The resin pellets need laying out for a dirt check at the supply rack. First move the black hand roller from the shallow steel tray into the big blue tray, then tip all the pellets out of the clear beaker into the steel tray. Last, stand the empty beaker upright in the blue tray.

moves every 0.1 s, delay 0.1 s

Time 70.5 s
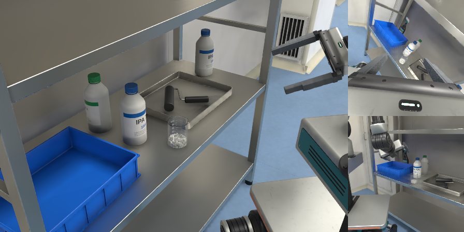C532 R569605473408539508491459591128e630492448

hold
R500502500
R500508500e500508500
R500516500e500516500
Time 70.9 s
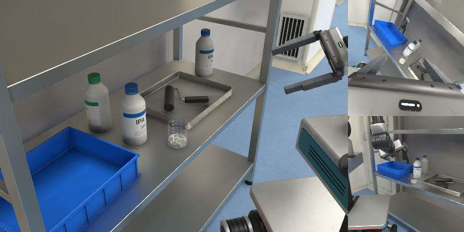C532 R569606473408539508491459591128e630492448

R500524500e500524501
R500529500e502529504
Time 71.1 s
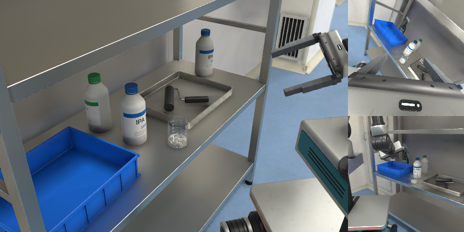C532 R569608473408539508491459591128e630495449

R500530500e502529505
R500526500e501526502
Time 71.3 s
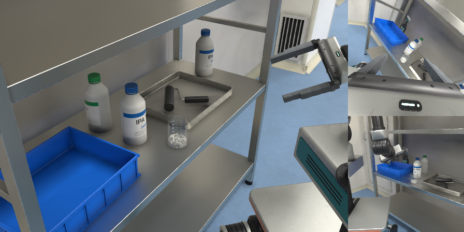C532 R569612473408539508491459591128e630499449

R500524500e500523500
R500523500e500523499
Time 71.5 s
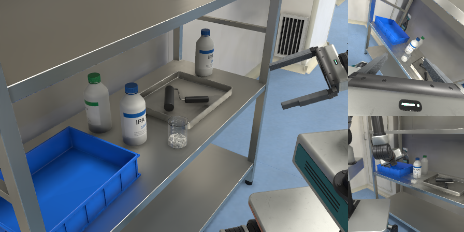C532 R569618473408539508491459591128e631504450

R500524500e500524500
R500523500e499523499
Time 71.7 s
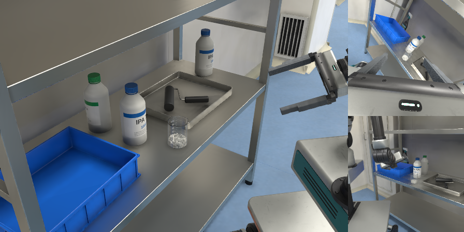C532 R569622473408539508491459591128e631509450

R500523500e499523499
R500523500e499523499
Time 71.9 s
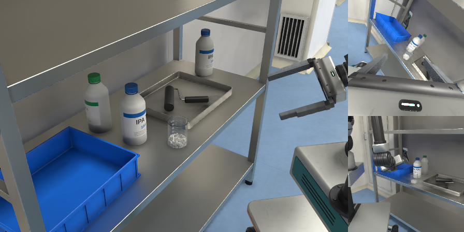C532 R569627473408539508491459591128e631513450

R500521500e499521497
R500514500e498516494
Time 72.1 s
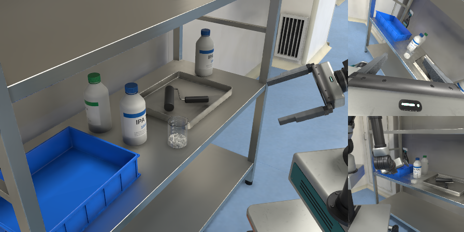C532 R569631473408539508491459591128e631517450

hold
hold
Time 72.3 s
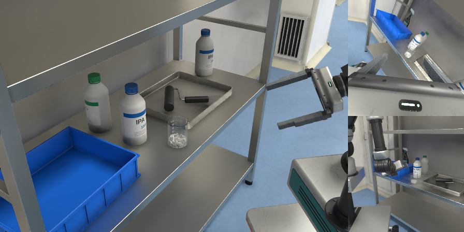C532 R569634473408539508491459591128e630520449

R500501500
hold
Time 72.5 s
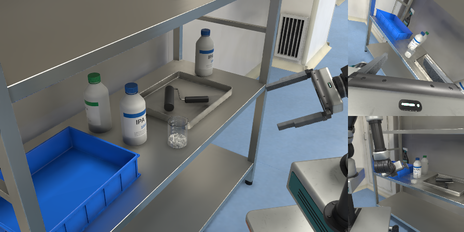C532 R569634473408539508491459591128e630521448

hold
hold
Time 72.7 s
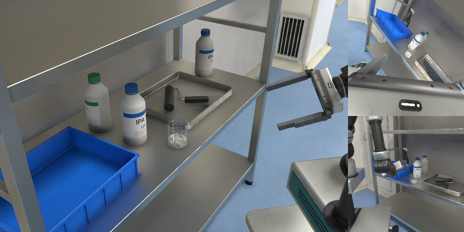C532 R569634473408539508491459591128e630521448

hold
R499503503501499499500
R497509507502498497500
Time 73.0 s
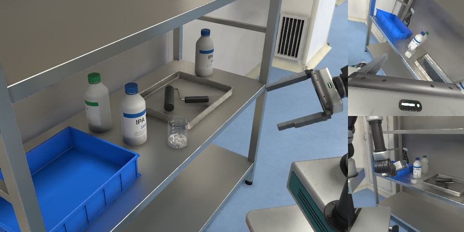C532 R569634473408539508491459591128e630521448

R494516513504497495500e500507508
R491523520506496493500e502510512
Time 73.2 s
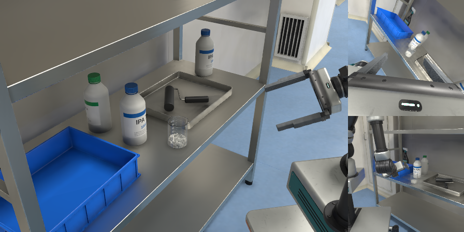C532 R568636474409541507489458590128e630521449

R488528528508495491500e502514515
R483533537510494489500e500517519
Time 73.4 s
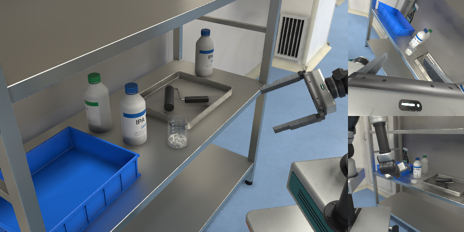C532 R567640478411544507484455588128e630523451

R477535545513494488500e499520522
R469536553515495488500e498523525
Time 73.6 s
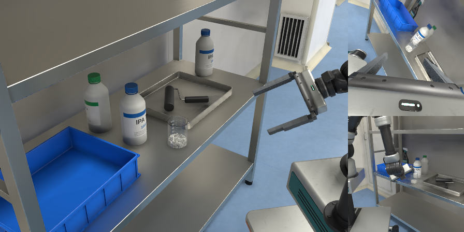C532 R564647485413550506477451584128e630526455

R461534560516496488500e497527527
R454529567517497488500e496530527
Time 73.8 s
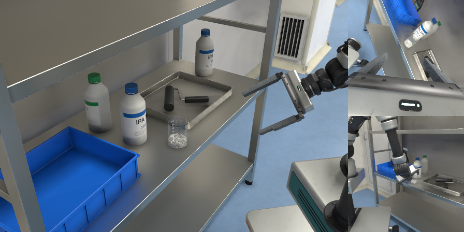C532 R558653494417555508471445578128e630530459

R447522573518500488500e495533527
R442514578518502489500e494535527
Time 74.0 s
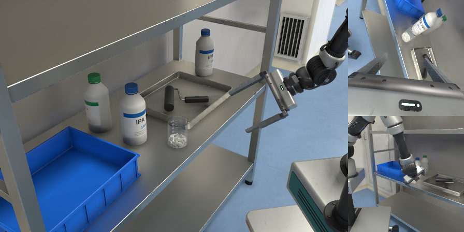C532 R549658506421560512465440572128e629536464

R438505580517505491500e493538527
R439495580516509492500e493542526
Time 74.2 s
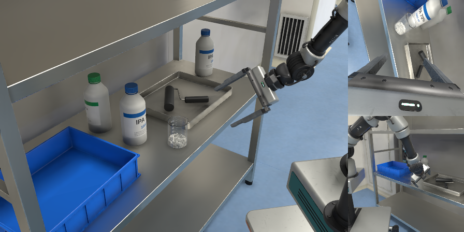C532 R539661520425563519462435565128e628542469

R443487577513512493500e493543524
R451482573508514494500e494546522
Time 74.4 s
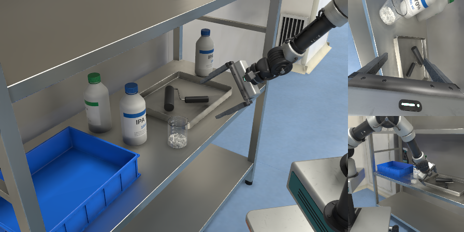C532 R527660534429564529462430561128e625549474

R461479567503516495500e493547520
R473479563499517495500e489545517
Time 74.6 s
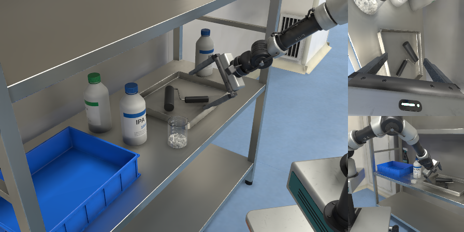C532 R519657546434565537464429561128e625557478

R484482555495518496500e487544515
R495489544491518496500e487541512
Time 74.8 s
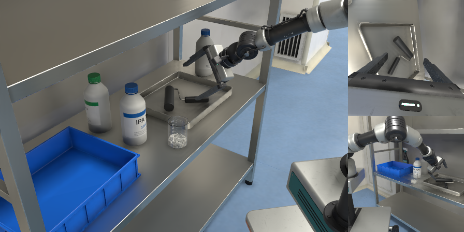C532 R514653556440568543468431565128e623565481

R503496531487517497500e487539510
R509502520484515497500e488536507
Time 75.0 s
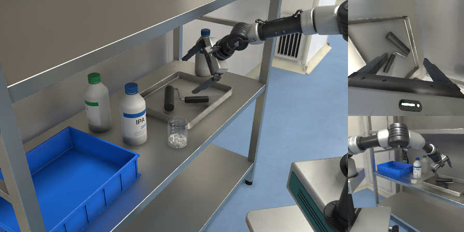C532 R513652564447572544474436573128e621573484

R514508511481512498500e489534505
R515512502481510499500e491534504
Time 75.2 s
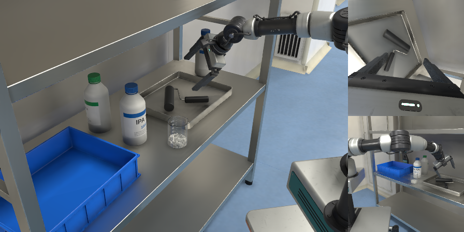C532 R515652567452577541480445581128e619580485

R516515496481508500500e494530502
R515516491482506500500e493525502
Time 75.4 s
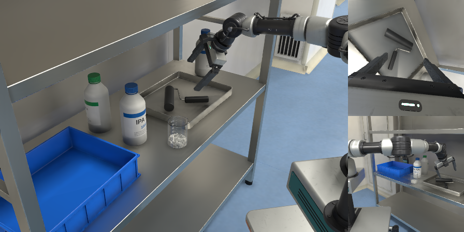C532 R518654567454582534485455588128e617586486

R513514490483504500500
R511512489486503500500e494519500
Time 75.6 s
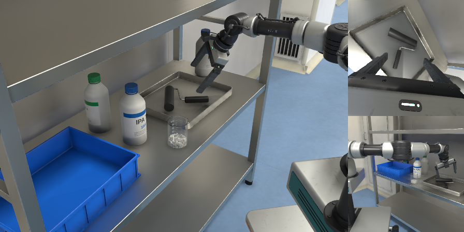C532 R520657566456586526488465593128e616590486

R509509491489502500500
R506507493493501500500
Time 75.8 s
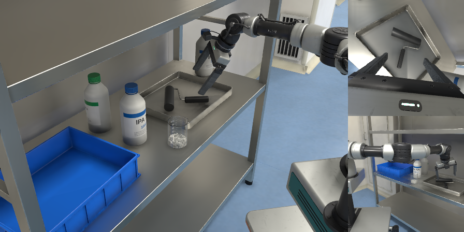C532 R522659564456587521489472595128e614593486

hold
hold
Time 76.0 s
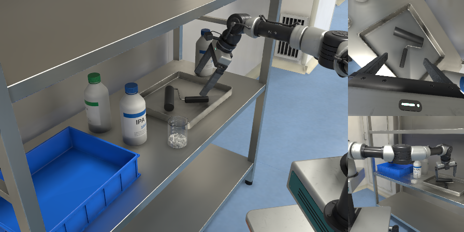C532 R523660563456588516490478597128e614596486

hold
R499503501499501500460
R497508501498502501460
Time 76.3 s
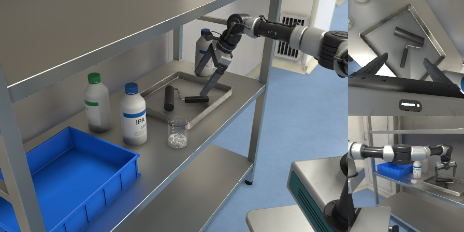C532 R523661563456588515490478597128e614596486

R493517502497503501460
R489525503496504502460
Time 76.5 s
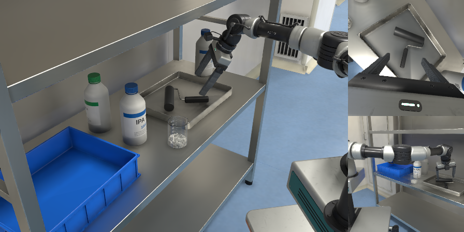C532 R523662563456588515491479597103e613596486

R486532505496505501460
R484535505496505501474
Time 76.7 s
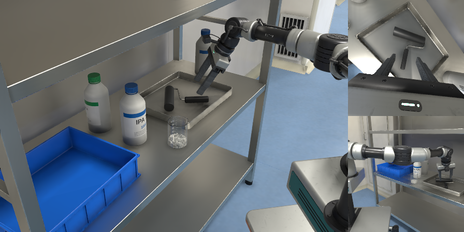C532 R521665563455588514493481598064e610598486

R485531505
R487527504
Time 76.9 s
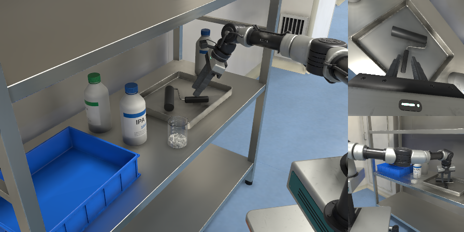C532 R518672564455588513497484599038e604601486

R491519503
R493514502
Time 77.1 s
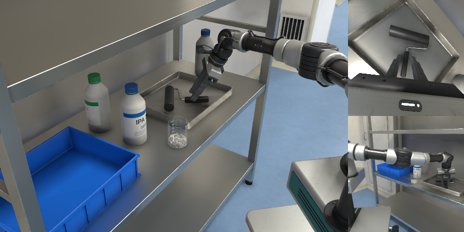C532 R516677565455588512498485599038e599604485

hold
R498503501
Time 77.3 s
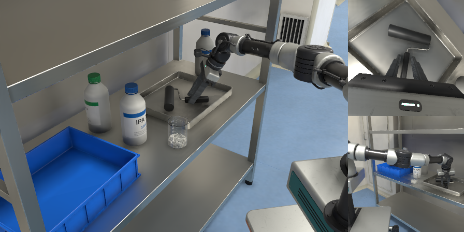C532 R515680565455588513498485599038e596605484

hold
hold
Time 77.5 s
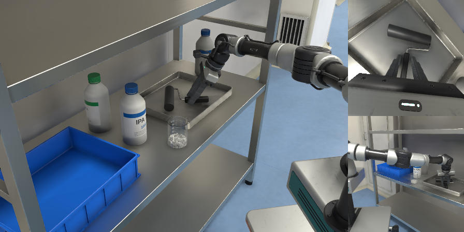C532 R514680565455588513498485599038e595606484

hold
R500500500500500500463
hold
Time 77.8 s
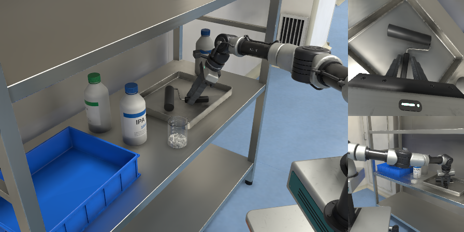C532 R514680565455588513498485599038e595606484

hold
hold
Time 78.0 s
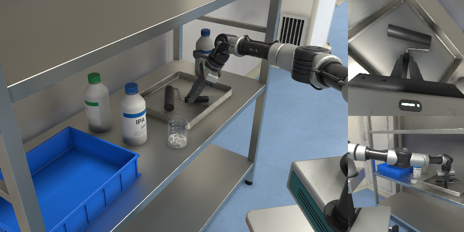C532 R514680565455588513498485599022e595606484

hold
hold
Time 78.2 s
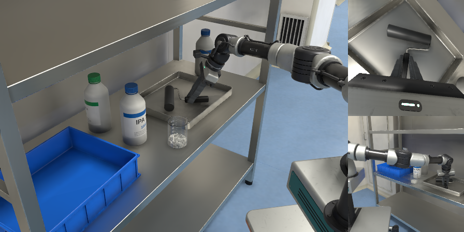C532 R514680565455588513498485599021e595606484

R501495499
R501489498
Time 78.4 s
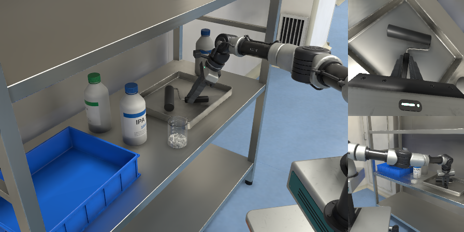C532 R514680565455588513498485599021e595606484

R504477494
R508469489
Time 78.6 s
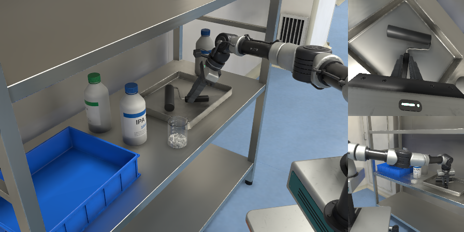C532 R514679565455588513498485599020e596605484

R514466482
R518470476
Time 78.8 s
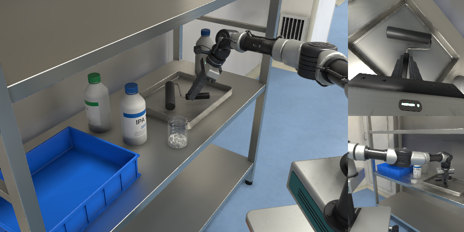C532 R515674563455589513498485599019e601602485

R516478477
R511486483499500500500e526494499
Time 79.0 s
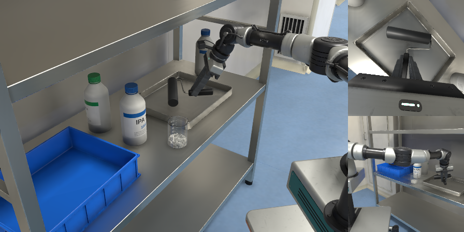C532 R518668560456589513498484599019e610599486

R505493491e511500499
R502497496
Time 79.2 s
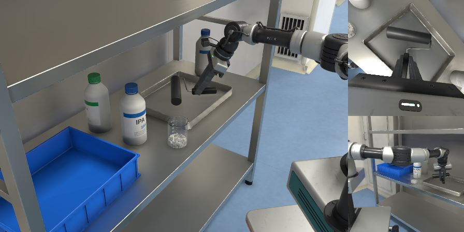C532 R521666557455589513498484599019e616597486

hold
hold
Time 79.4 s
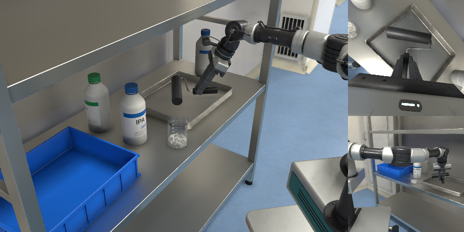C532 R521665555456589513498485599019e617598486

hold
R505496493
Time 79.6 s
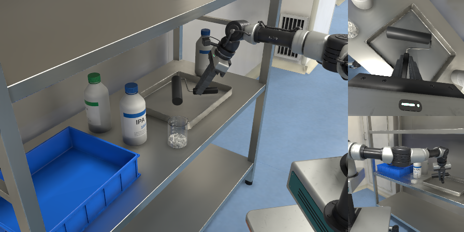C532 R522665555456589512498485599019e617598486

R511492485
R519485474500500500500
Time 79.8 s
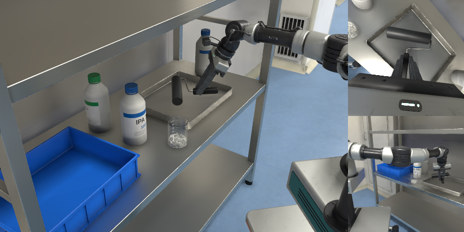C532 R522665555456589512498485599019e618598486

R523480465499500499500
R524474457
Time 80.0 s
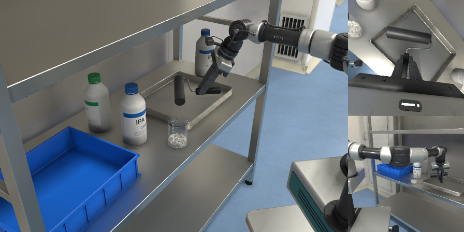C532 R525663551456589513498485599019e624596485

R522471452498501499500
R517468448497502499500e536480488
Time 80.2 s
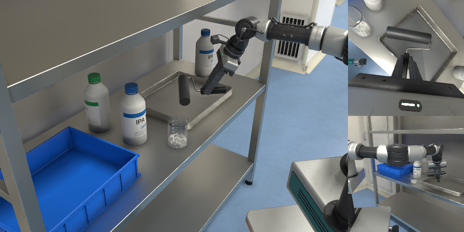C532 R529658544457589513498485599019e632593483

R511468446497502499500
R504471444497502499500
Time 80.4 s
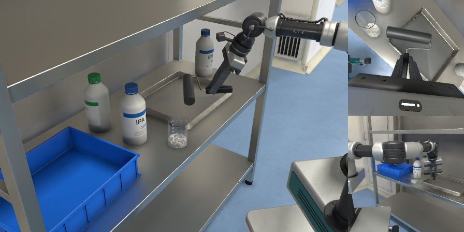C532 R533653535457589513500486599019e639589481

R499475441497502499500
R495482439497502499500e510479493
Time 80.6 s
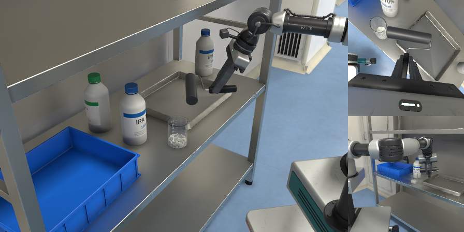C532 R534649527458590512501487599019e643585479

R492488438498502499500e506485495
R489495438498502500500
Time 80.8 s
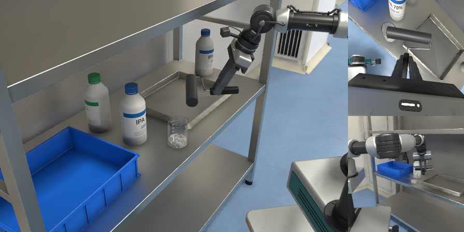C532 R533644514459590511502489599019e646580478

R487500438498502500500
R485505438497502500500e491490502
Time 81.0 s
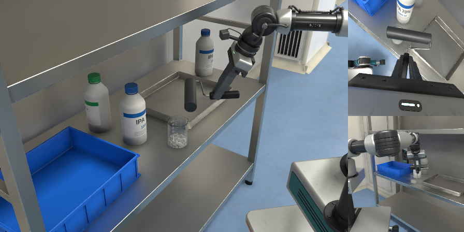C532 R531643503460591511504489599019e646578477

R483508439e484492505
R480510440498502500500e477494508
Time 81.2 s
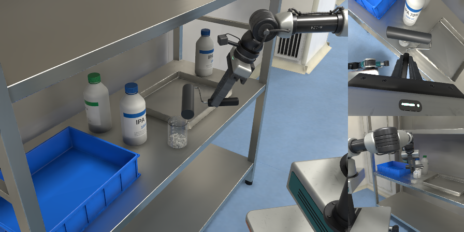C532 R529644492460591511505491599019e645576477

R477511442498502500500e471497511
R472513444498502500500e461498513
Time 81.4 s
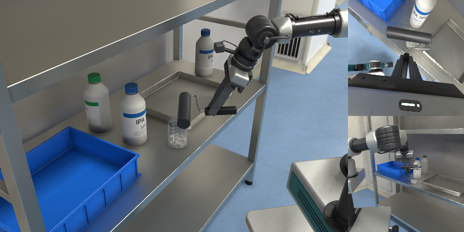C532 R526645482460591510506492599019e642575478

R468513447498502500500e453500514
R462512451498502501500e443500512
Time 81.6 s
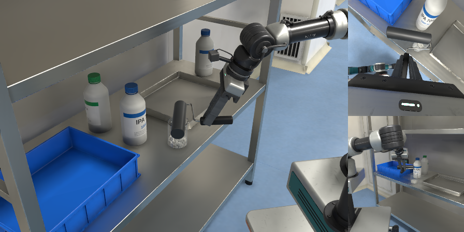C532 R521648471461591510508493599019e635574481

R457510456498502501500e439502511
R452509462498502501500e434503507
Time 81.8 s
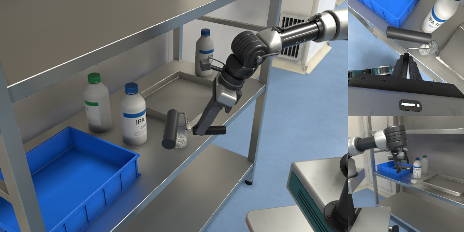C532 R515650462461592510509494599019e625574483

R447507468498502501500e433507504
R443505475499502502500e434507499
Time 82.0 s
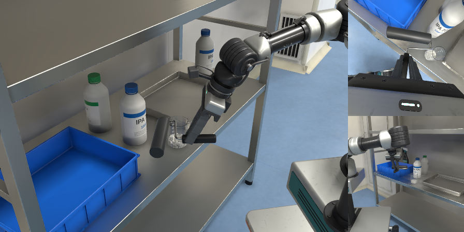C532 R506652455461592509511495599019e614574485

R440503481499502502500e436508495
R438502486499503503500e441508492
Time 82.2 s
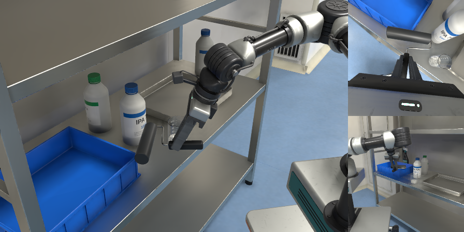C532 R496653450461592509512496599019e602576485

R437501490e443510489
R437501493499502503500e446510486
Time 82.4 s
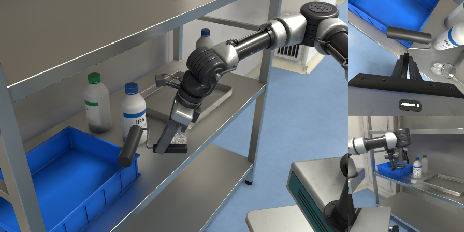C532 R485654447460591509514497599019e590577483

R437501496499502502500e449510484
R439502499499503503500e452511482
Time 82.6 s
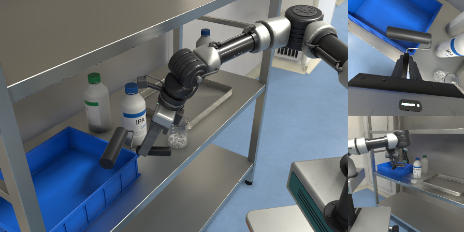C532 R474654446459591509515497599019e580579481

R442502501e456511481
R446504502499502503500
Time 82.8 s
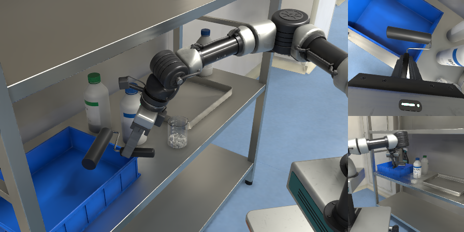C532 R463655445459591508517499599019e571580478

R450507503
R455512504500501502500
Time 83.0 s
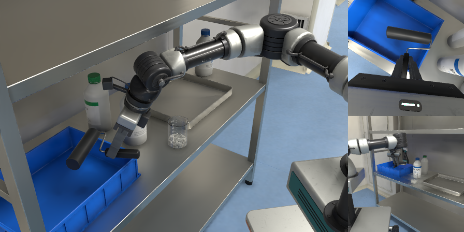C532 R453655445458590508518499598019e564582474

R461516504500501502500
R469523504
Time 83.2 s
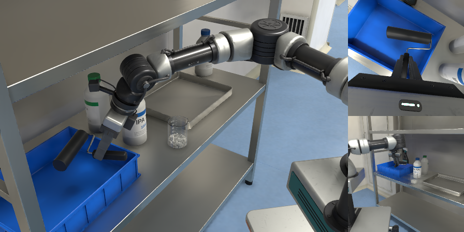C532 R445657445457590508519500598019e557584470

R476528503
R484533503
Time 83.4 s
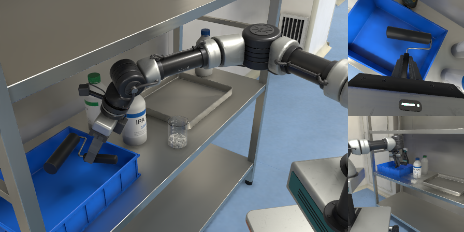C532 R439661446457590508519501598019e553587467

R490535502e494522494
R495533502e496523496
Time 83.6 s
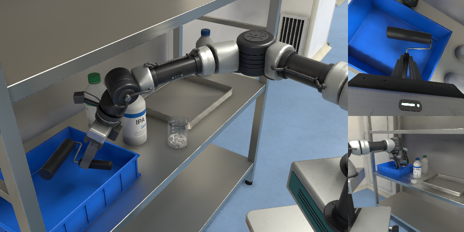C532 R436665446457590508519500598019e550590465

R498529501
R499522501
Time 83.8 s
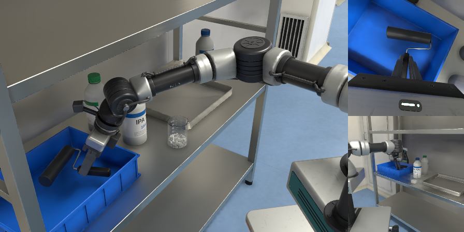C532 R434673446456590508519500598019e549595464

R499515500
hold
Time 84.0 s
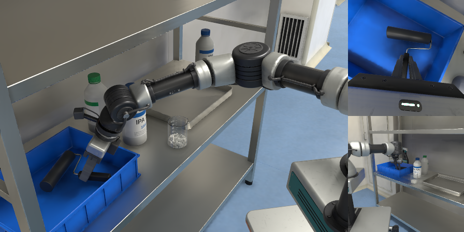C532 R434678447456590508519500598019e548597463

R500503500
R501501500500500500500
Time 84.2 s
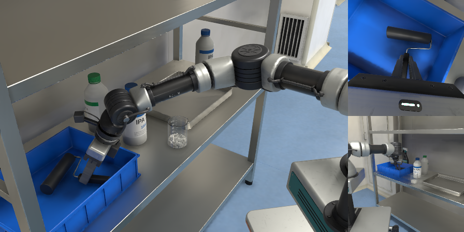C532 R434680447456589509519500598019e548598463

hold
hold
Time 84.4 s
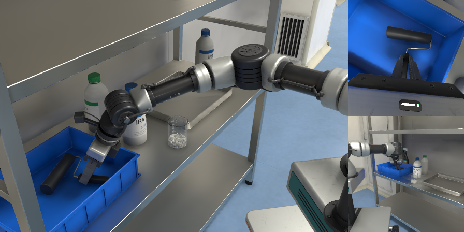C532 R434680447456589509519500598019e548598463

hold
R500501500499500499529
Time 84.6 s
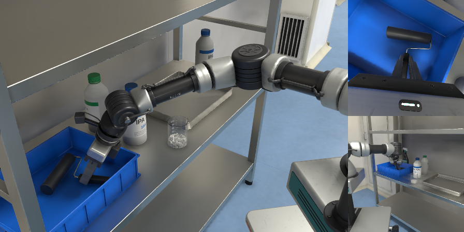C532 R434680447456589509519500598019e548598463

hold
hold
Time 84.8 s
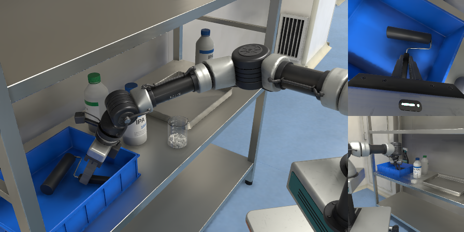C532 R434680447456589509519500598025e548598463

R500500500500500500500
hold
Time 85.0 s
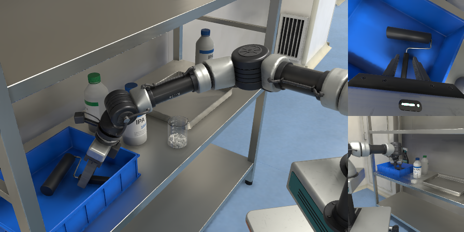C532 R434680447456589508519500598048e548599463

hold
R503494500
R506488499
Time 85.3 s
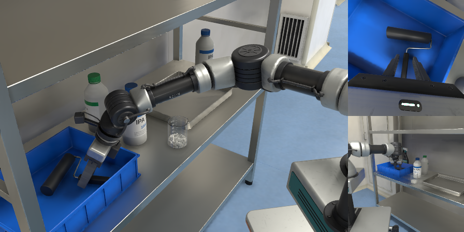C532 R434680447456589509519500598048e548599463

R513475497
R519465496500501501540
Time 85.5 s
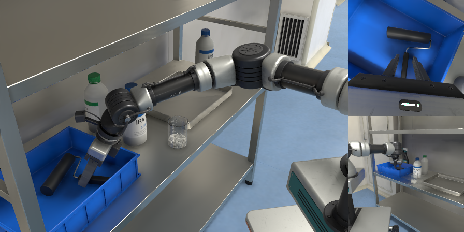C532 R435678447456589509519500598048e549597464

R527456496501501503540e527475521
R534453497501502506540
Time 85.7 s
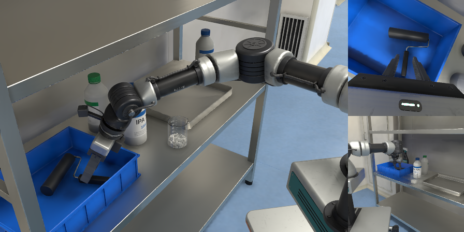C532 R438673446456589509520500598054e552593466

R541455501502503508540
R546460507502504509526
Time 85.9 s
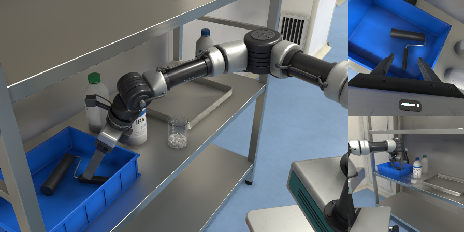C532 R442666445454588510520500598086e558589471

R550467514502504509500e557484526
R553474520502504510500
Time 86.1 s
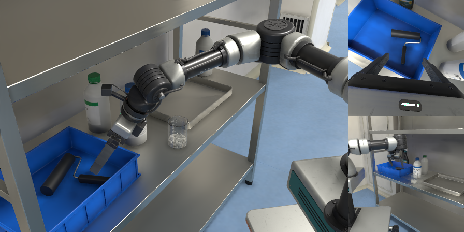C532 R451657446448584513523500597120e566584476

R554480525502504510500
R554485527502504510500e572498518
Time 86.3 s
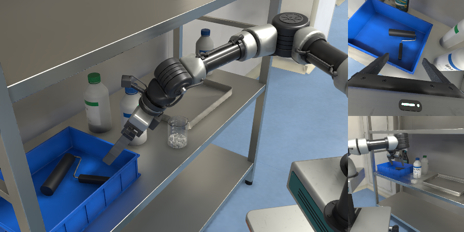C532 R460652449443581515525500597120e577582480

R554490530503504509500e572504513
R554494532503504509500e574512508
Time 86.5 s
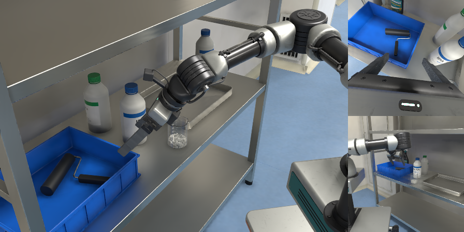C532 R470648454438577518528500596120e590581484

R553498533503504510500
R553502535503504510500
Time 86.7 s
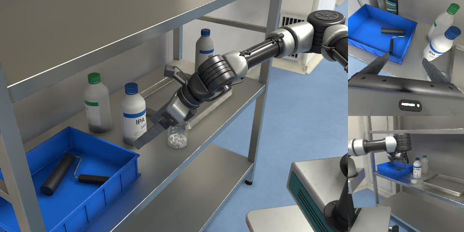C532 R480647460435573521530500595120e603583486

R551506536504504510500
R550509536504504510500
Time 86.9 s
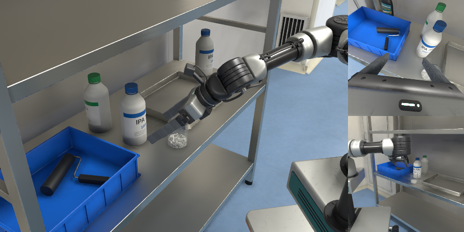C532 R489647466430568524532500595120e618586486

R548513537504504509500e576532477
R547516537503504509500
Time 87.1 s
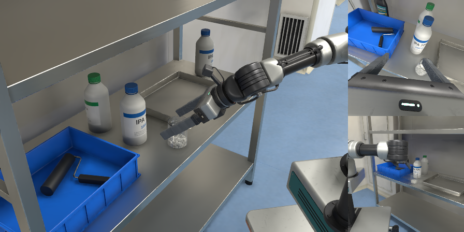C532 R498648472427563527535500594120e632590483

R542519534503504507500
R537519530503503506500
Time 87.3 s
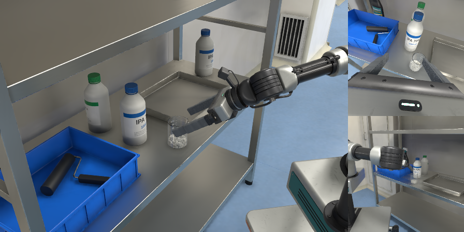C532 R506651479424558530537500593120e645597478

R527516523
R518512516
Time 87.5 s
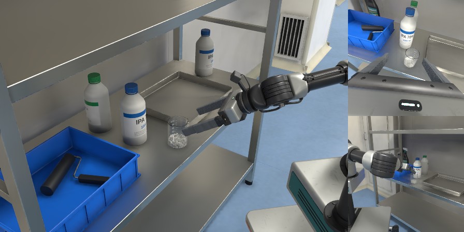C532 R513654485423554532539500592120e654601473

R509507508
hold
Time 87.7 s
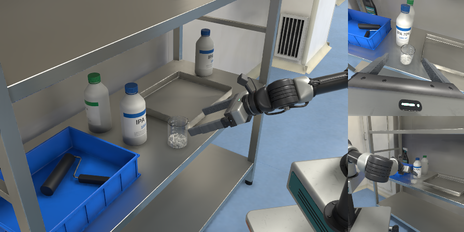C532 R517656488422553533539500592120e659602470

hold
hold
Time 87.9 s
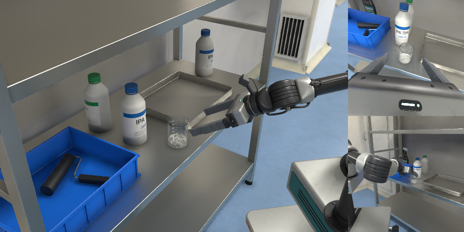C532 R518658489422553533539500592120e660602469

R495503502500500500482
R489507505
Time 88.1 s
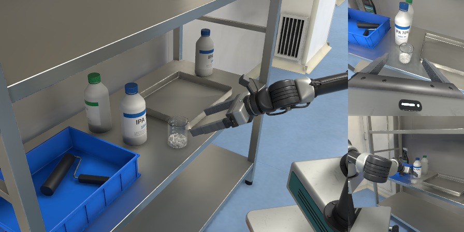C532 R518658489422553533539500592120e660602469

R478515510
R469522513
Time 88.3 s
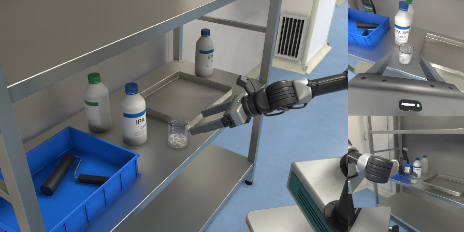C532 R516659490422553533539500592102e658603470

R461527517
R458529518
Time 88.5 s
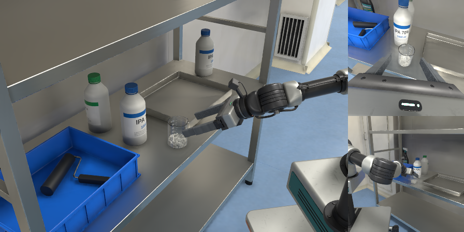C532 R510663493422553533539500592102e653607473

R462526516
R469521512
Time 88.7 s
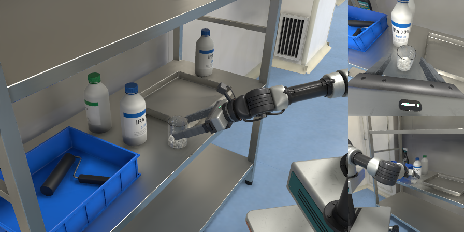C532 R502669496422553533539500592102e646611476

R478514509
R486509506
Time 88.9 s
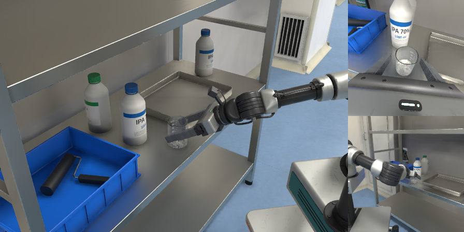C532 R497672498422553533539500592102e639614478

R493505503
R497502502
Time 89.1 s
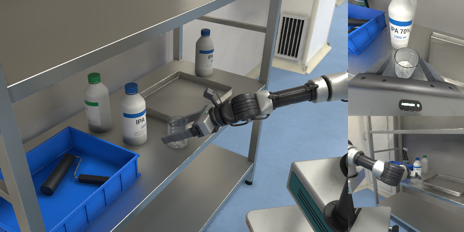C532 R495674499422553533539500592102e636616478

hold
hold
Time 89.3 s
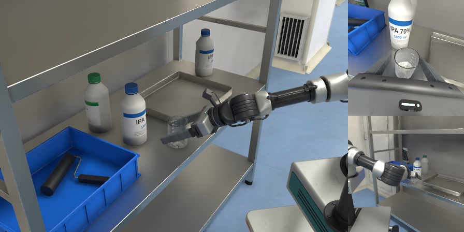C532 R494674499422553533539500592102e635616478

R500500500
R500500500500500500460
hold
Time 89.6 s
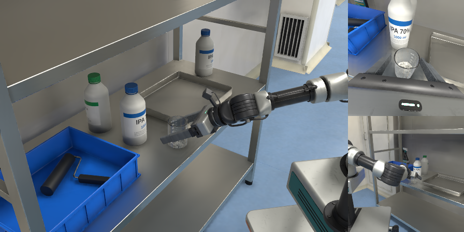C532 R494674499422553533539500592102e635616478

hold
hold
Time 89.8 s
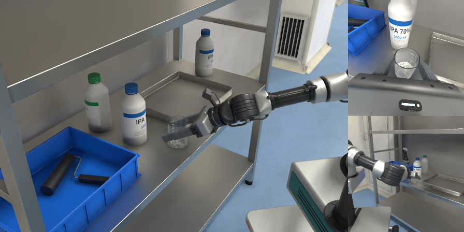C532 R494674499422553533539500592068e635616478

hold
hold
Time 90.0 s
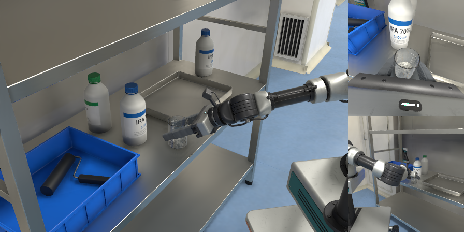C532 R494674499422553533539500592065e635616478

R500495500500500500496
R500490501
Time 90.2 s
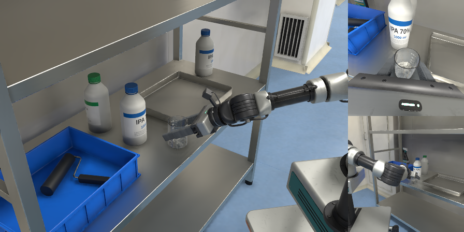C532 R494674499422553533539500592065e635616478

R500480503
R501475505
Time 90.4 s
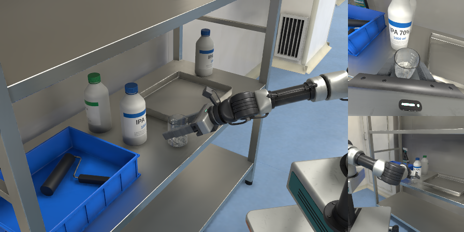C532 R494672499422553533539500592065e635615479

R501475506500501500500
R501482505
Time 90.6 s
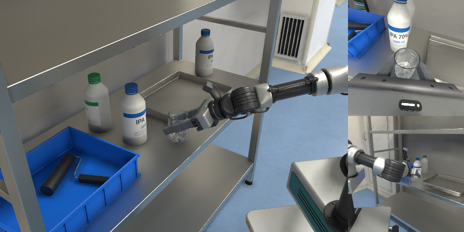C532 R494668500422553533539500592065e636611480

R501490503
R500495502
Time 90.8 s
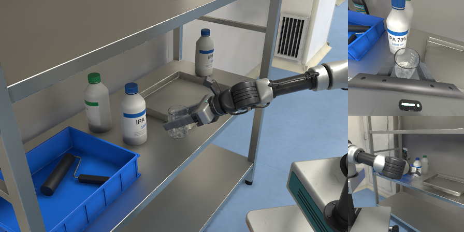C532 R495664501422553534540500592065e636608480

hold
hold
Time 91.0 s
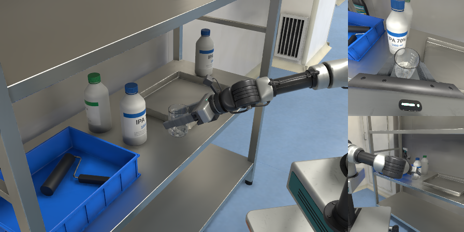C532 R495664502422553534540500592065e636607481

R500500500
R500499500
R501496503500501500500
R502490509500503500500e501498500
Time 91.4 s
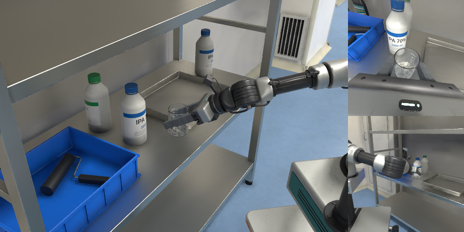C532 R494664502422553534540500592065e636607481

R503482519500505500500
R505477530500508500500
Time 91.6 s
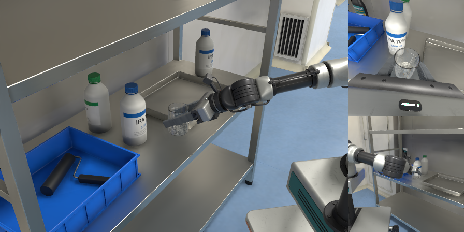C532 R495662503423553535541500591065e636607481

R507475544500511500500
R509478555500513500500
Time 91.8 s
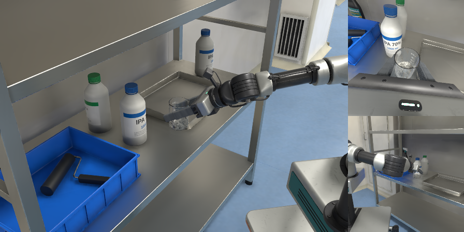C532 R495659507424553538545500589065e636604481

R510483563502513499500
R512490566505512497500
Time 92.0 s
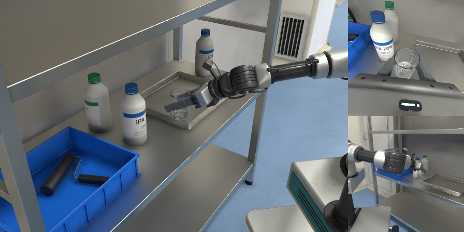C532 R497654517427553544552500586065e635601482

R512496565510508493500e485489505
R511501563513504489500e483487505
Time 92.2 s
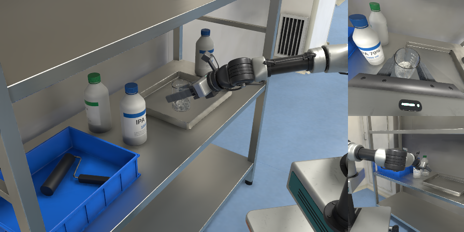C532 R499652528432553550558498582065e633598483

R510505560515501486500e478485506
R511507559516500484500
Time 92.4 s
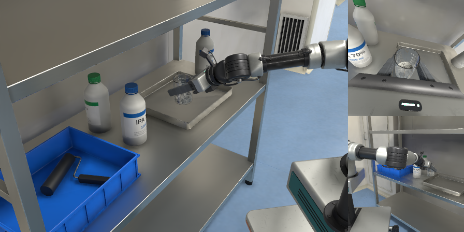C532 R501652540437553556560488579065e630596483

R511510557516499483500
R511510556515499483500
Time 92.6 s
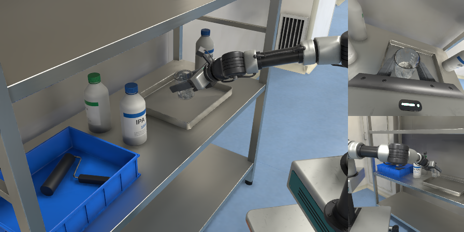C532 R502654550442553561558475577065e626593485

R510512555514499482500
R510513554513499482500
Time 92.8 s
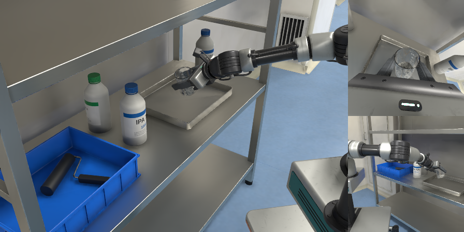C532 R504656561447553566554462575065e621590485

R509513550510499485500
R509512545508500489500
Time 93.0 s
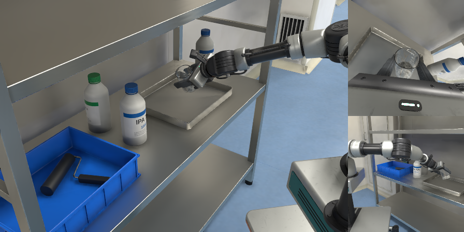C532 R506658570452553570549450572065e615589486

R507510535505500493500
R505508524
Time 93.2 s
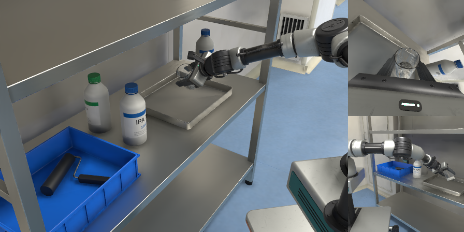C532 R507660579456553572545443569065e609589486

R502504512501500498500
R501502505
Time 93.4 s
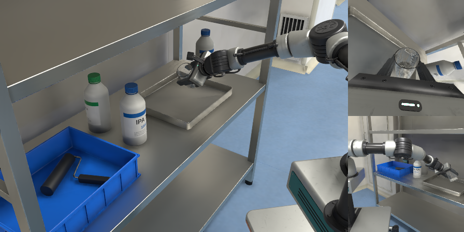C532 R508662584457553573543441568065e606590486

hold
hold
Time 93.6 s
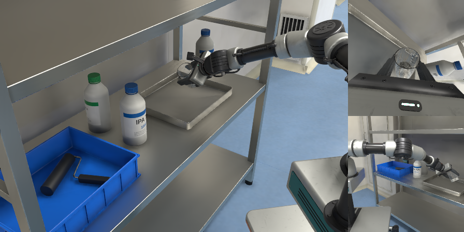C532 R508662585458553574543440568065e605590486

hold
hold
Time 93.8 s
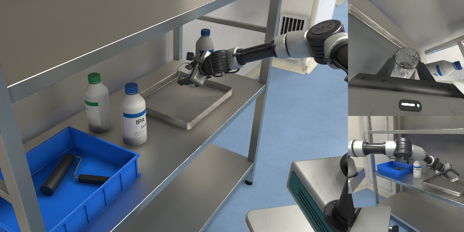C532 R508662585458553574543440568065e605590486

R501500500501499498500
R501501501502497496500
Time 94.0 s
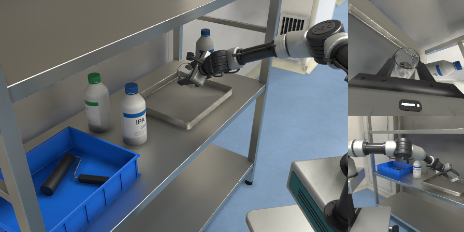C532 R508662585458553574543440568065e605590486

R501501501504494492500e497499501
R501502502507492489500
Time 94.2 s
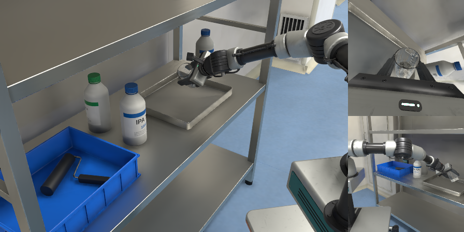C532 R509662585458553574541438568065e604590486

R501503503509490487500
R501504503510489485500
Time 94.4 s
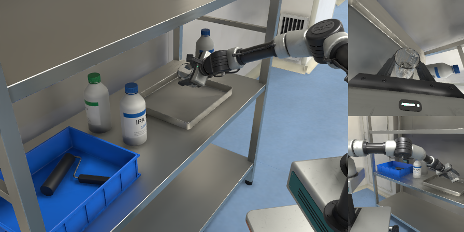C532 R509663586458553574534434567065e604589486

R501504503511488484500
R500504503511488484500
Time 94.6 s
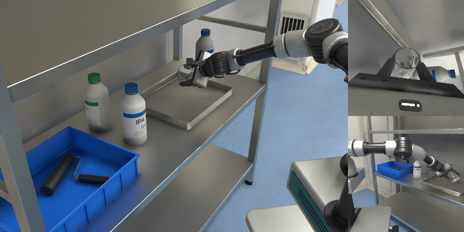C532 R509664586457552574523427564065e603589486

R500504503511489484500
R500504503512489484500
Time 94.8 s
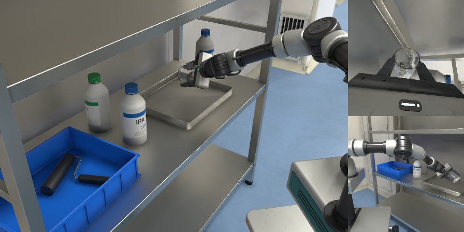C532 R509664587457551574511421560065e602588486

R500503503512489484500
R499504503512489484500
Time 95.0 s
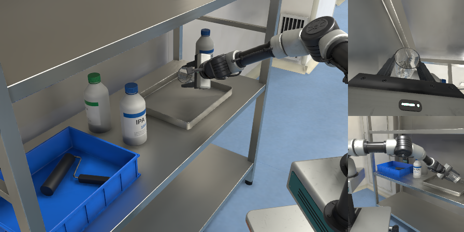C532 R509665587457550575499416555065e601588486

R499504503512489483500
R499504502512489483500
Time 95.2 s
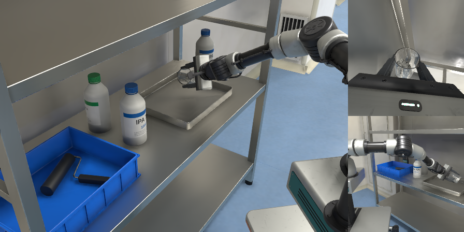C532 R509666588456549576487413548065e599588486

R499503502512489484500
R498502502512490484500
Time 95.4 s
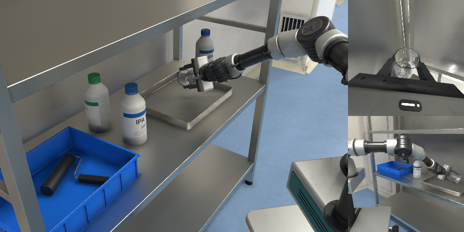C532 R509667589456547576474412540065e598588486

R498501502512490485500
R498500501512491485500
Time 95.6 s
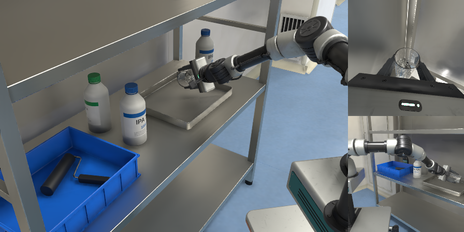C532 R508667589455546577463412531065e597588486

R498499501512491486500
R497499501511492486500
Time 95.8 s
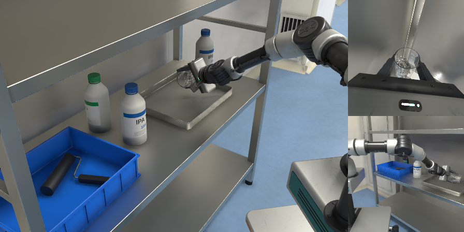C532 R508667589455544578454414522065e596588485

R498499501511492487500
R498498500511493487500
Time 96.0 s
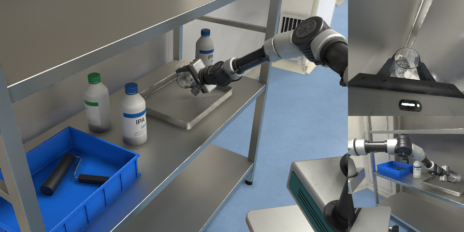C532 R507667589455543578445417513065e594588485

R498498500510493487500
R497497500510493487500
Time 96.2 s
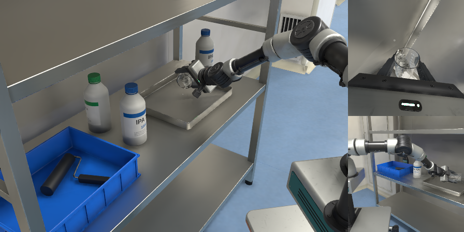C532 R507667590454541579440420507065e594588485

R498496500510493488500
R498495500511494488500
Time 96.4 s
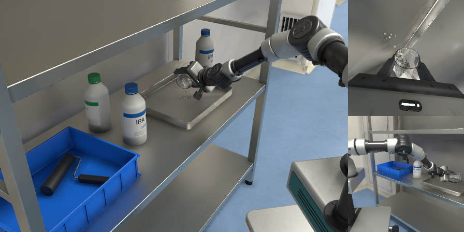C532 R507667589454540579434425500065e592587485

R497494499511494488500
R497494500511494487500
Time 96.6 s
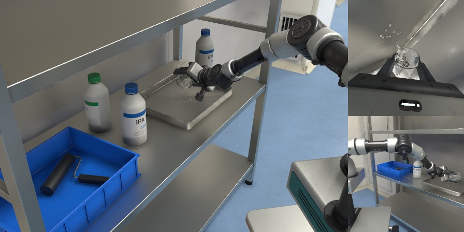C532 R506666589454538580427432490065e591586485

R497494500510494487500
R498494499510494487500
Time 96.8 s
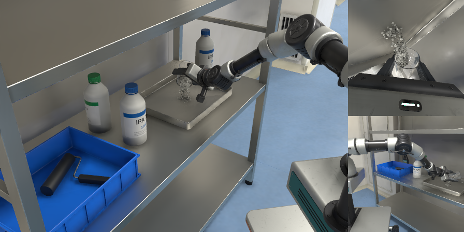C532 R506665589453536581423439483065e590585484

R497493499511494488500
R497493499511494488500
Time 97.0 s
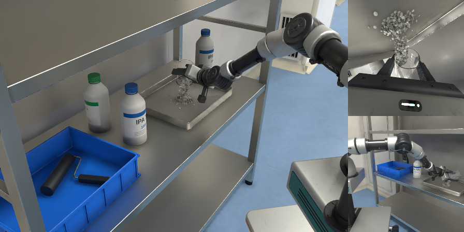C532 R505664589453535581419447476065e588584484

R497495499510495488500
R497495498510495488500
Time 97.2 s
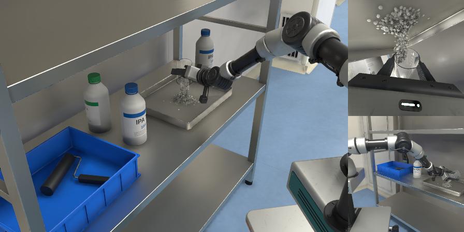C532 R505663589453532582416455470065e587583484

R498497498508496490500
R499497499506498493500
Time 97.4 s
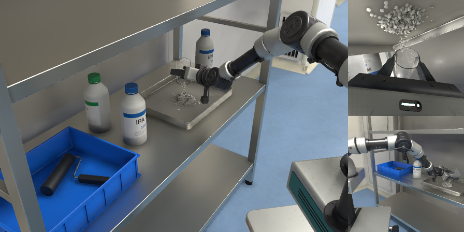C532 R504662589452531582414463464065e585582483

hold
R499499500
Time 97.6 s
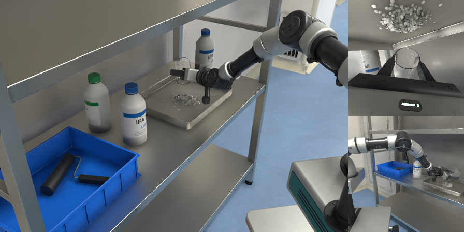C532 R504661589452530583413469461065e584582483

hold
hold
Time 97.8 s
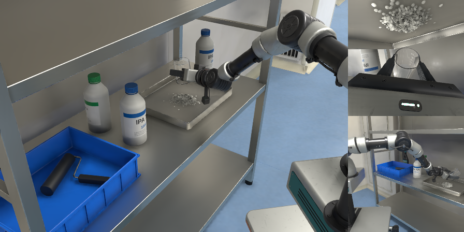C532 R504661589453530583413470461065e583582482

hold
hold
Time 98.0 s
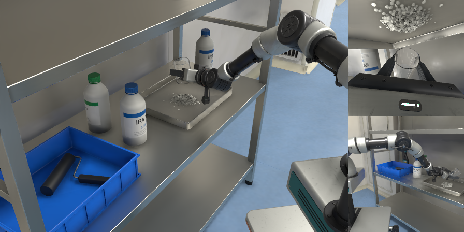C532 R504661589453530583413470461065e583582482

hold
R500500500496502507500
R500500500491505516500
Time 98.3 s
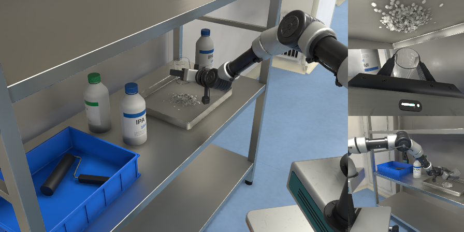C532 R504661589453530583413470461065e583582482

R500500500485509528500
R500499500479513537500e526519508
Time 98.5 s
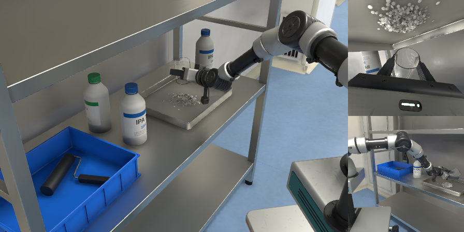C532 R504661589453530583414462465065e585583483

R500500500475516545500
R500499500473517549500
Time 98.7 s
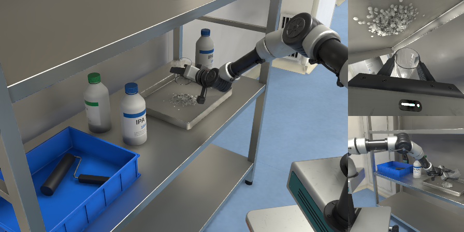C532 R504661589453530583423441477065e589585484

R500499500475515545500
R501499500479512538500
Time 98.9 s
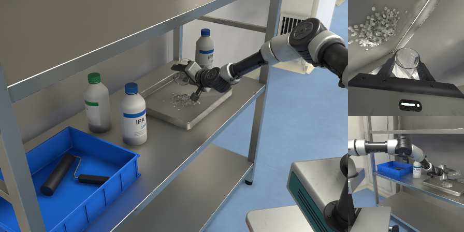C532 R504661589453530583436424491065e594590485

R500499500484509529500
R500498500487508523500
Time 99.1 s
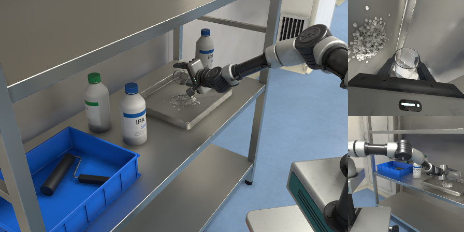C532 R504661589453530583465407513065e599594486

R500489498489507520500
R499477495490506519500
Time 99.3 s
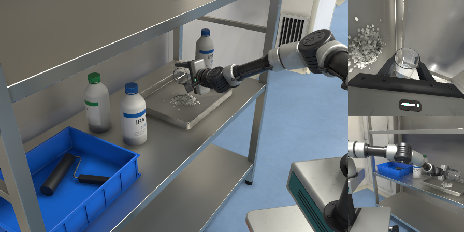C532 R504661589452530583480405523065e601597486

R498463485489504518500
R496453474488502518500
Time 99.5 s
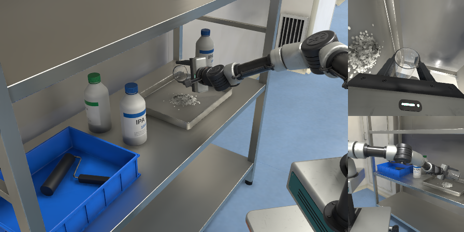C532 R504658588452529583493405530065e604597486

R495452460487500518500
R493458449487499517500e537474497
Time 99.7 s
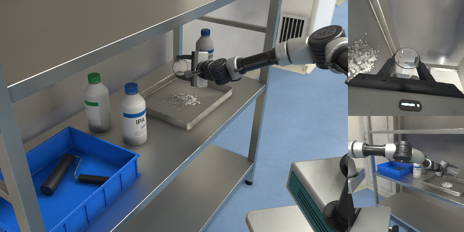C532 R503650584450530581504407537065e608592486

R492468441486497516500e537484496
R492476436486496516500e535490495
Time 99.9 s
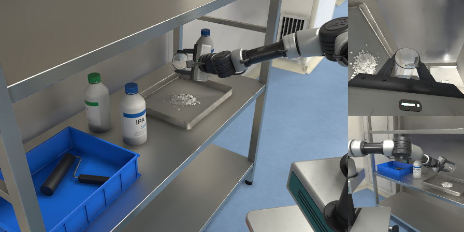C532 R502642576447531579514411544065e614587486

R492483433485495515500e532496495
R491487431485495514500
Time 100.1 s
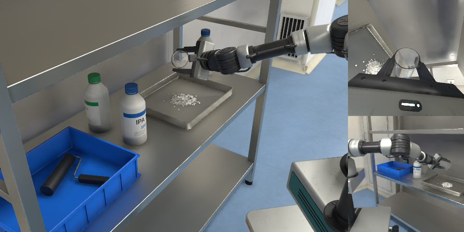C532 R501637565442532575522417552065e621585485

R490490431484495513500
R489494430484495512500
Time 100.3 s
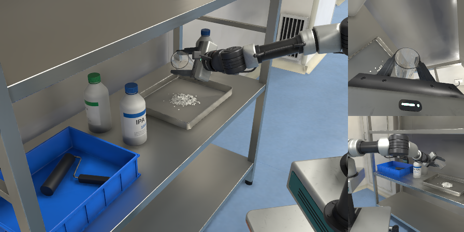C532 R500634553437534570527425560065e626584484

R487496430484495512500
R486497430484495511500
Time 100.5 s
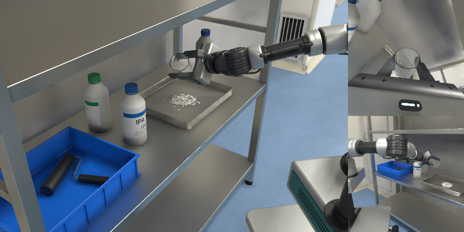C532 R498633540433535565531433568065e630585484

R484498431484495510500
R483498432484495508500e500512500
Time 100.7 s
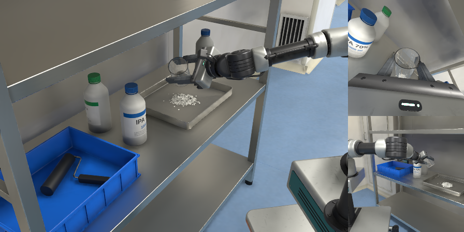C532 R495632528428536560533443575065e632586483

R480499432484494508500
R477500432484494507500
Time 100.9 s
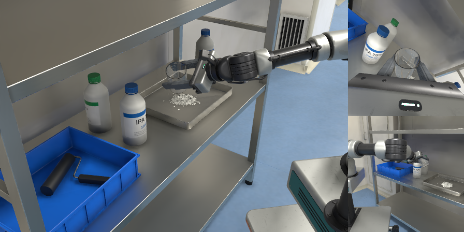C532 R493632519426538555534450580065e633588483

R474500434484495506500
R471501435485495505500
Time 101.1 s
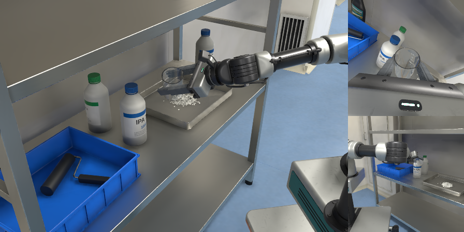C532 R489632504421539547533462587065e631591483

R467501438485495504500
R464502440486494504500e463517505
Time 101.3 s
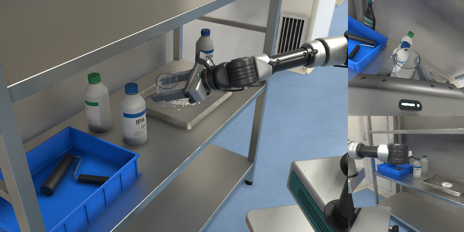C532 R485632495419541543532470590065e627593484

R460503442486494503500e457517504
R457503444487494502500e451515502
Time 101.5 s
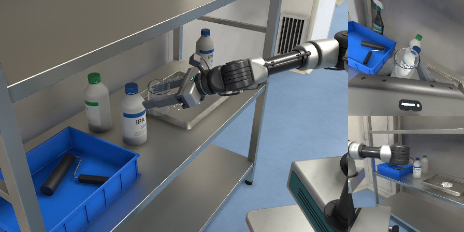C532 R478632481417543535529481594065e620596485

R455504447488494501500e448510500
R453504449490493500500e446510497
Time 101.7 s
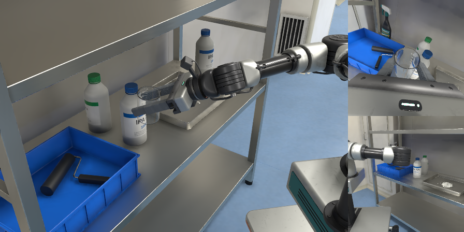C532 R470633471415544528526489596065e612599486

R451506451493491500500e445505494
R449507453495490499500e445500492
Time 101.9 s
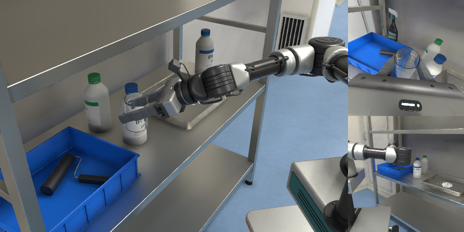C532 R464634464414545523523494597065e602600486

R448508455497489498500e445498489
R447509456499489498500e445496486
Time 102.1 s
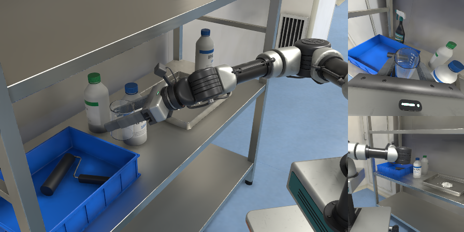C532 R453635453413547515516499599065e592601484

R447511458500488498500e446495483
R447514459500488498500
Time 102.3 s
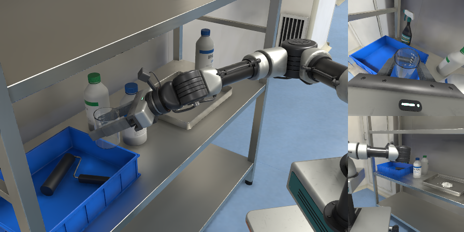C532 R443637445413549508510500600065e582600482

R448517461500488498500
R448520461500488498500
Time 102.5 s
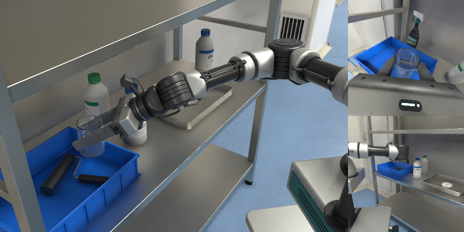C532 R434639438413550502502500600065e573599479

R449524463500489498500
R450528465501491498500e453505467
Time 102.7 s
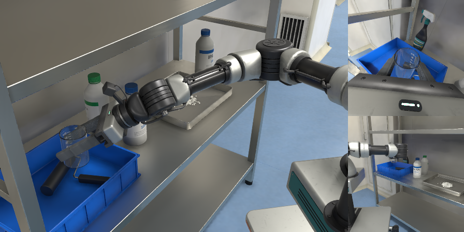C532 R425643431414551495495500600065e563598474

R453534468501493499500e455513464
R457540472501495499500
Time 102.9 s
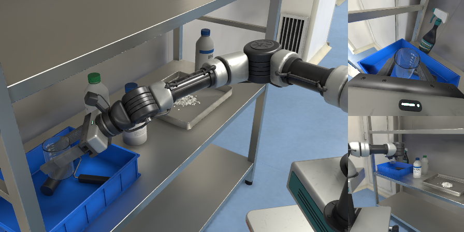C532 R415647424415552490489500599065e554598468

R464544479
R472545486
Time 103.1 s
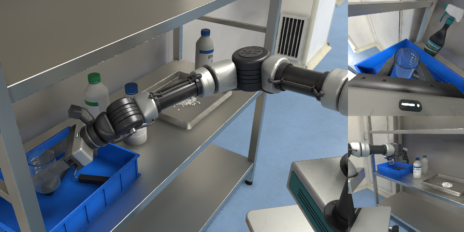C532 R407654418416553487485500599065e547600462

R482539493
R490532498
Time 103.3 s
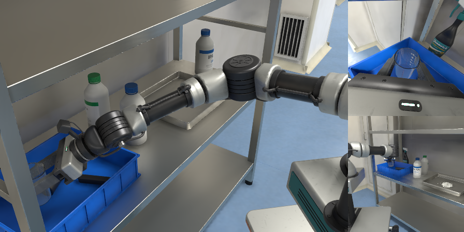C532 R403660416416553486484500599065e541604455

R495523501
R497516501
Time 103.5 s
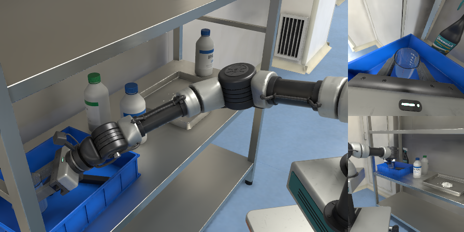C532 R400668414416553487484500599065e539608452

R498509500
hold
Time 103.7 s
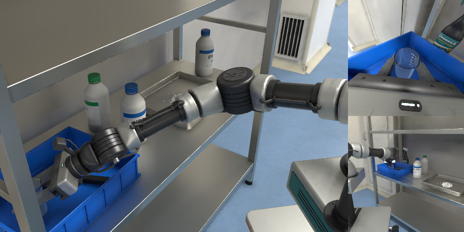C532 R399672414416553487484500599065e539610451

R500501501
hold
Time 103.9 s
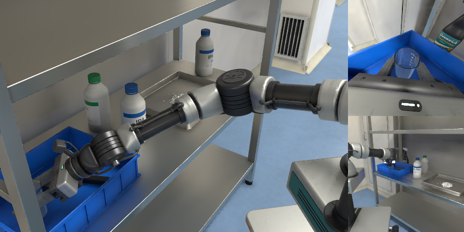C532 R399673414416553487484500599065e538610450

hold
R500500500500500500532
hold
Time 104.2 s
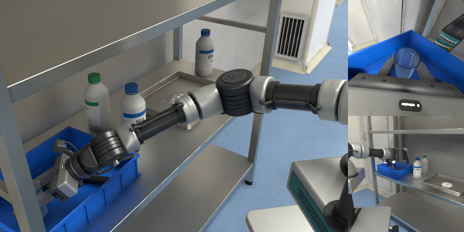C532 R399673415416553487484500599065e539610450

hold
hold
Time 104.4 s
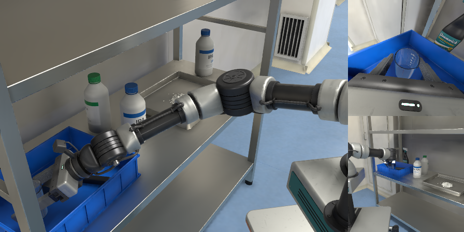C532 R399673414416553487484500599097e539610450

R501499500
R503495501
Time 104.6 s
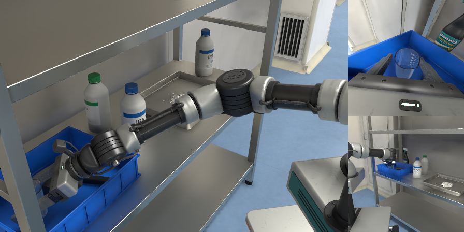C532 R399673414416553487484500599097e538610450

R507490502
R514480502
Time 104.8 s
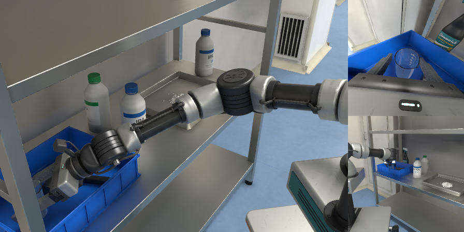C532 R399672415416553487484500599097e539610451

R521471503
R527461504e524484529
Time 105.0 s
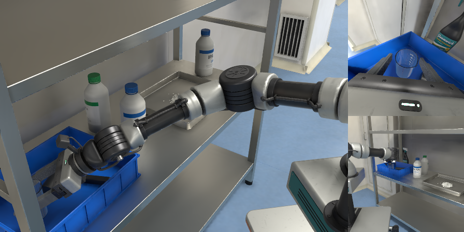C532 R402668415416553487484500599097e541609453

R531457505
R531456504
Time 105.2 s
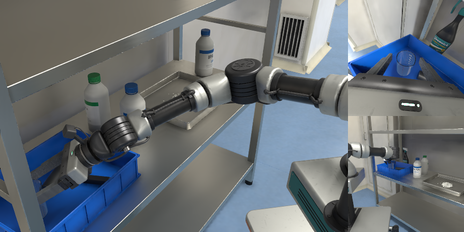C532 R407661416416553487485500599097e544606458

R528461504
R521471502
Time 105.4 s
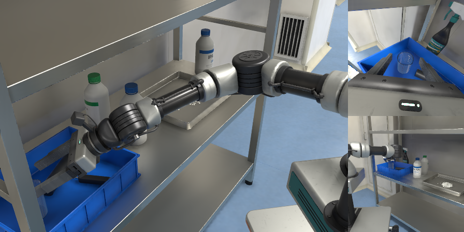C532 R412653417416553487485499599097e549602463

R514481502
R507491501
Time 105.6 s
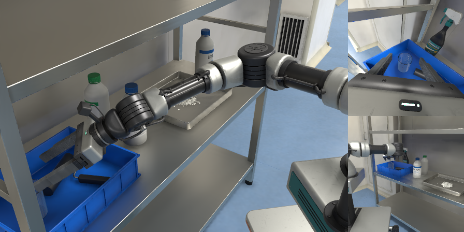C532 R416648417416553487485500599097e552599467

R503496501
hold
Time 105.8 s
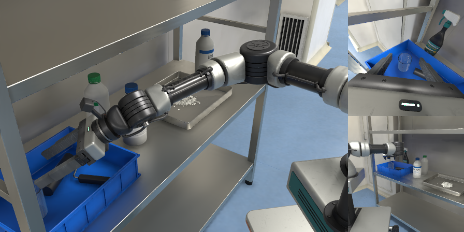C532 R417646417416553487484500599097e554597468

hold
hold
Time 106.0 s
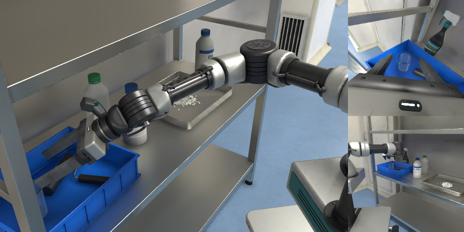C532 R417646417416553487484500599097e554597468

hold
hold
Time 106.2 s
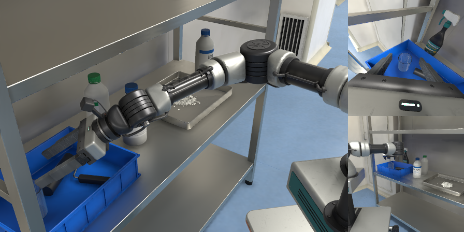C532 R417646417416553487484500599097e554597468

hold
hold
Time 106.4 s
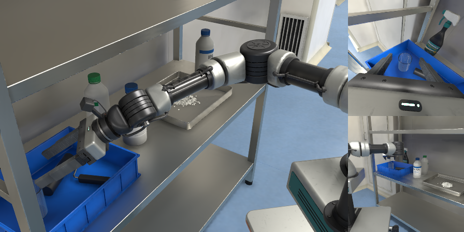C532 R417646417416553487484500599097e554597468

hold
hold
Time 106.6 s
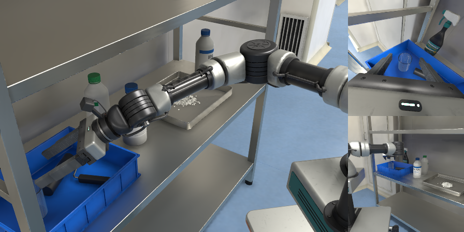C532 R417646417416553487484500599097e554597468

done
